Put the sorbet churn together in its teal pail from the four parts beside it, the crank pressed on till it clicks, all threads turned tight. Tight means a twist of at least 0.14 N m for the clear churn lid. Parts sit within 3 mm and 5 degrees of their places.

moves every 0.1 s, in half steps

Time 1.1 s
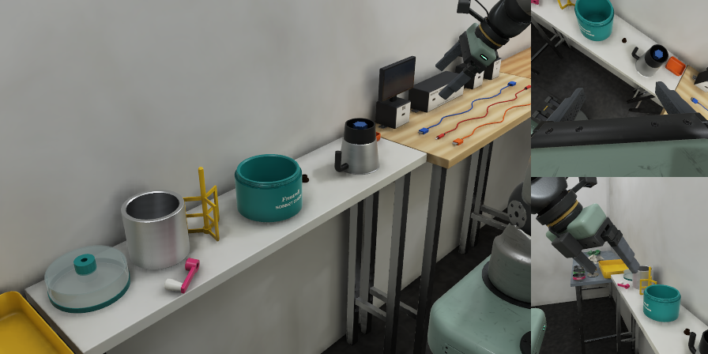C528 R593613562443577527517479596110e624547458

hold
B500505500
B500517500
B500532500
B500544500
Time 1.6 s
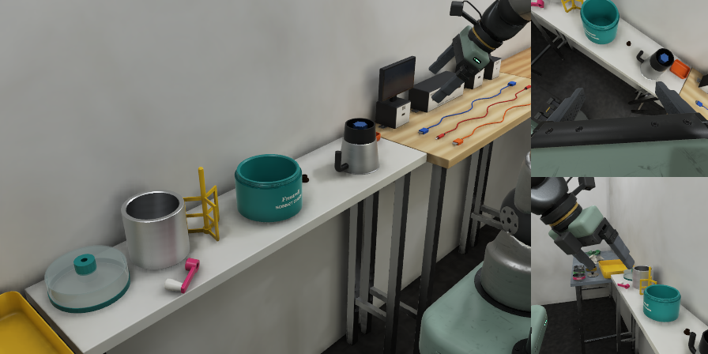C528 R586613555443577527517479596110e619547453

B500552500
B500553500
B500549500
B500539500
B500525500
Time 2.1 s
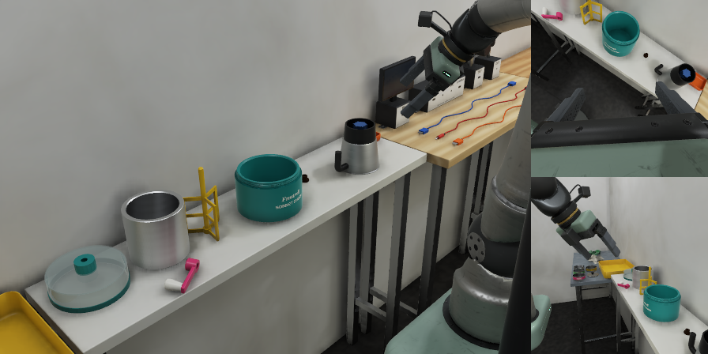C528 R567613537443577527517479596110e599547435

B500510500
hold
hold
hold
hold
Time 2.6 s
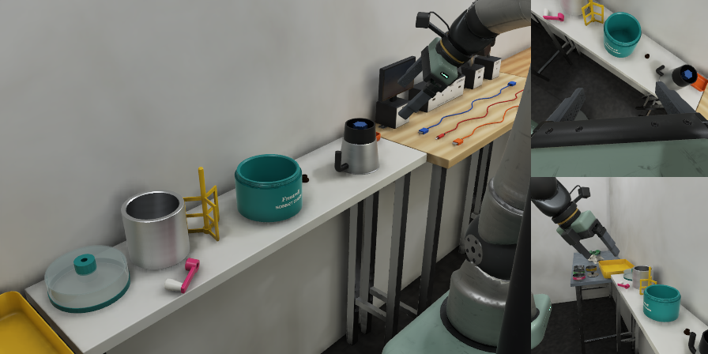C528 R566613537443577527517479596110e597547433

hold
R486504497500500500460
R469510492497500500460
R442518485497500500460
R419522480497500500466
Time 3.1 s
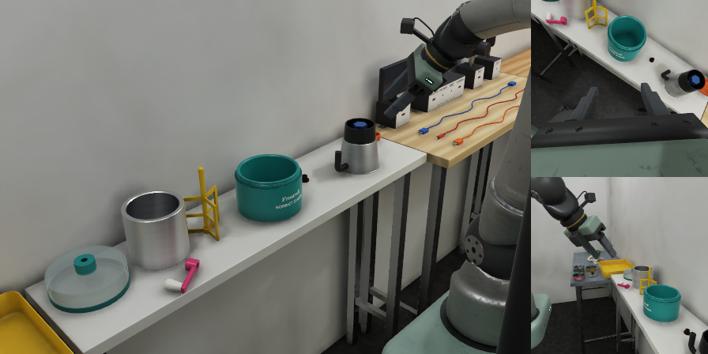C528 R557616535443578526517481597051e597547432

R406526476494502500500
R401528476
R399530475497500500500
R399530475494500500500
R401530476494500500500
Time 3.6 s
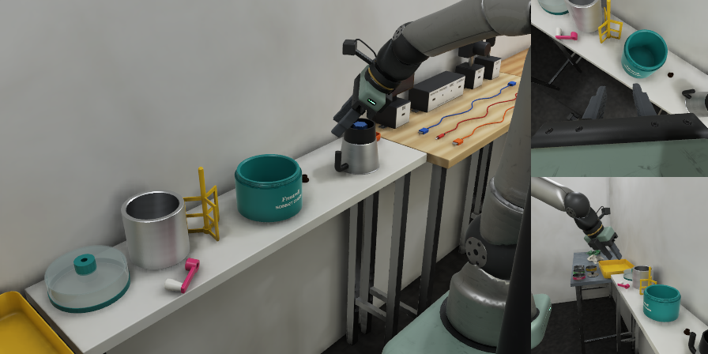C528 R529625528443579522518485597040e595546435

R401528476496500501500
R402528474496502501500
R399528475494502500500
R399528475
R401528476496500501500
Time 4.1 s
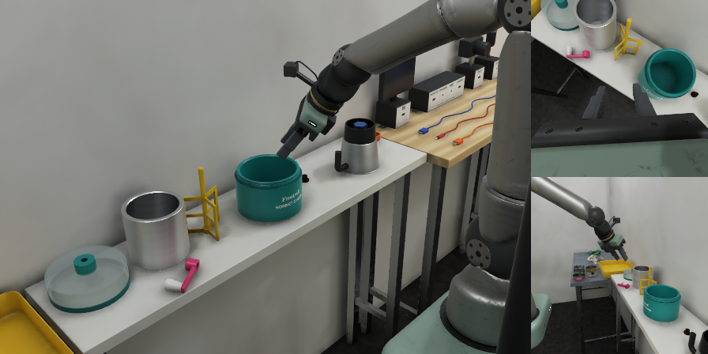C528 R504632521444580520519489598040e588546446

R401528476496500501500
R399530477496500501500
R399530475494500500500
R399528475494502500500
R399528477496502501500
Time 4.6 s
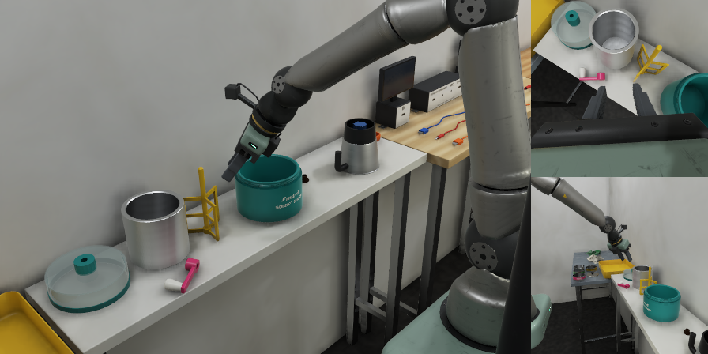C528 R473641514444581516520495598040e574548461

R401528476496500501500
R401528476497500500500
R401528476497500500500
R408528477496502501500
R419524483496502501500
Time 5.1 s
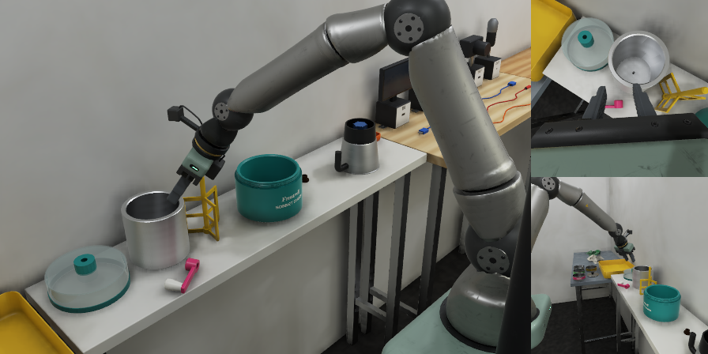C528 R446649507444582513520499598040e554556468

R442516488497500500500
R466510492
R484504496e484506493
Re494502492
hold
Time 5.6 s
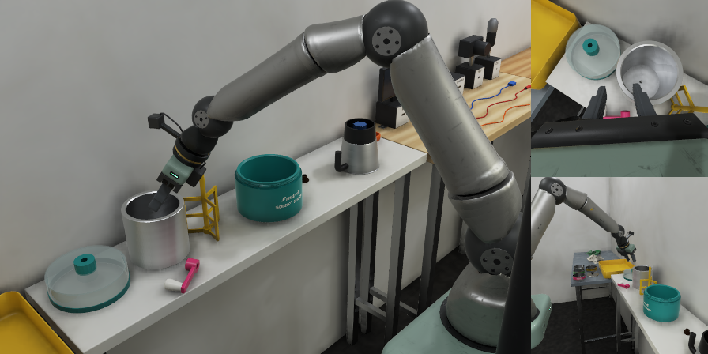C528 R439651505444582512520500598040e546560468

hold
hold
hold
R494508500
R486518503
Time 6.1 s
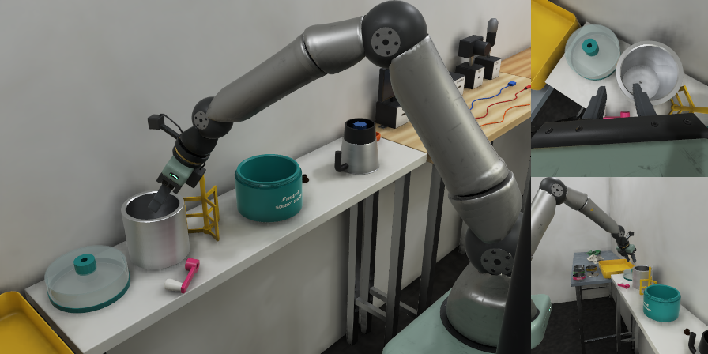C528 R438652506444582512520500598040e545560468

R475534506
R466548506e456528508
R463552506e453532508
R466546506
R476532505
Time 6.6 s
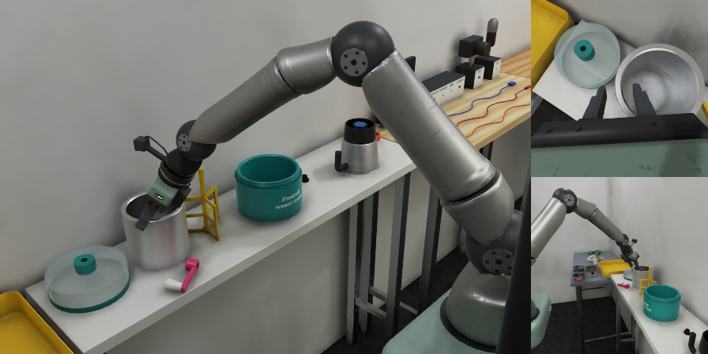C528 R429664507444582512520500598040e535568471

R483522503499500501500
R490514502
R496508501
hold
R500500500
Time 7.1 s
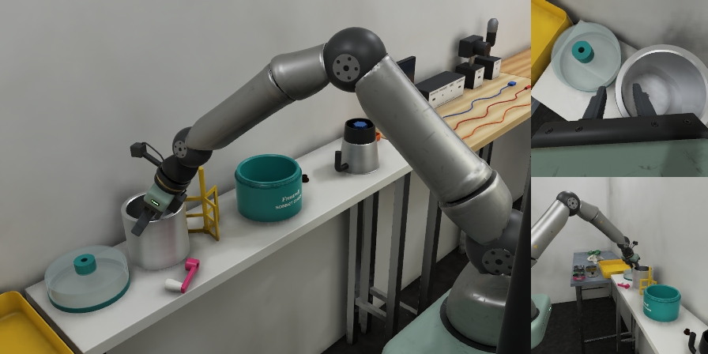C528 R427667508443582511520500598040e532571472

R499500501500500500460
hold
hold
hold
hold
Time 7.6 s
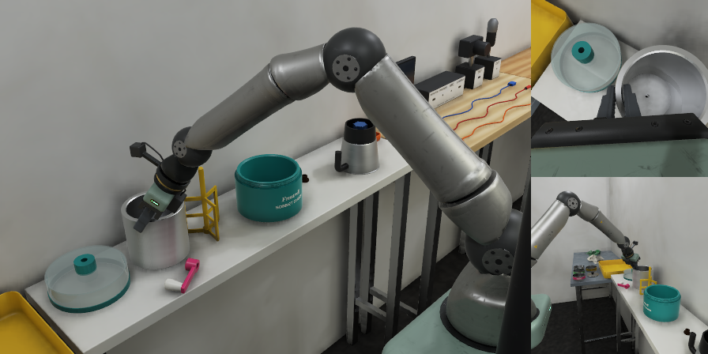C528 R427667508443582511520500598012e532571473

R501496501501502499500
R501490501
R501476501504502496500
R503464503508502494500
R501456501511502497500e498486453
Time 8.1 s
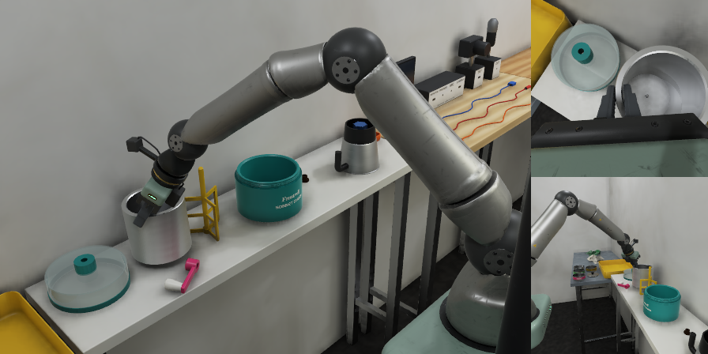C528 R428663508447584513522498598013e532570469

R501452501510502498500
R501462501508500497500
R503476503507500498500
hold
hold
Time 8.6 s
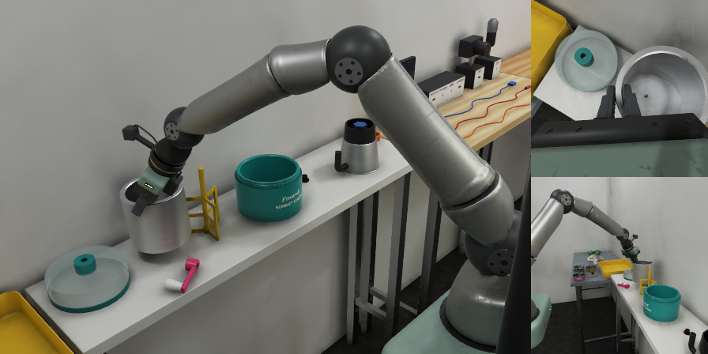C528 R428657508448584516522495597013e532568464

R503494500507500498500
hold
hold
R501494501
R501494501506500500500
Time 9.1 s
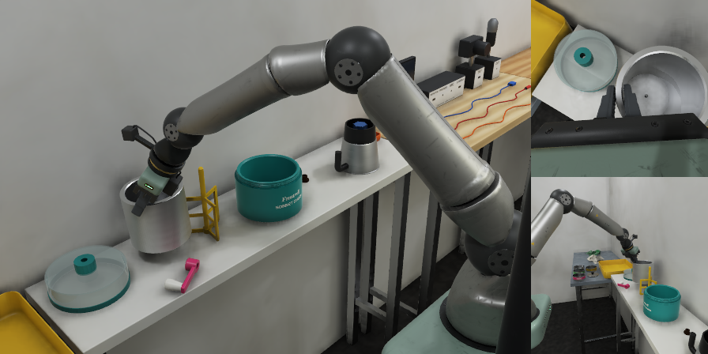C528 R428657508448584517522494597013e532568463

R501486501
R503470500506502500500
R503444500
R501416499504502499500
R501398504504504499500
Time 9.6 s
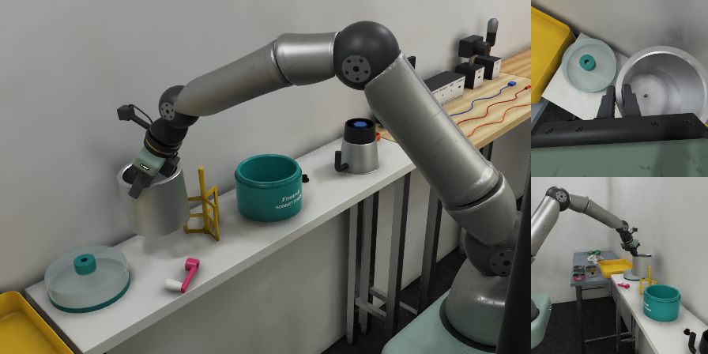C528 R428643508450584518524494597013e534565460

R503390503504504501500
R511396508504504501500
R520404520506506500500
R534420533506510500500
R552436545504512501500
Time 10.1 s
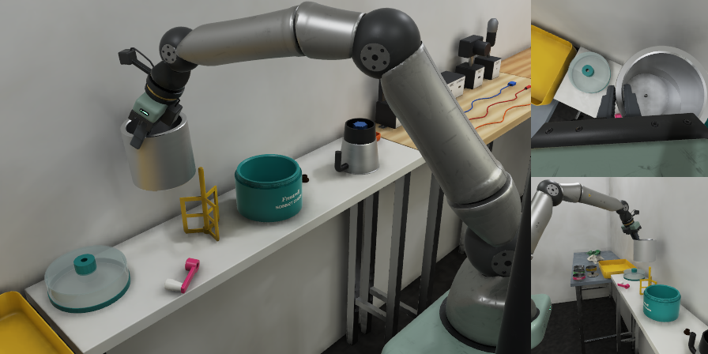C528 R433619513451584522532493595013e541560457

R567450557504512501500
R574460567506514500500
R579470568504514499500
R580482570504516499500
R579496568503516500500
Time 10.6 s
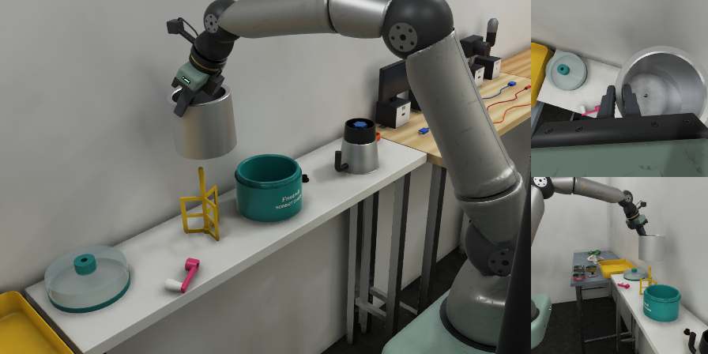C528 R454612532454584529545494589013e552555459

R577510567503516500500
R576524565506516500500
R577536564507516498500
R576544563504514499500
R573546563503514500500
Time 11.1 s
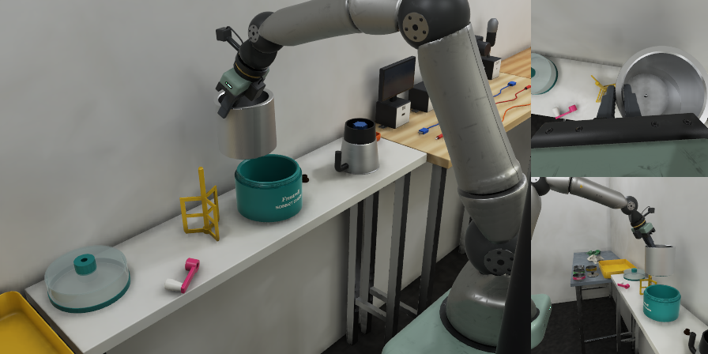C528 R475623550457583536557494582013e559553462

R563546553504514499500
R549548539506510497500
R530542524504506499500
R513528510503504497500
R506512500
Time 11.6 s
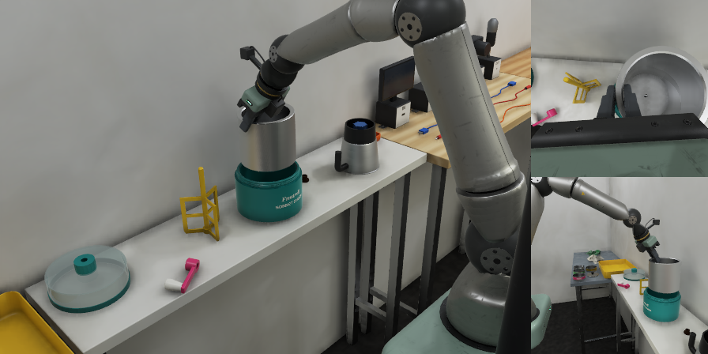C528 R484635558459582539563494578013e559554467

hold
hold
hold
hold
hold
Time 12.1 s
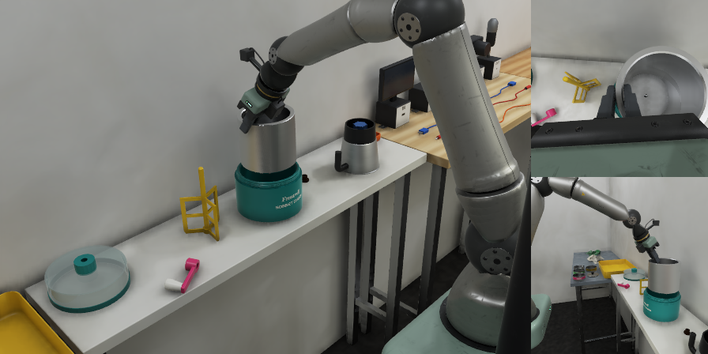C528 R484635558459582539563494578013e558554467

R501494501
hold
R504494501
hold
R503494500503500497500
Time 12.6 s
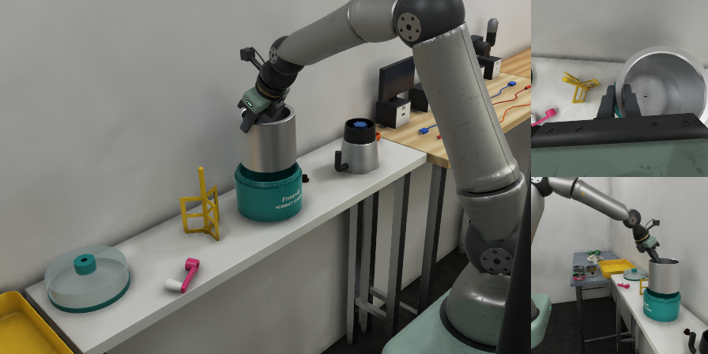C528 R484635558459582539563494578013e558554467

hold
hold
R503496500
R501498499
R501502499501500499500
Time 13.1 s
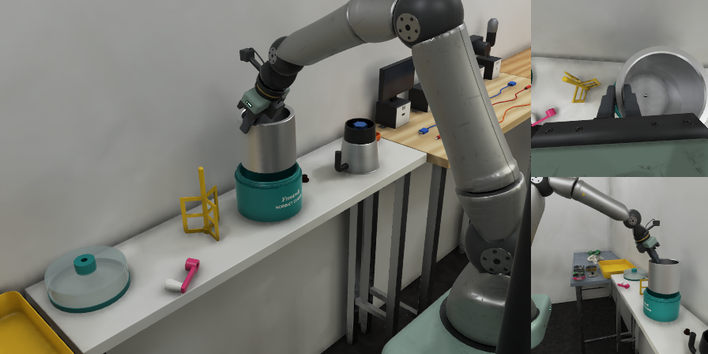C528 R484635558459583539563494578013e558554467

R503506497
R504508499503498500500
R503510497503498500500
R501516499501500499500
R501522499
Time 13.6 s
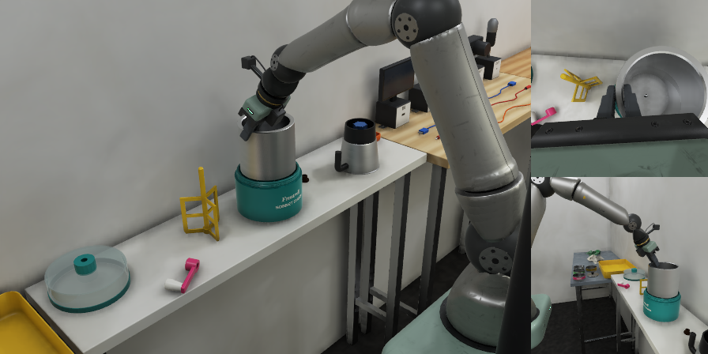C528 R484640557458583537562497578013e558555469

R503532500
R503542500
R503554500
R503558500
R504554499
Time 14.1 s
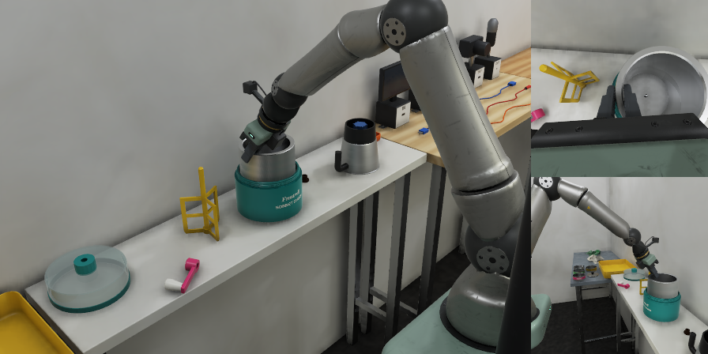C528 R484654557457583537562497578013e554557474

R504546499
R504532499
R503522500
R503510500
R503504500
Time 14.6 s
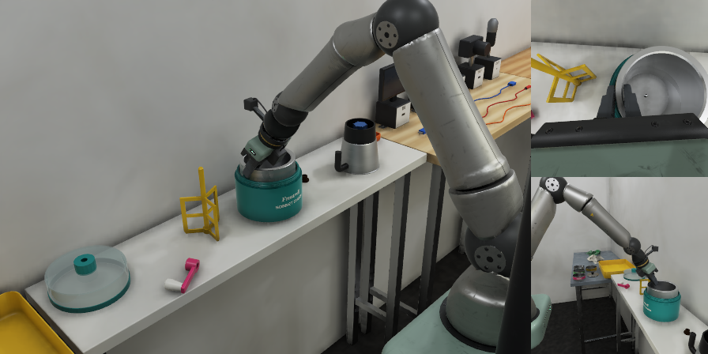C528 R484664557458583537562497578013e553560478

R503498500
hold
hold
R501502501500500500523
hold
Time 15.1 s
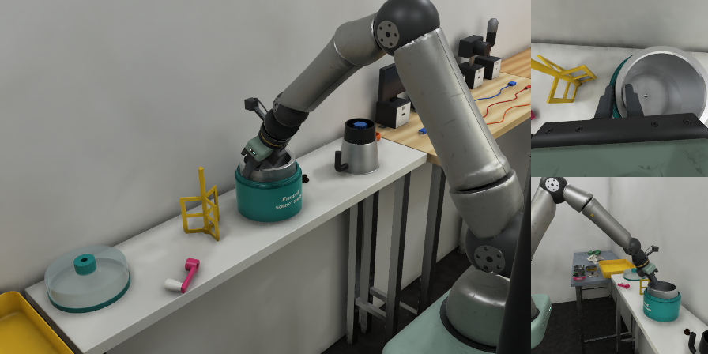C528 R484663558457582537562498578033e553560479

hold
hold
R501496499
R501482499
R494462492499496499500
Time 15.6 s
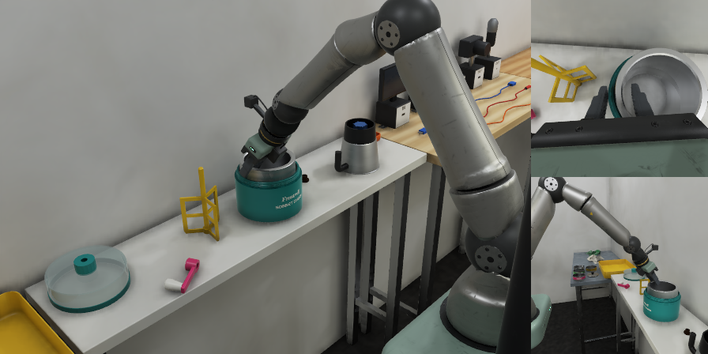C528 R484661557458583537562497579036e553559478

R483446483497492500500
R466444469497486500504
R447452451497478500500
R438462443499474501500
R437472441499472501500
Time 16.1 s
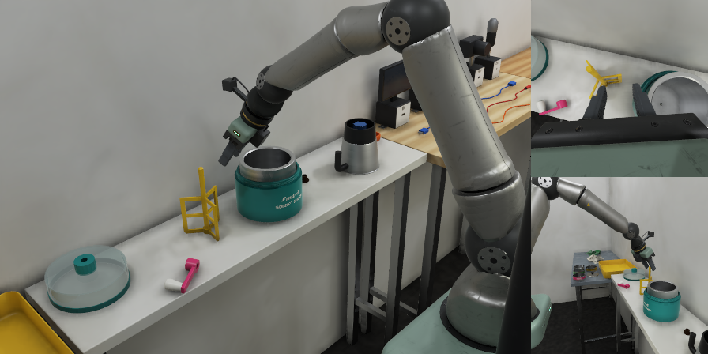C528 R471648546451583527546499589040e554557472

R448480450499476501500
R466488467499486501500
R481492482499492501500
hold
hold
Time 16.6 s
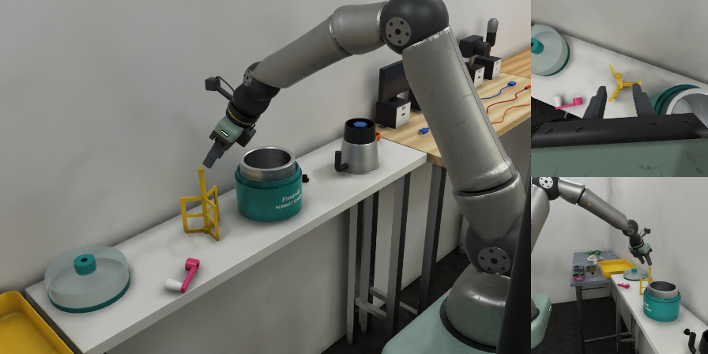C528 R464645539448583521537500593040e554557471

hold
hold
hold
hold
hold
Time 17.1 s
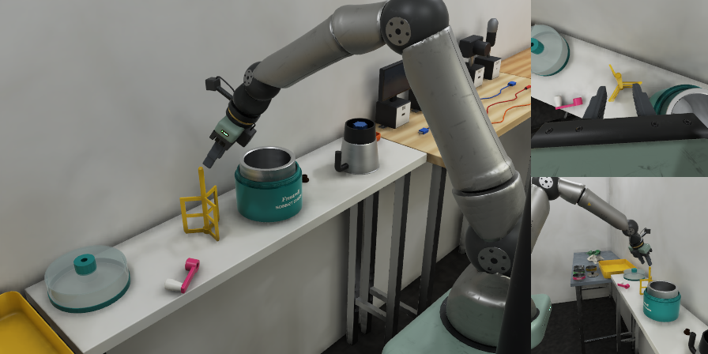C528 R464645539448583521537500593040e554557471

hold
R493510502e499504510
R486520503
R476536510
R469548512
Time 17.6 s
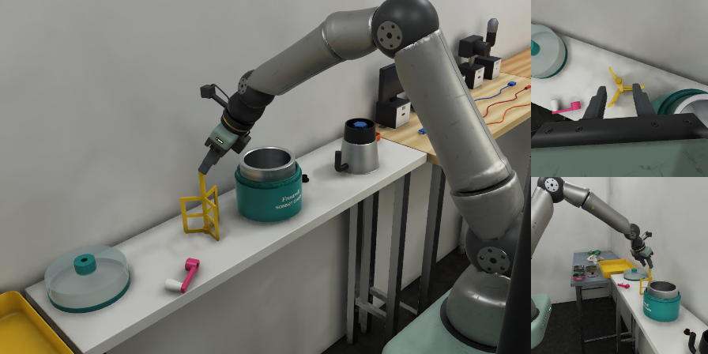C528 R460651540448583521537500593040e551559474

R466552512
R469546509501500501500
R477536506
R485524507
R492512506
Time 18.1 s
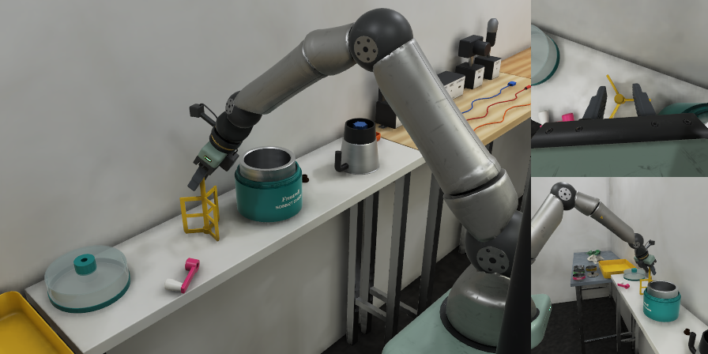C528 R454661543448583521536499593040e543565479

R496508501
hold
hold
R500498500500500500460
hold
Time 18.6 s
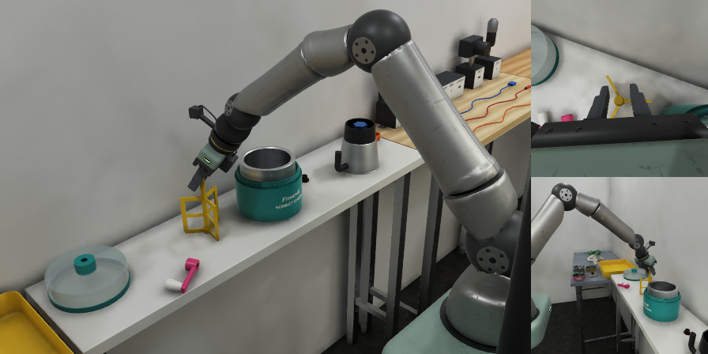C528 R454662543448583521537499593016e543566480

R500500500
hold
hold
hold
R500486500
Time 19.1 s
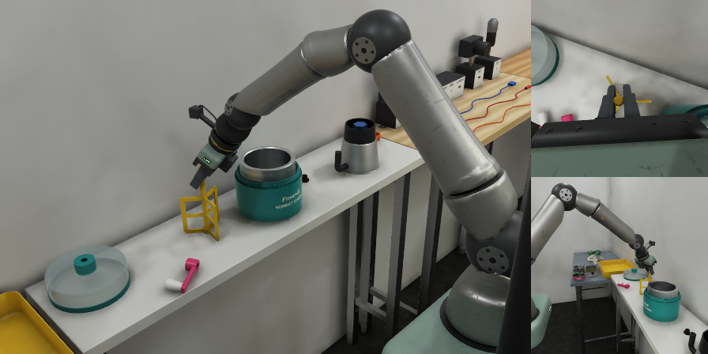C528 R454662543448583521537500593011e543566480

R500466500500502500500
R500434500500504500500
R501412501500504500500
R509404506500504500500
R516404513500506500500
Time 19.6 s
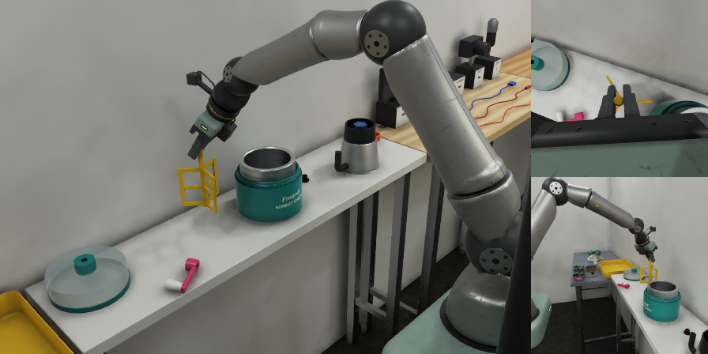C528 R455641544448583523540500592011e546561473

R529412522499508499500
R541422529500510497500
R556434543501512499500
R569446550500514500500
R577458556500516500500
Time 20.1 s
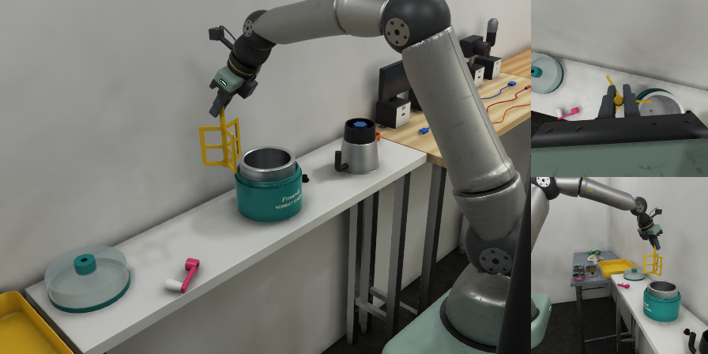C528 R470622555452583528550500587011e554556470

R580470558500516500500
R581486560500514500500
R580500561501514501500
R563514547501510501500
R543526531500508500500
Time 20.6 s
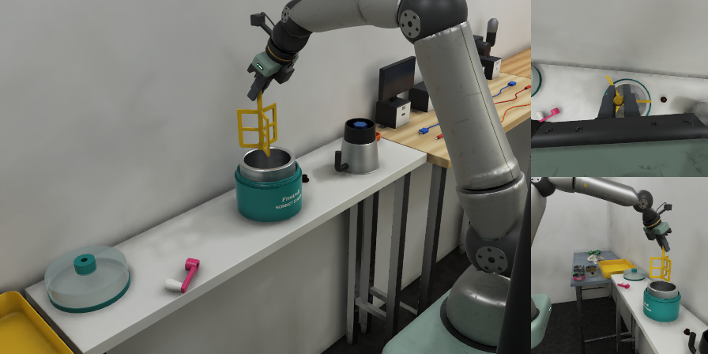C528 R489620568455583534560500580011e561555472

R523530517
R509522506
hold
hold
R500500500
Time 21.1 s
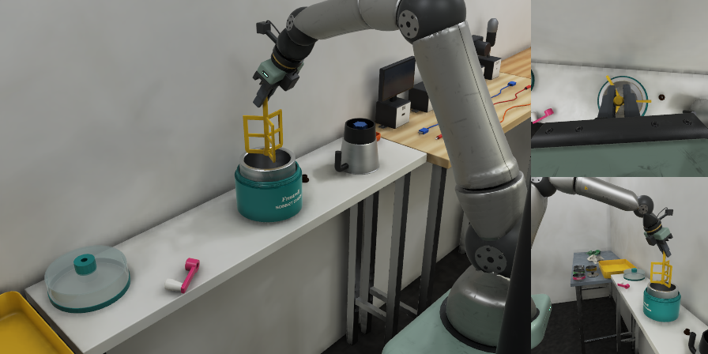C528 R492625571456583535561500579011e561555474

hold
hold
hold
R499502501
R499508501
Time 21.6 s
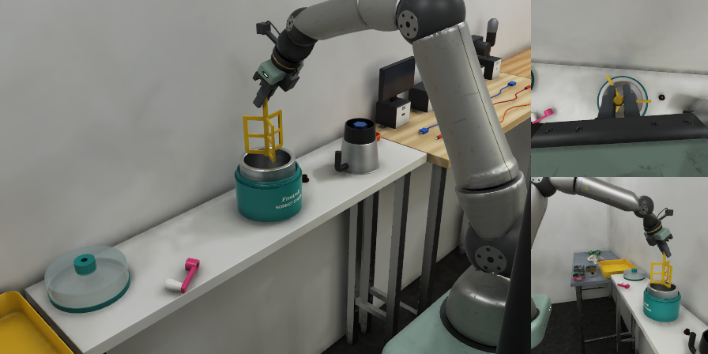C528 R492625571456583535561500579011e561555474

R499512501499500501500
R500514503
R500520503
R500530500
R500540500
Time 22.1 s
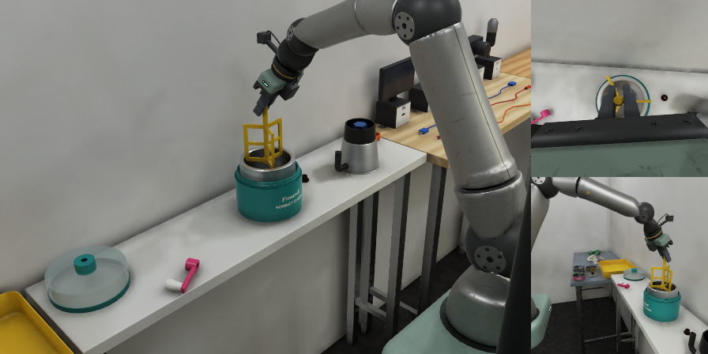C528 R491632571455583534561500579011e560556475

R500550500
R500558500
R500562500
R501564499
R500556497
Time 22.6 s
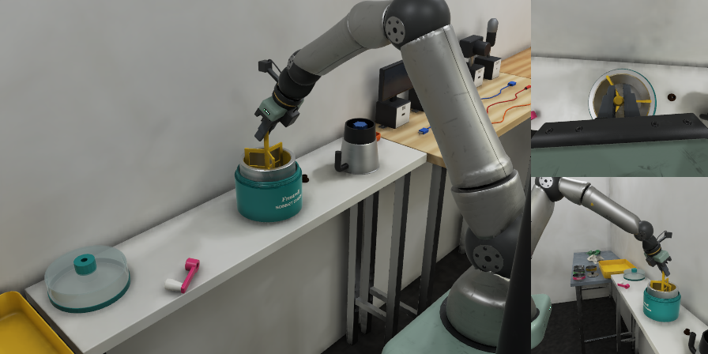C528 R491648571455583534561500579011e557559480

R500548500
R500536500
R500524500
R500514500
R500508500
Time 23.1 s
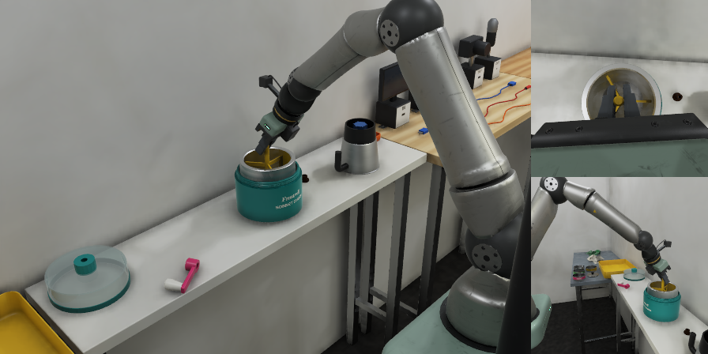C528 R491656571456583534561500579011e556561483

hold
hold
R500504500500500500525
hold
hold
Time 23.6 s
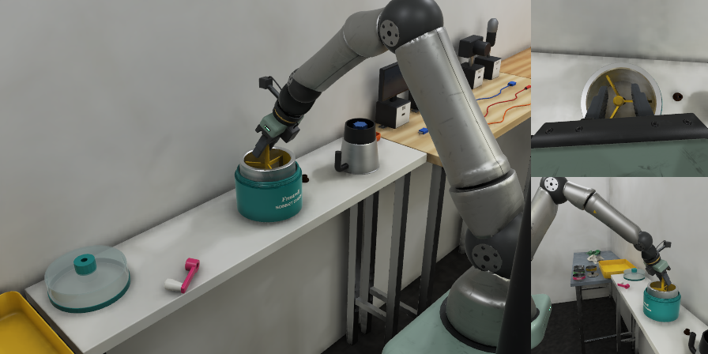C528 R491656571456583534561500579036e556561483

hold
R500490500500498500500
R500478500
R501456499500498500500
R499428499500496500500
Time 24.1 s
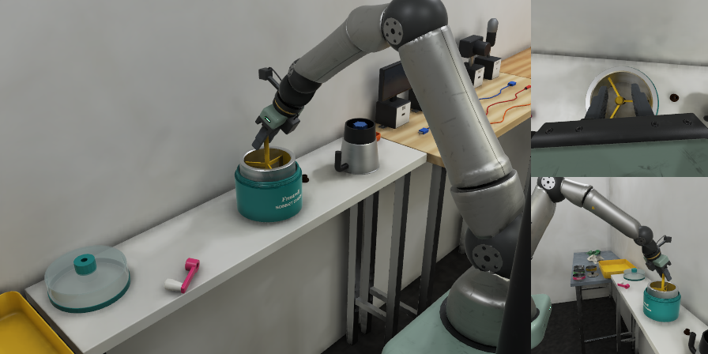C528 R491649571455583534560500580036e557559482

R496418496500496500500
R489422489500494500500
R477440478499492499528
R464464465499490499500
R448490453499488499500
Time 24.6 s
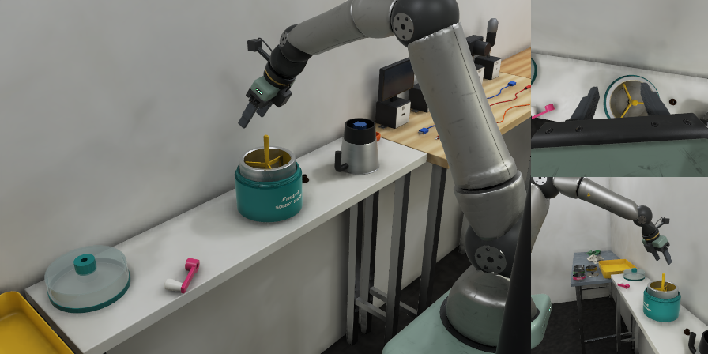C528 R485633565453583530554500584064e559556475

R437510441499486499500
R430524434500484500500e489502494
R428530430500484500500e484504496
R430532432500484500500
R425532430499482501500
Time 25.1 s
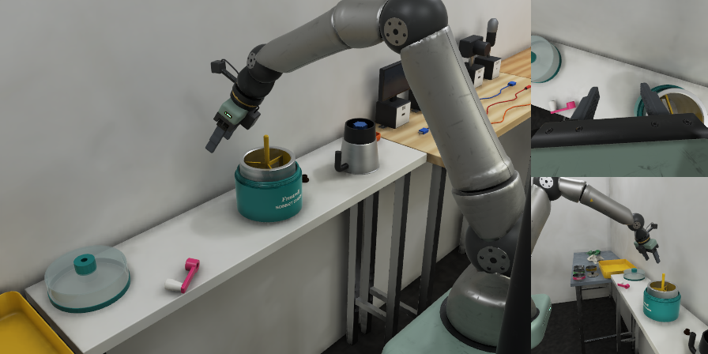C528 R465640546450584522540500592064e554557473

R425532430499484501500
R427530432501484501500
R427532429501484501500
R427532432500484503500
R427532432499484501500
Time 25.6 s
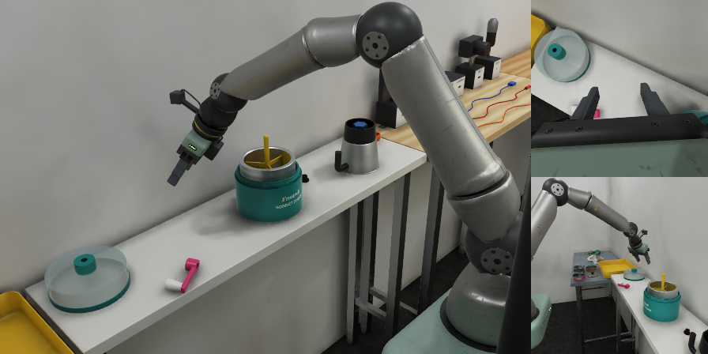C528 R445649527446583514525501597064e545561471

R428530430500484503500
R427530429500484503500
R427532429500484503500
R427532432501484504500
R427530432501484504500
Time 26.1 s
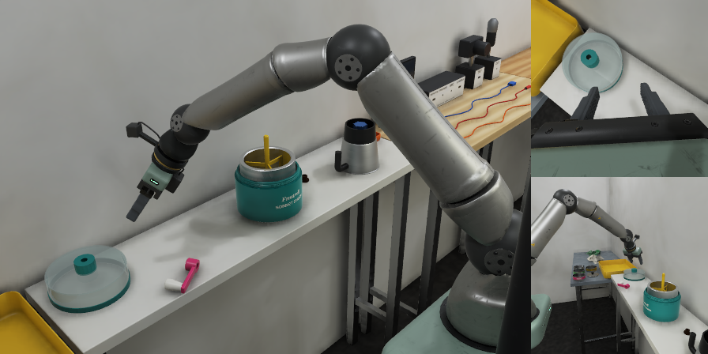C528 R424658507442581505510501599064e533569469

R431528433501484504500
R437526439501486504500
R450520451500490503500
R467514468500494503500
R484508485501496501500
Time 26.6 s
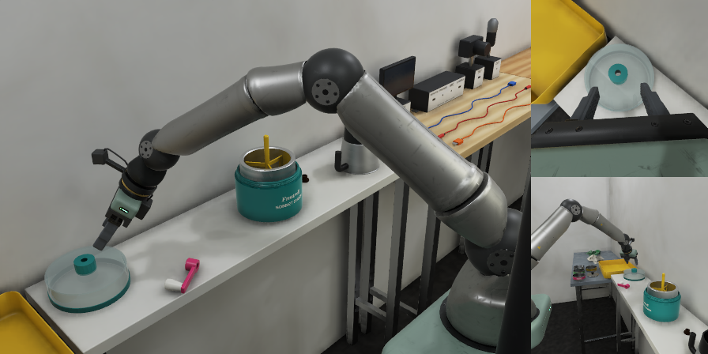C528 R411664494440580500500500600064e523577467

R494502494
hold
R500500500
hold
R497504500
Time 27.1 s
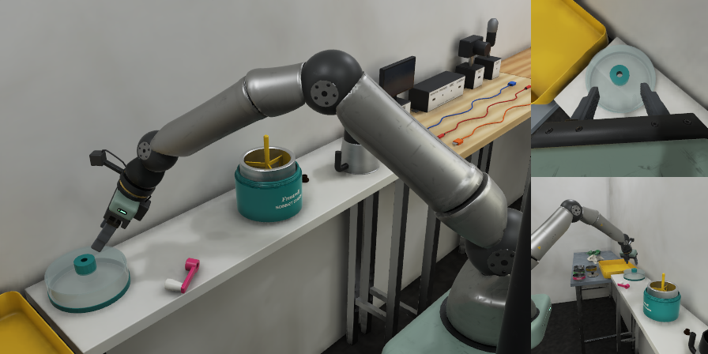C528 R410664494440580500500499600064e523577466

R492512500
R480526500
R466540500
R462550502
R463550501499500501500
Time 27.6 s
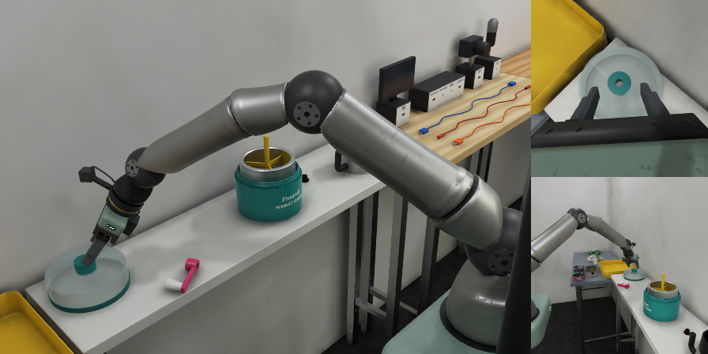C528 R403674494440580500499500600064e516585467

R472540500
R480528500
R487516499
R492508500
R497506500
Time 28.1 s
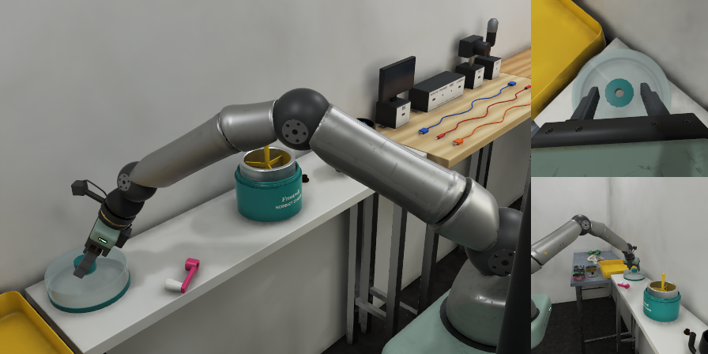C528 R398680494440580500500500600064e511593468

hold
hold
R499498501500500500460
R500498500500500500460
R500500500500500500460
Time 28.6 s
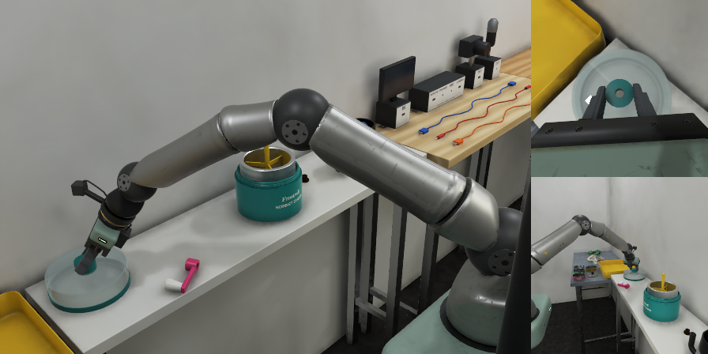C528 R398680494440580500500500600040e511593468

R500500500499500499490
R500500500499500499490
R500502500500500500490
hold
R500500500
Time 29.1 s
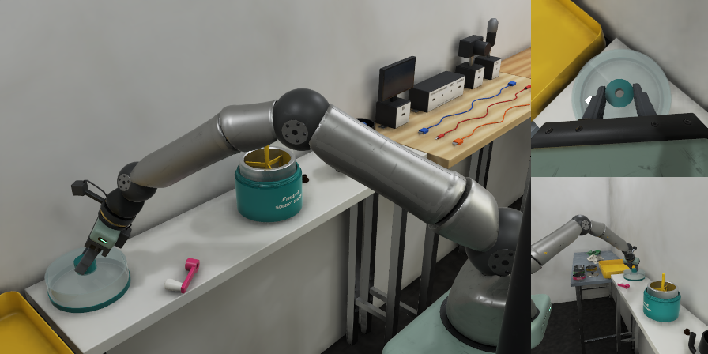C528 R398680494440580500500500600040e511593468

hold
hold
hold
R500486500
R503468500
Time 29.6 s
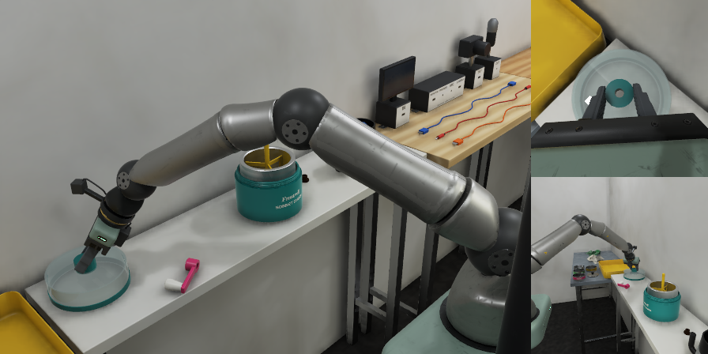C528 R398678494440580499499500600040e511593468

R511442506
R524426512
R541422523
R557432530e554440516
R570442537
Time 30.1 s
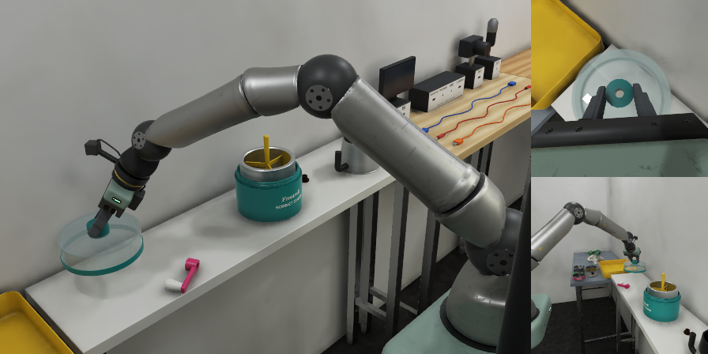C528 R407661498440580500500500600040e521580469

R581448543
R585452544
R587454545500498500500
R587454545
R587452545
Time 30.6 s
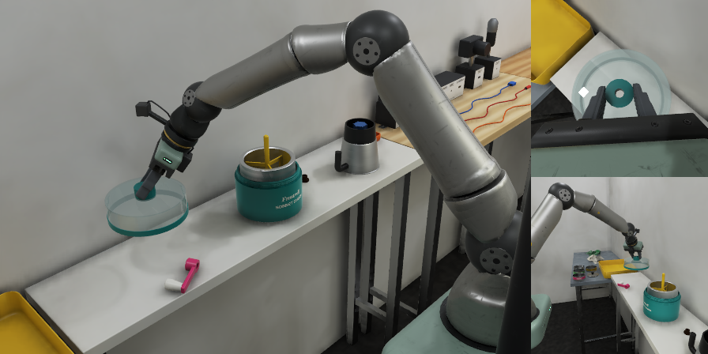C528 R433646512439580499499500600040e540565473

R584452546
R586454547499498499500
R584456551
R581458554
R577464561
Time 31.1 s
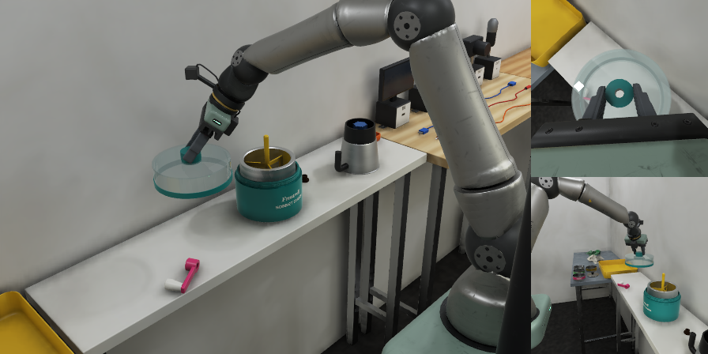C528 R456633526440580498498501600040e557556473

R574468567500498500500
R572472575
R569476578
R568478580
R568478583
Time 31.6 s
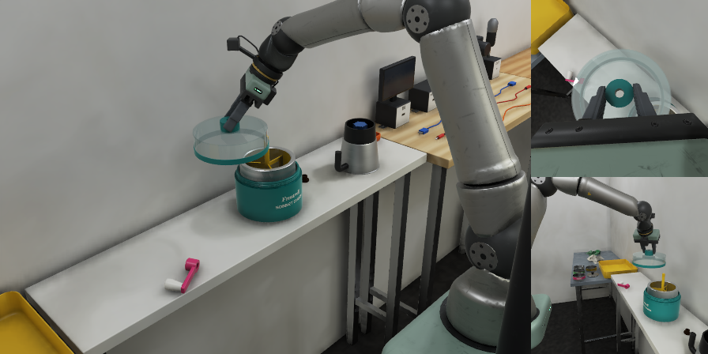C528 R476626547440580498497501600040e564555478

R568478583
R565482577500498500500
R556494566
R546508556
R533524541
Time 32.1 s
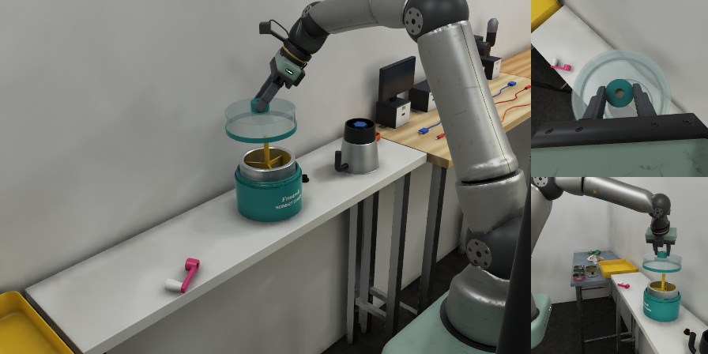C528 R492625566440580497496501600040e567559488

R522540524
R510550513
R503554503
R500540500
R500524500
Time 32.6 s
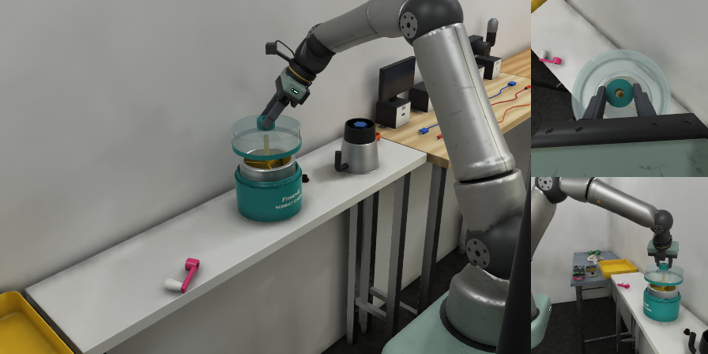C528 R493637568440580497496501600040e566561492

R501512499
hold
R500498500
hold
hold
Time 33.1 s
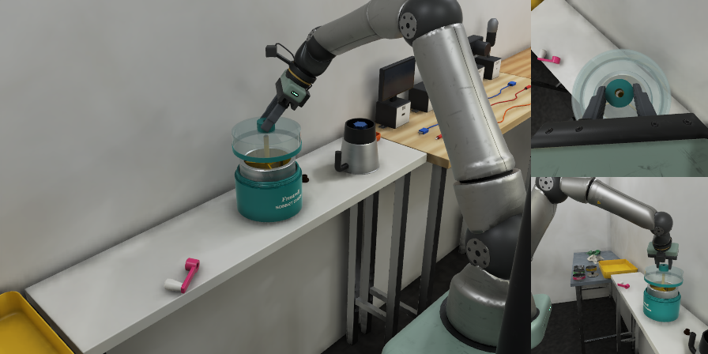C528 R493638568440580497496501600040e566562493

R500500500
R500504500
R500508500
R499510501
R499514501501500501500
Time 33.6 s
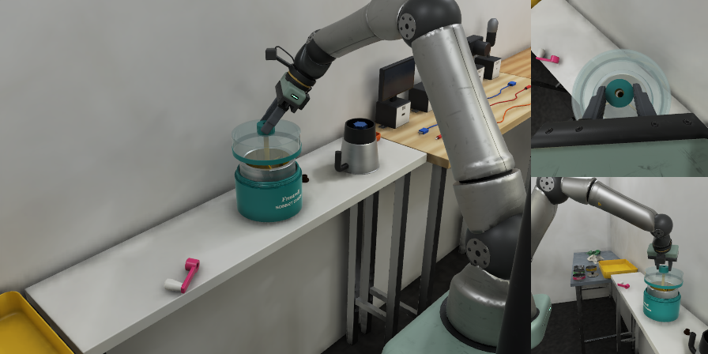C528 R493640568440580497496501600040e566562493

R499518501
R500522500
R500528500
R500532500
R500534500
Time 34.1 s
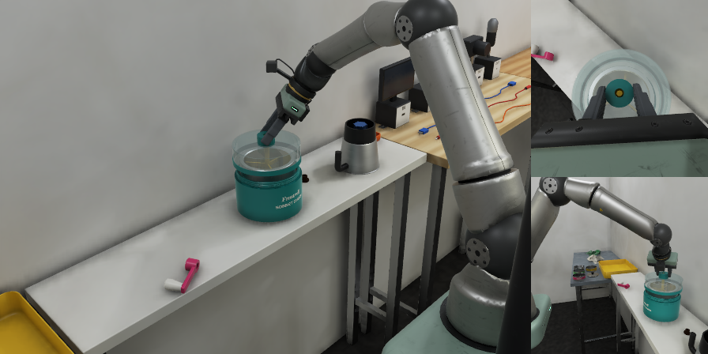C528 R493648568440580498496500600040e565564495

R500530500
R501524499
R501520499
R500518500
R500514503
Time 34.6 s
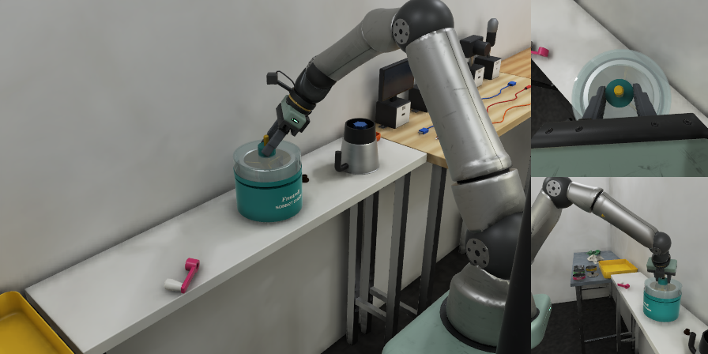C528 R493654568440580497496500600040e564566498

R500508503
hold
hold
R499504504501510499500
R499504504501522499500
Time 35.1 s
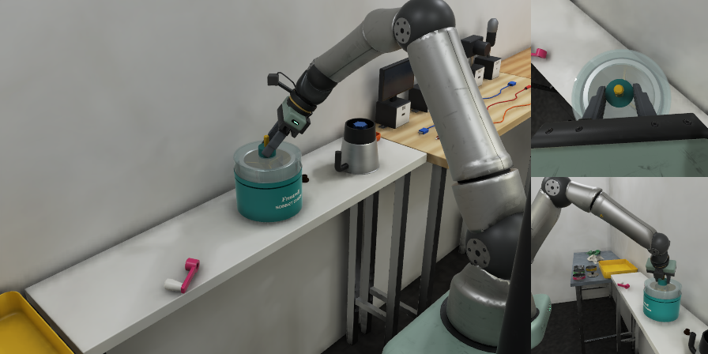C528 R493654568439579499499500600040e564565497

R499504504500534500500
R497504506500542500500
R497504506500546500500
R497504506500546500500
R499504504500546500500
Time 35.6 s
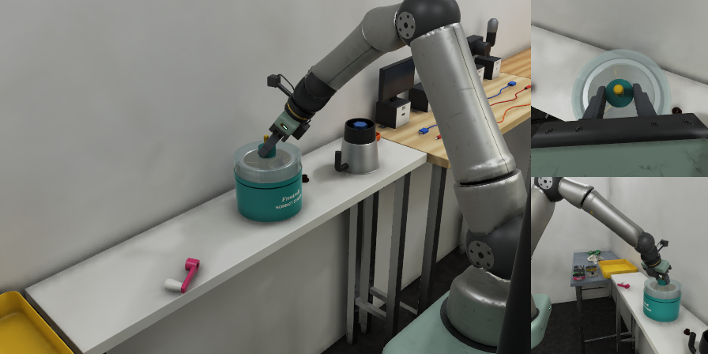C528 R494655569444579525540500591040e563560488

R500504506500544500500
R499502504500534500500
R499500504500524500524
R499498504500514500500
hold
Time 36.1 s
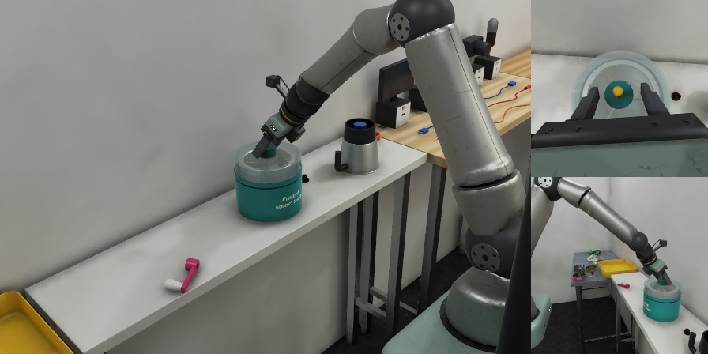C528 R494654569452579537561500579064e559558481

hold
R500500500497498497500
R499500499490492485500
R500500497483482469500
R501500496478468456500
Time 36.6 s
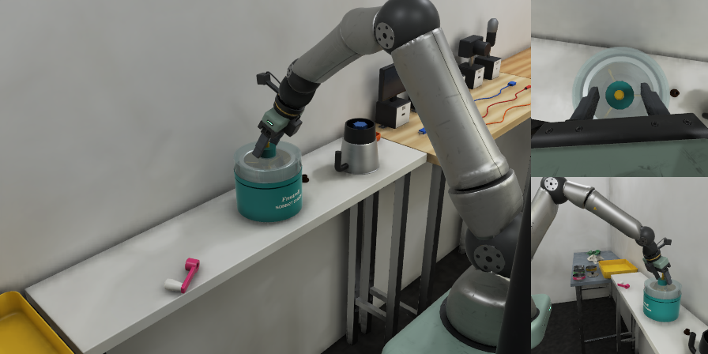C528 R493654569462589525552498585064e554561481

R506500497477456449500
R506502497481438448500
R506502497488424452500
R504502499494412463500
R501502499497402475500
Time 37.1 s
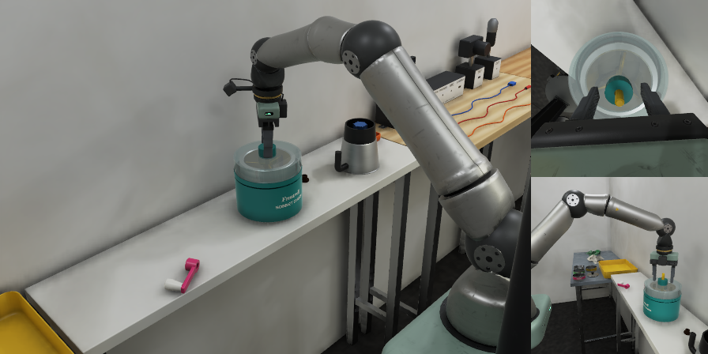C528 R495654568495600502493498600064e542573491

R501502499498398487500
R501500499500398497500
R500500500500398500500
R500500500500398500500
R500500500500398500500
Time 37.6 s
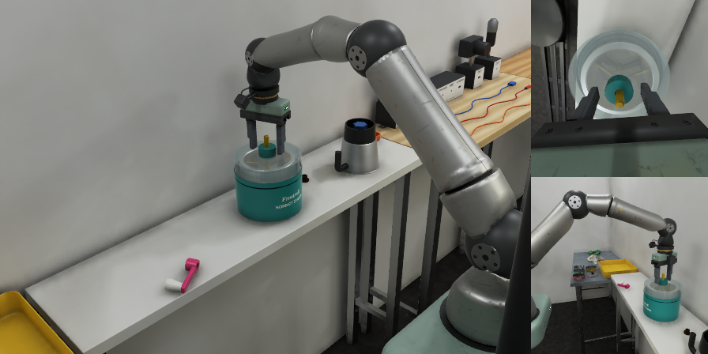C528 R495655568500600501409500540064e545574496

R500498500500398500500
R500500500500398500500
R500500500500398500500
R500500500499398499500e523502519
R500500500499400499500
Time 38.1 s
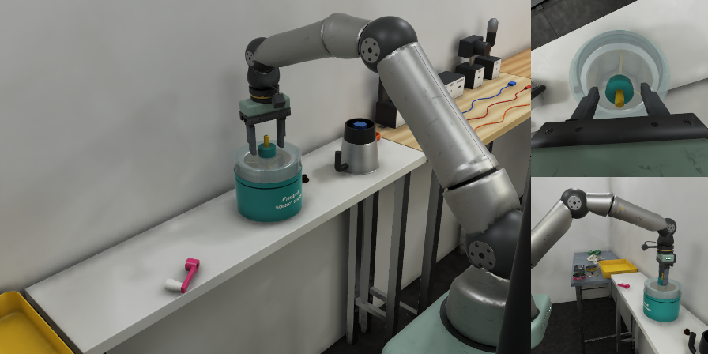C528 R495654568500600500416501446064e550574500

R501500501500398500500
R500500500500398500500
R500500500500398500500
R500500500500398500500
R500500500500398500500
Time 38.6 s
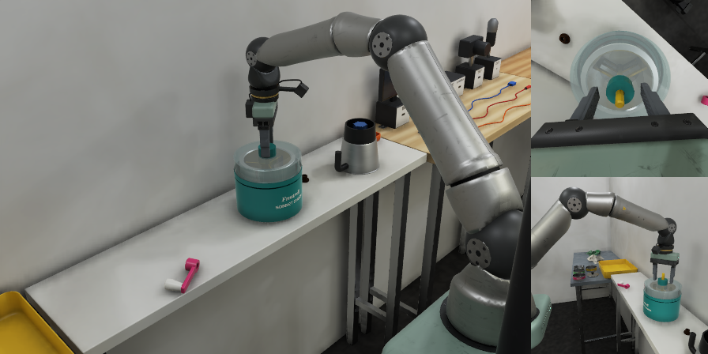C528 R495654568500600501489501401064e556574504

R500502500500398500500
R500502500500398500500
R500500500500398500500
R500500500501398499500
R500500500501398499500
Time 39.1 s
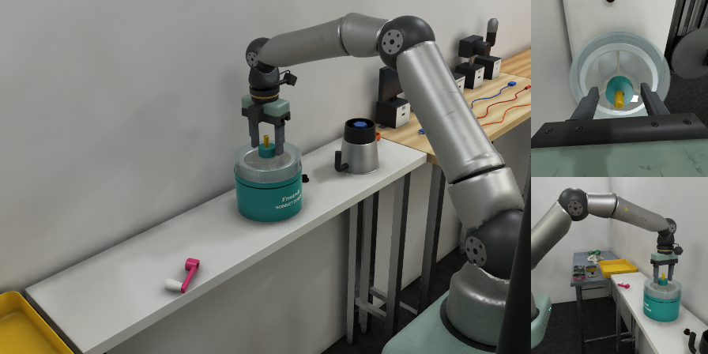C528 R495654568500600501583500444064e560576508

R500502500499398499500
R500504500499400499500
R500506500500412500500
R500504500500426500500
R500506500500446500500
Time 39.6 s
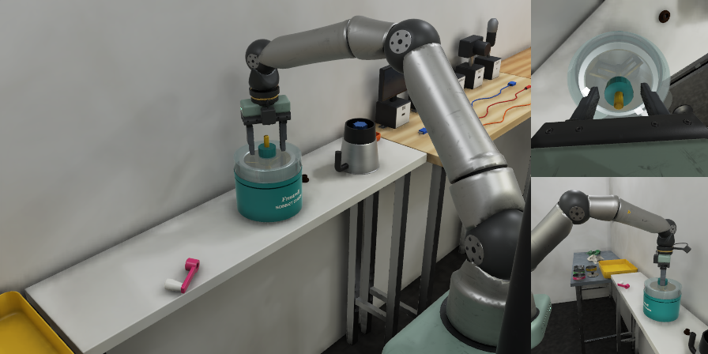C528 R495656568501600501597499523064e564578512

R500506500500466500500
R500502500500482500500
hold
hold
R500500500500500500460
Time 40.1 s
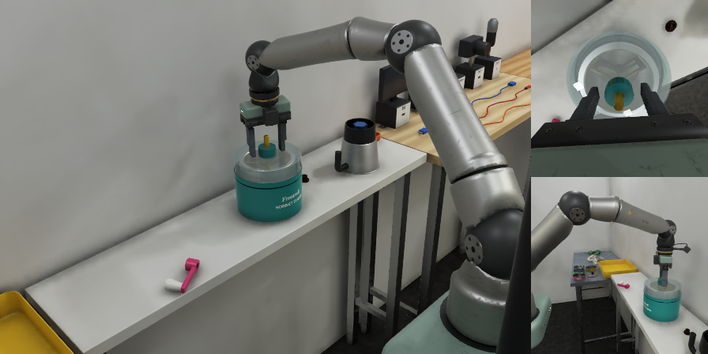C528 R495656568500600501594499535064e565579513

R500500500500500500460
R500500500500502500460
R501500501500502500490
R500500500500502500490
R500504500499514501490
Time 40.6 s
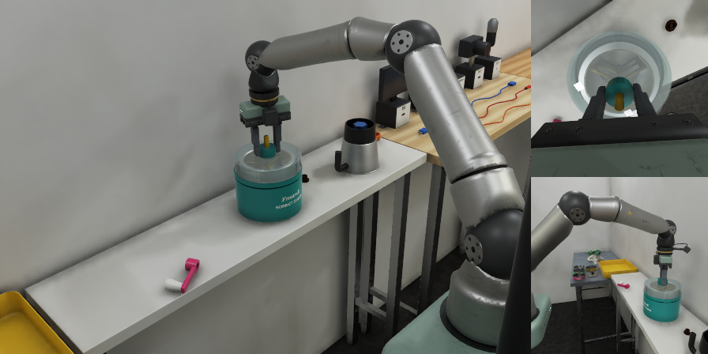C528 R495656568500600501594499534040e564579513

R501510499499532501500
R500510497499552501500
R500510497499568501500
R500510497499586501500
R500510497499600501500
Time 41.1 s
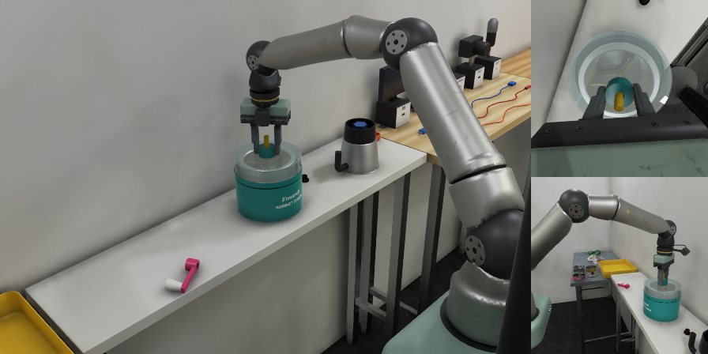C528 R495656568500600500595500470040e562577511

R499510499499604499500e487498490
R499510499499604499500e487498490
R499510499499606499500e483496486
R499508499499606499500e480496483
R499508499497604500500
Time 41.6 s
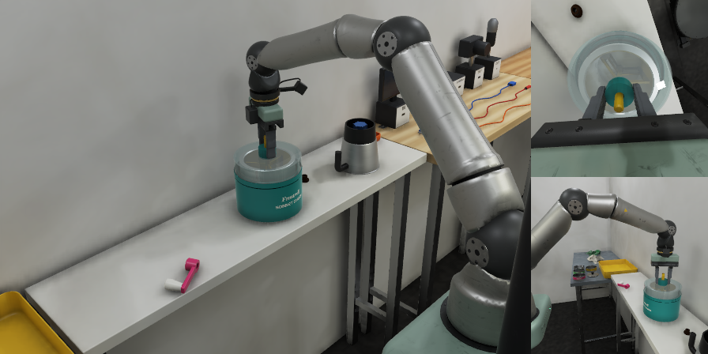C528 R495656568500600500525500403040e558575507

R499508499497604500500
R499508499497606500500
R499508499497606500500
R499508499499606501500
R499508499499604501500
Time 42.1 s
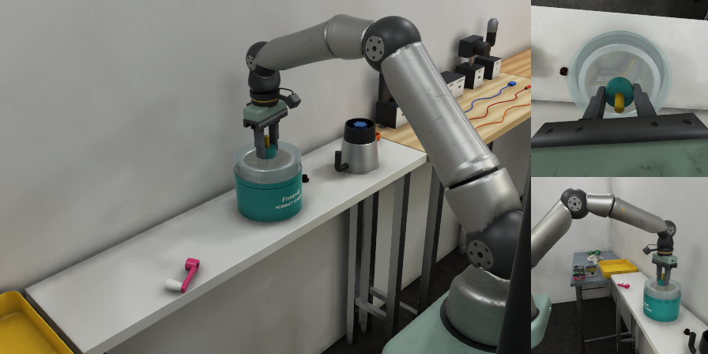C528 R495657568500600500431500428040e552574502

R499506499499604501500
R499506501499606501500
R500506500499606501500
R500506500499606501500
R500506500499606501500
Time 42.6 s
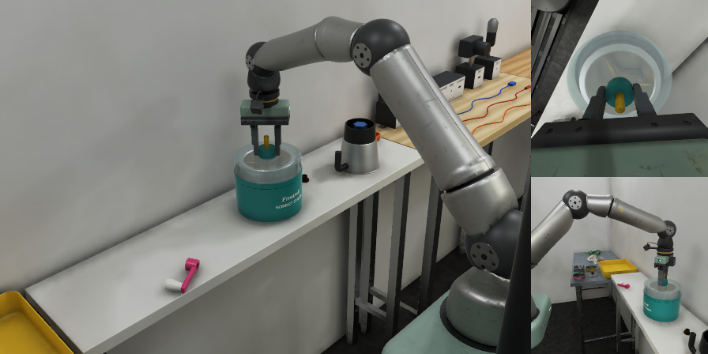C528 R495657568500600500402500520040e547574498

R500506500499604501500
R500506500500604500500
R500506500500606500500
R500506500500606500500
R500504500500606500500
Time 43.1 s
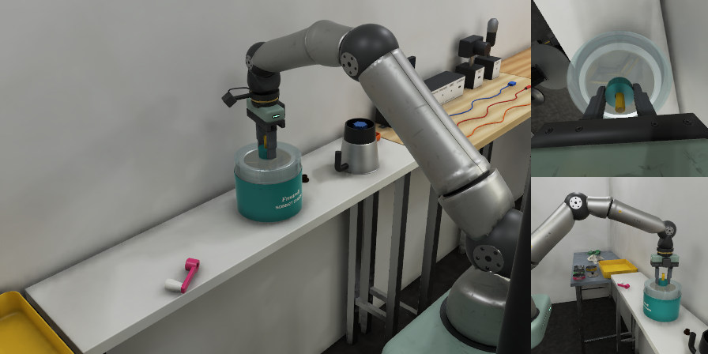C528 R495657568500600500456500590040e541575494

R500504500500606500500
R500504500500602500500
R501504499500592500500
R501504499500578500500
R501504499500560500500
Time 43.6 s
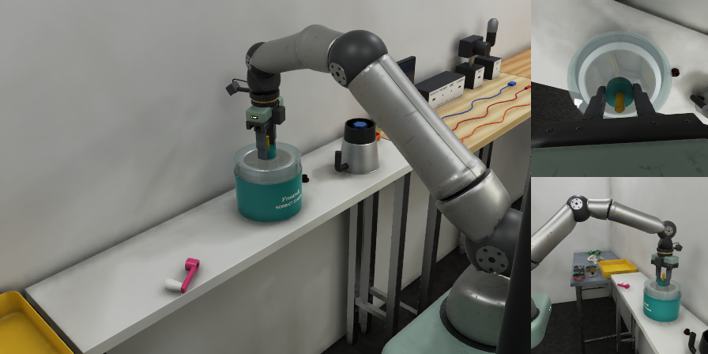C528 R495657568500600500548500588040e536576490

R501506499500544500500
R501506499500530500500
R500506500499524499500
R500506500499516499500
hold
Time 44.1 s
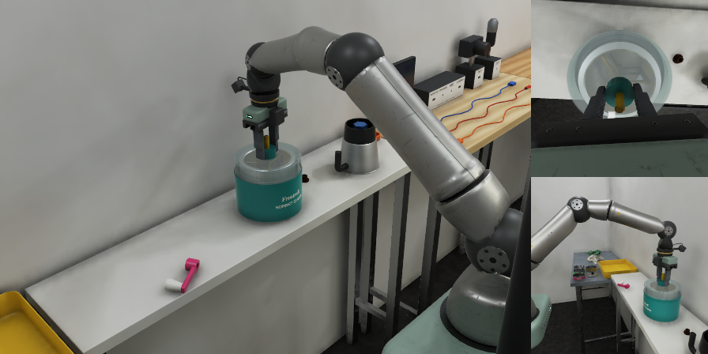C528 R495657568500600500563500578041e535577490

hold
R500506500499506501519
hold
hold
R499500499
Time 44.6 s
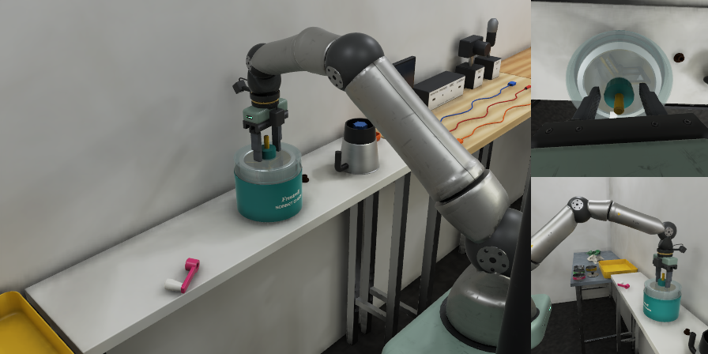C528 R495658568500600500565501576060e535577490

R499492499
R500480500500500500500
R500456500501498499500
R500430500500496497500
R497420494499496499500
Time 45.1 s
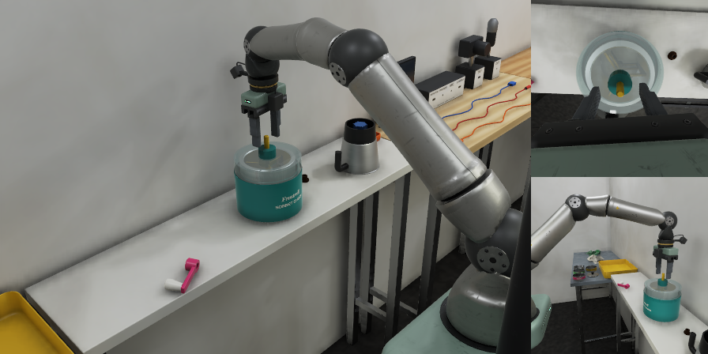C528 R495646568501600500563500577060e536576489

R494426489499496499500
R484444479499494496485
R473472465499492496500
R463500452497490494500
R455522440497488494500
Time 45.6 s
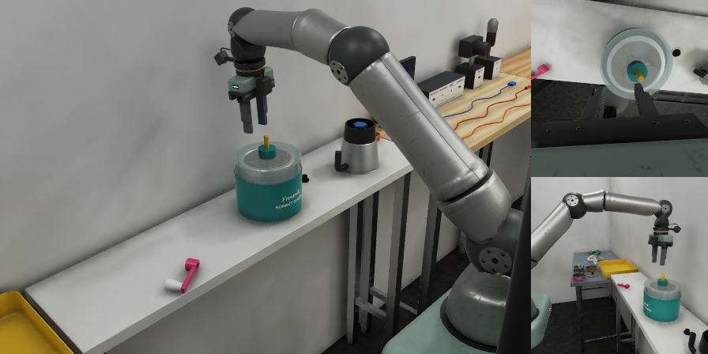C528 R488637559504600498557499582045e536574485

R448540433497486494500
R445544430498486493500
R445546430498488493500
R444548429497488494500
R447548429497486494500
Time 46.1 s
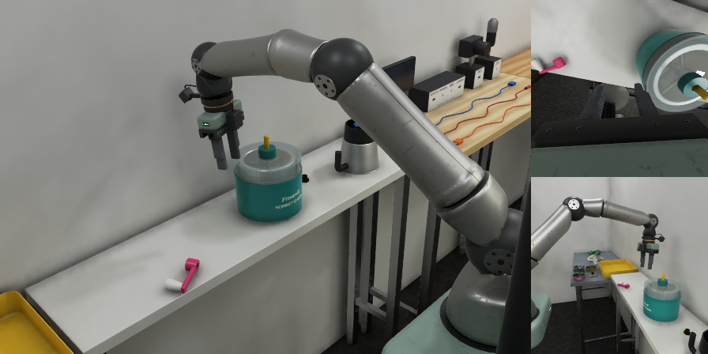C528 R473650539511599497546498589045e528576476

R445548430497486494500
R445548430496488496500
R445548430496488496500
R447546429496486493500
R444548429496486493500
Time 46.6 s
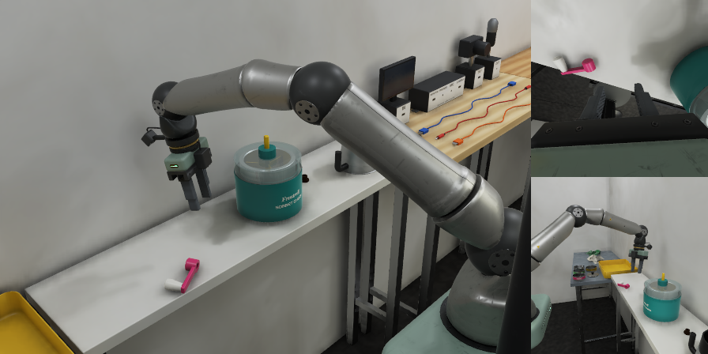C528 R457663519517598495534499594045e519583469

R448546433496488496500
R454540438496488496500
R463532450497490497500
R474522466499494499500
R487510485
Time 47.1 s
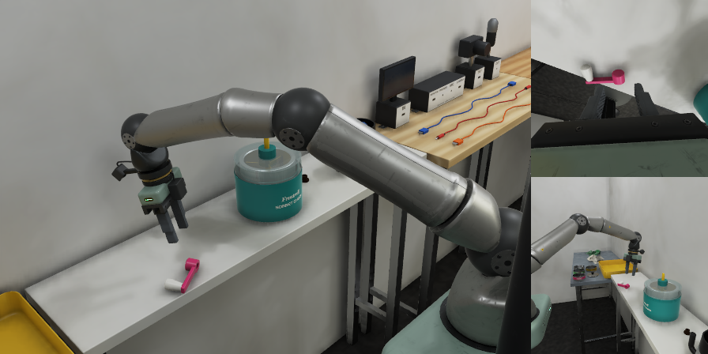C528 R447672506521598495526500597045e511592465

R494504494
hold
hold
R503510500
R506524500
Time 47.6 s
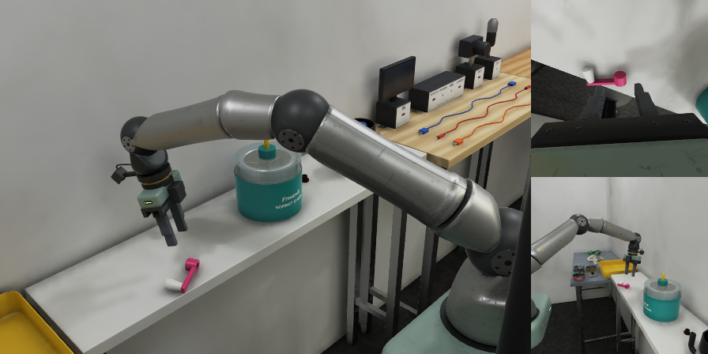C528 R447674505520598494526500597045e511592465

R510542498499500499500
R513556496499498499500
R514562497
R511556497
R510542498
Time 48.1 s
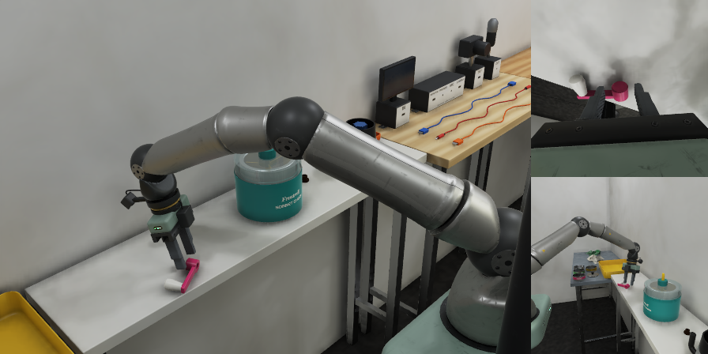C528 R450689504521598494525501597045e509595464

R507526498
R504516499501500499500
R501510501
R501504501500500500500
hold
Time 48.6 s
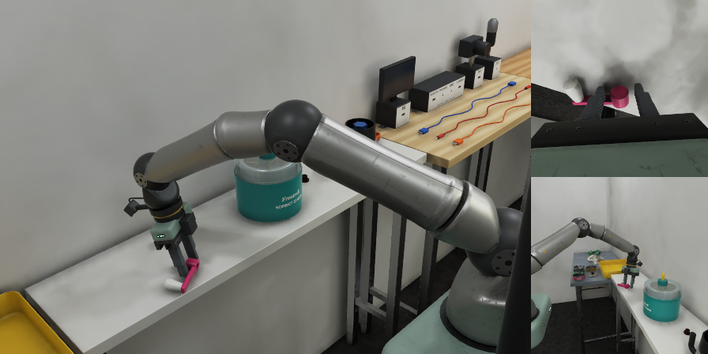C528 R451692504522597494525500597045e508596464

hold
R499500499500500500460
R500500500500500500460
R500500500500500500472
hold
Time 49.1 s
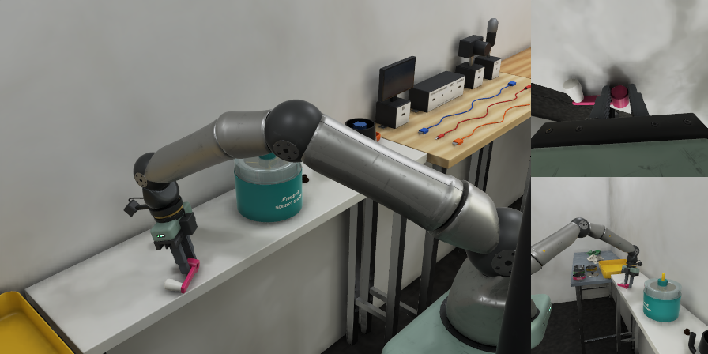C528 R451692504522597494525500597027e508596464

hold
hold
R500486500
R501468501
R504448507503500503500
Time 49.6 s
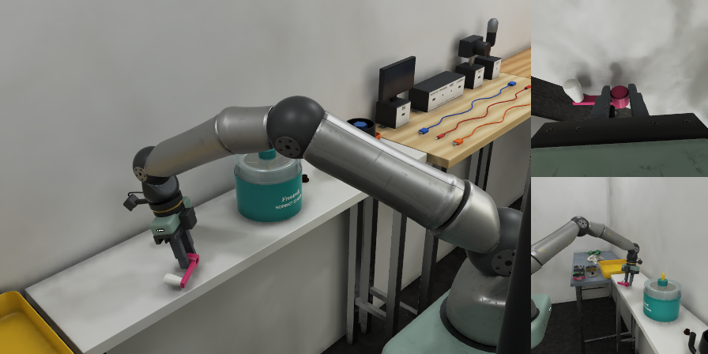C528 R451688504522597494525500597027e509595464

R507436513504502507500
R514436522509504511500e537444497
R520444534512504517500
R526454542516506521500
R529462548517508525500
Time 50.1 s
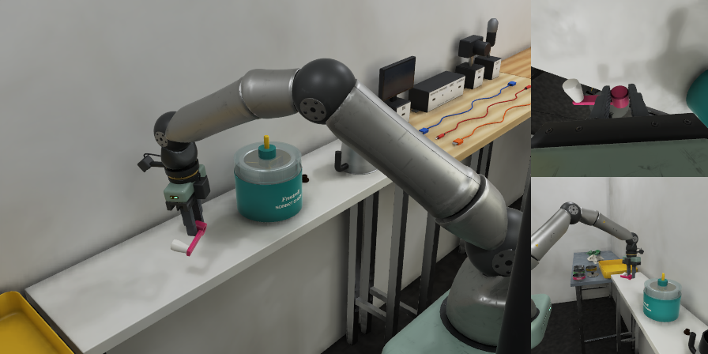C528 R456673512508600503529494596027e519579462

R532464550519508527500
R533466552519508529500
R532466550519508529500
R532466553517508528500
R532466553517508528500
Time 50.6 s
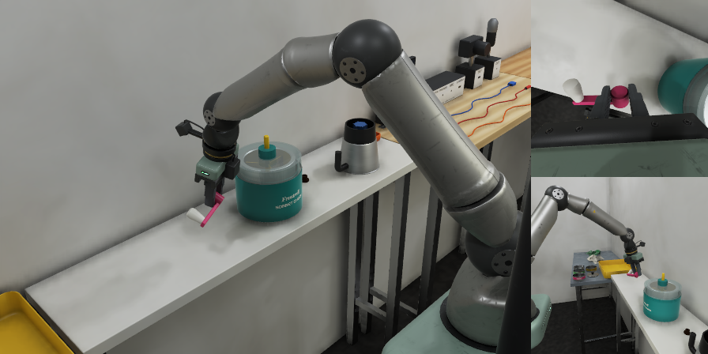C528 R465663526482596521539487591027e535565460

R533464552517508531500
R533464552517506531500
R533464552516506529500
R532464550515506531500
R530466549513506530500
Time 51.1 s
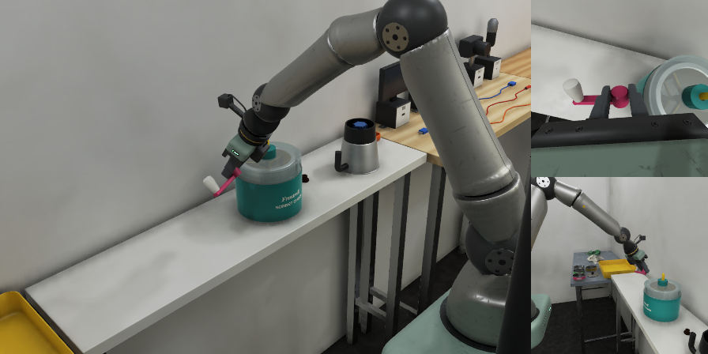C528 R474653541457582537549486586027e551556464

R526472539510506524500
R517480528509504517500
R514482522507502515500
R514484522506502514500
R517484522504502513500
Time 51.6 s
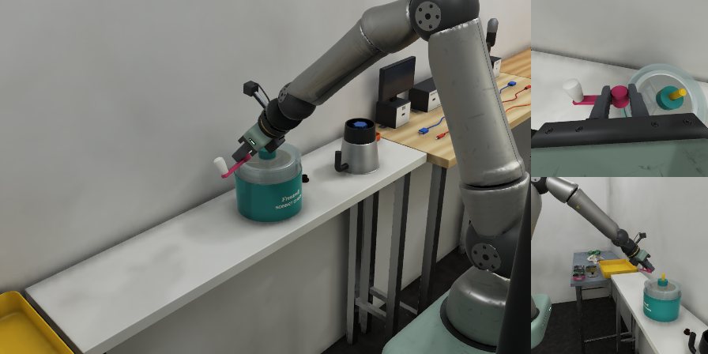C528 R480647550445569546555489583027e565553472

R512484520504502513500
R512486520506502511500
R513486518506500511500
R513484518504500513500
R514482522504502515500e553512537
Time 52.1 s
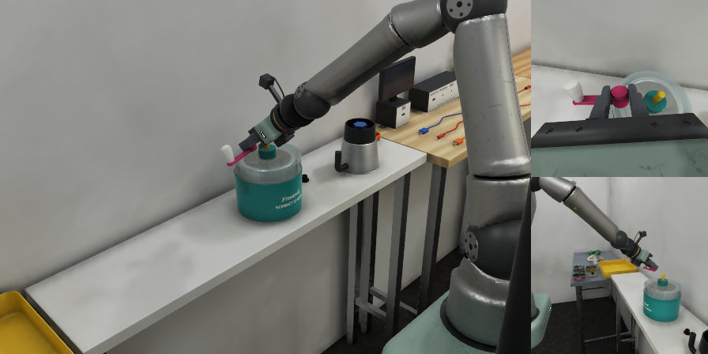C528 R484643556438560550557491581027e579554483

R517478528509502520500e564518546
R525470538510502524500
R532466545510502530500
R532468545512502531500
R527480541510502527500
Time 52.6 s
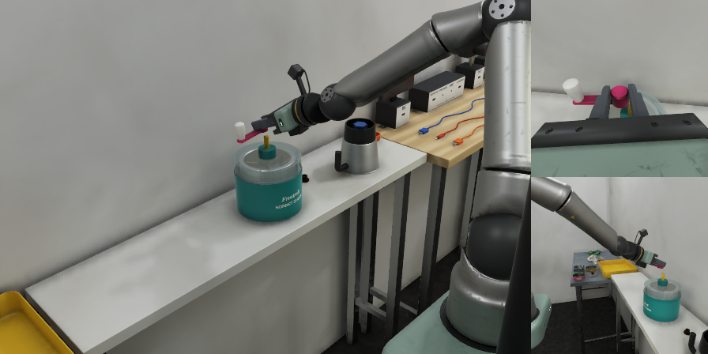C528 R491635565428541556561497580027e601563498

R520500528506502520500
R510516515503500511500
R503520506
R500516500501500501500
hold
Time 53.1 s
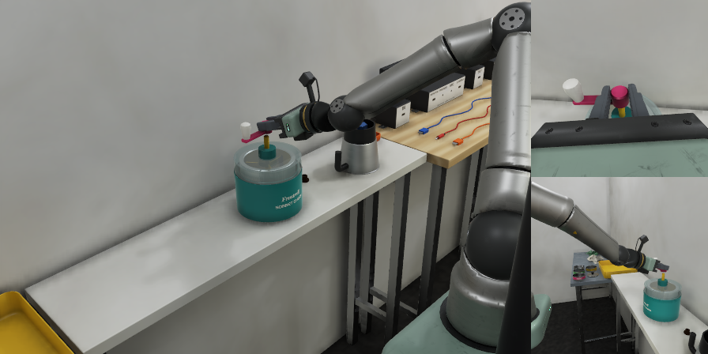C528 R493638569425531558561500579027e610572508

hold
hold
R500502500
hold
R500506500
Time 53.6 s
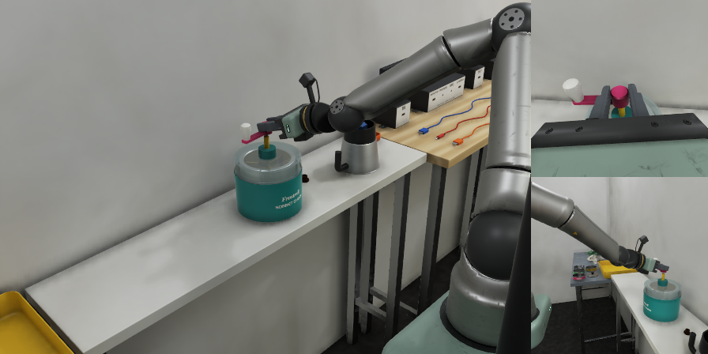C528 R493638569425532558561500579027e610572509

R500510500
R500512500
R499514499
R499514499
R500514500
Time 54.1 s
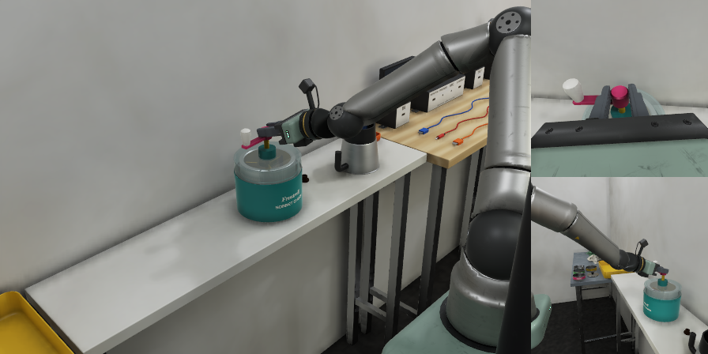C528 R493641569425531558561500579027e610574511

R500514500
R500512500
R500510500
R500506500
hold
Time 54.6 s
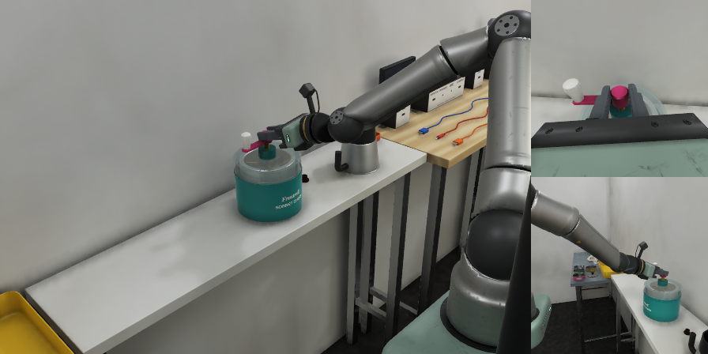C528 R493644569425531558561500579027e610576513

hold
R500508500
R500510500
R500518500
R500526500
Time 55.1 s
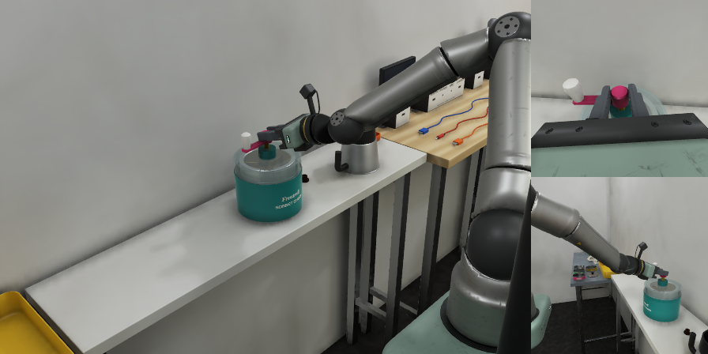C528 R493644569424529558561500579027e610577514

R500532500
R500536500
R500540500e486502506
R500542500e483498503
Re484498502
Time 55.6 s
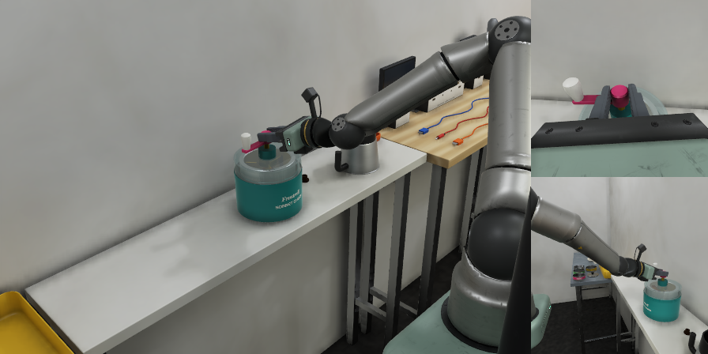C528 R493644569423526559561500579027e611580516

hold
hold
R500540500
R500536500
R500528500
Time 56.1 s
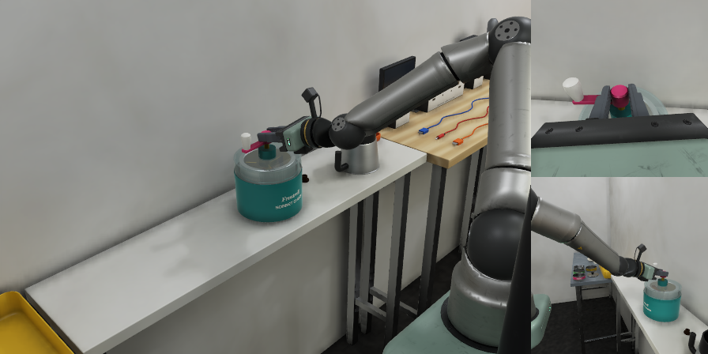C528 R493644569424526559561500579027e611580516

R500518500
R500508500
R500500500
R500494500
R500492500
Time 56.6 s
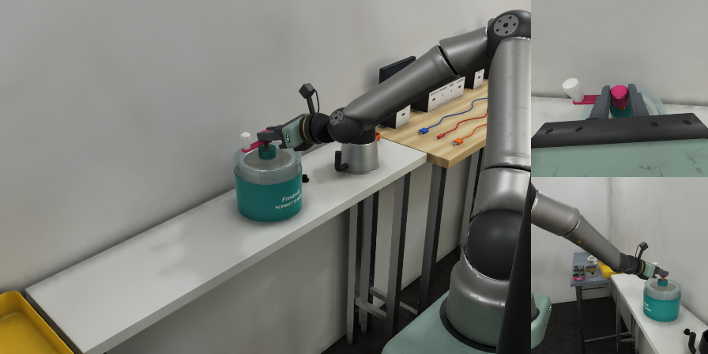C528 R493644569425531558561500579027e610576513

hold
hold
R501500501501500499500
hold
hold
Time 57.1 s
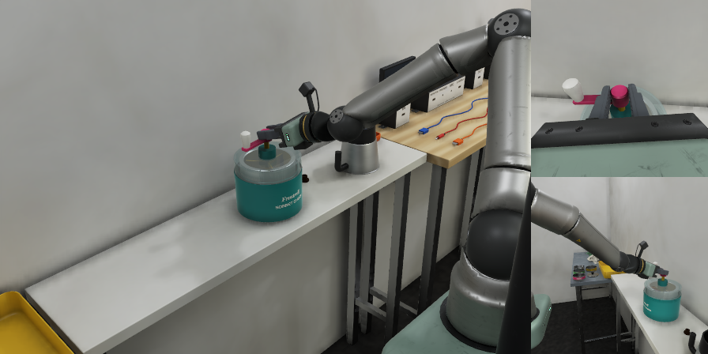C528 R493643569425531558561500579027e610576512

hold
hold
R501502499
R501506499500500500500
R503508500
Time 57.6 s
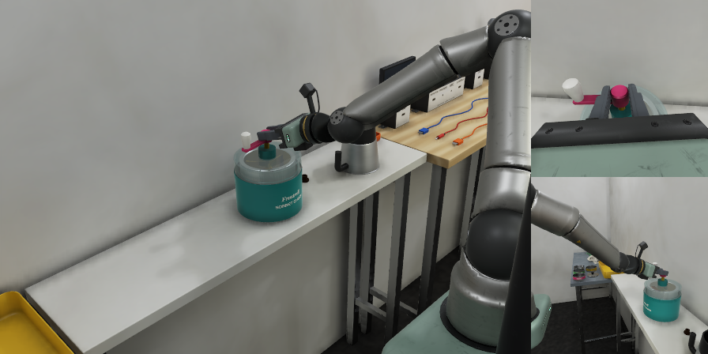C528 R493644569424531558561501579027e610576513

R503506500500500500500
R501504499500500500518
hold
hold
hold
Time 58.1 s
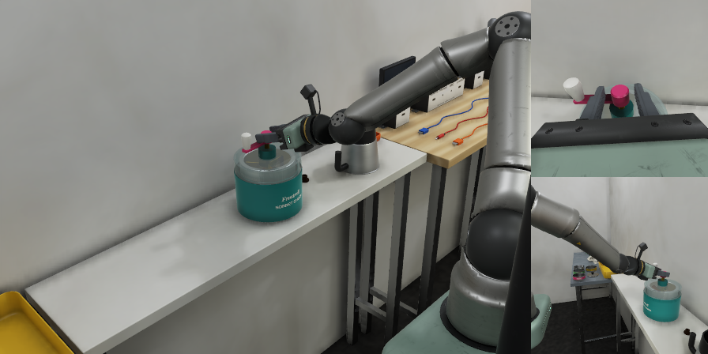C528 R494644569424530558561501579045e611577514

R501502499
R508500494
R518494487
R534482477
R545468465500500500535
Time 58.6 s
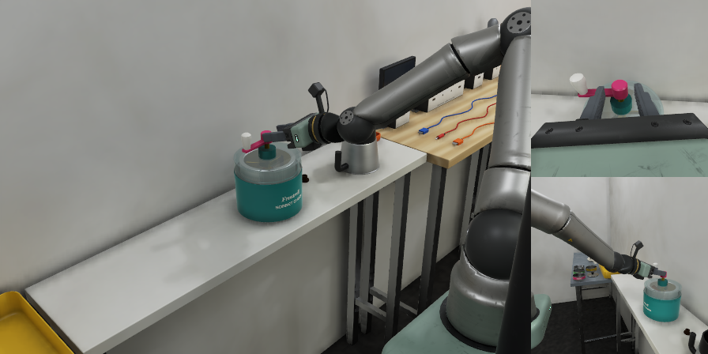C528 R498642566424531558561501579045e615575510

R552456461
R550448463
R543450467
R536458471
R525470483
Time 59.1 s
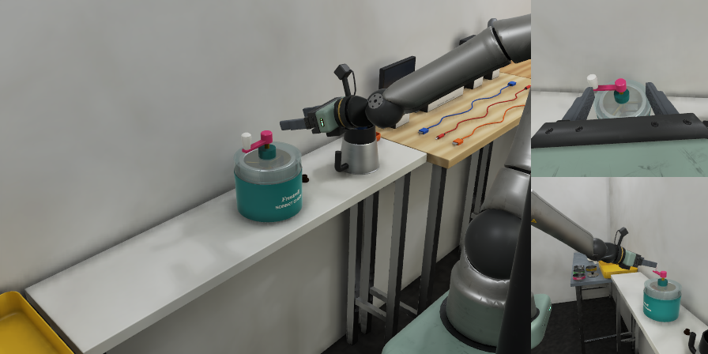C528 R511629556425531558561501579080e626565491

R515482490e512490470
R504492496
hold
R501500501
hold
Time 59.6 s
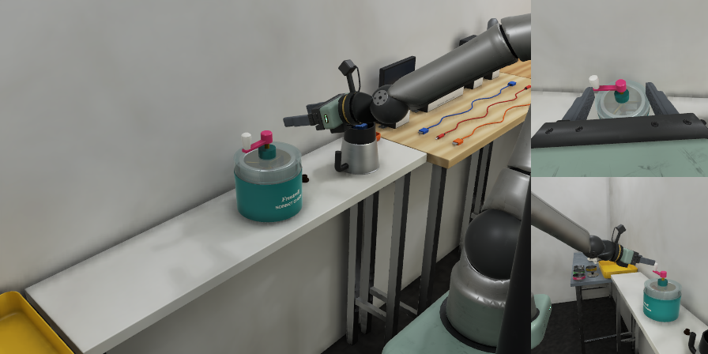C528 R513627555424531558561501579080e628564487

hold
hold
hold
hold
hold
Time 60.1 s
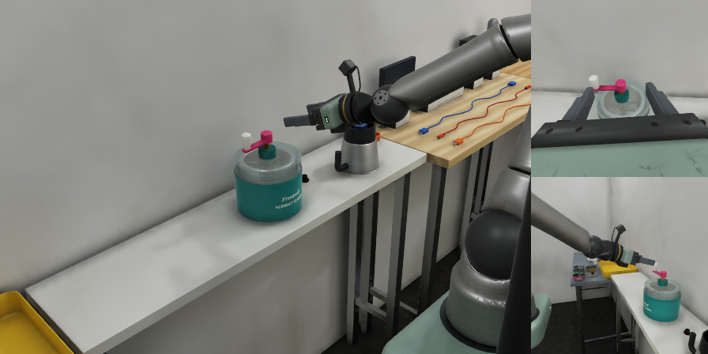C528 R513627555424531558561501579080e628564487

hold
hold
hold
hold
hold
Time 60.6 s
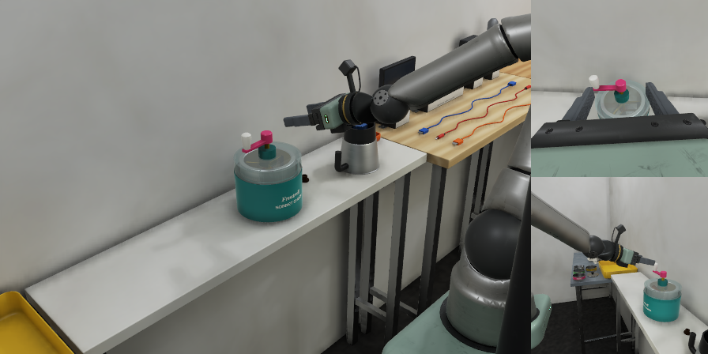C528 R513627555424531558561501579080e628564487

hold
hold
hold
hold
hold
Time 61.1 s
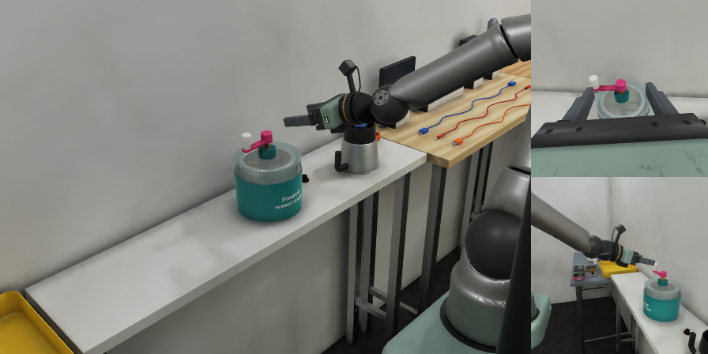C528 R513627555424531558561501579080e628564487

done
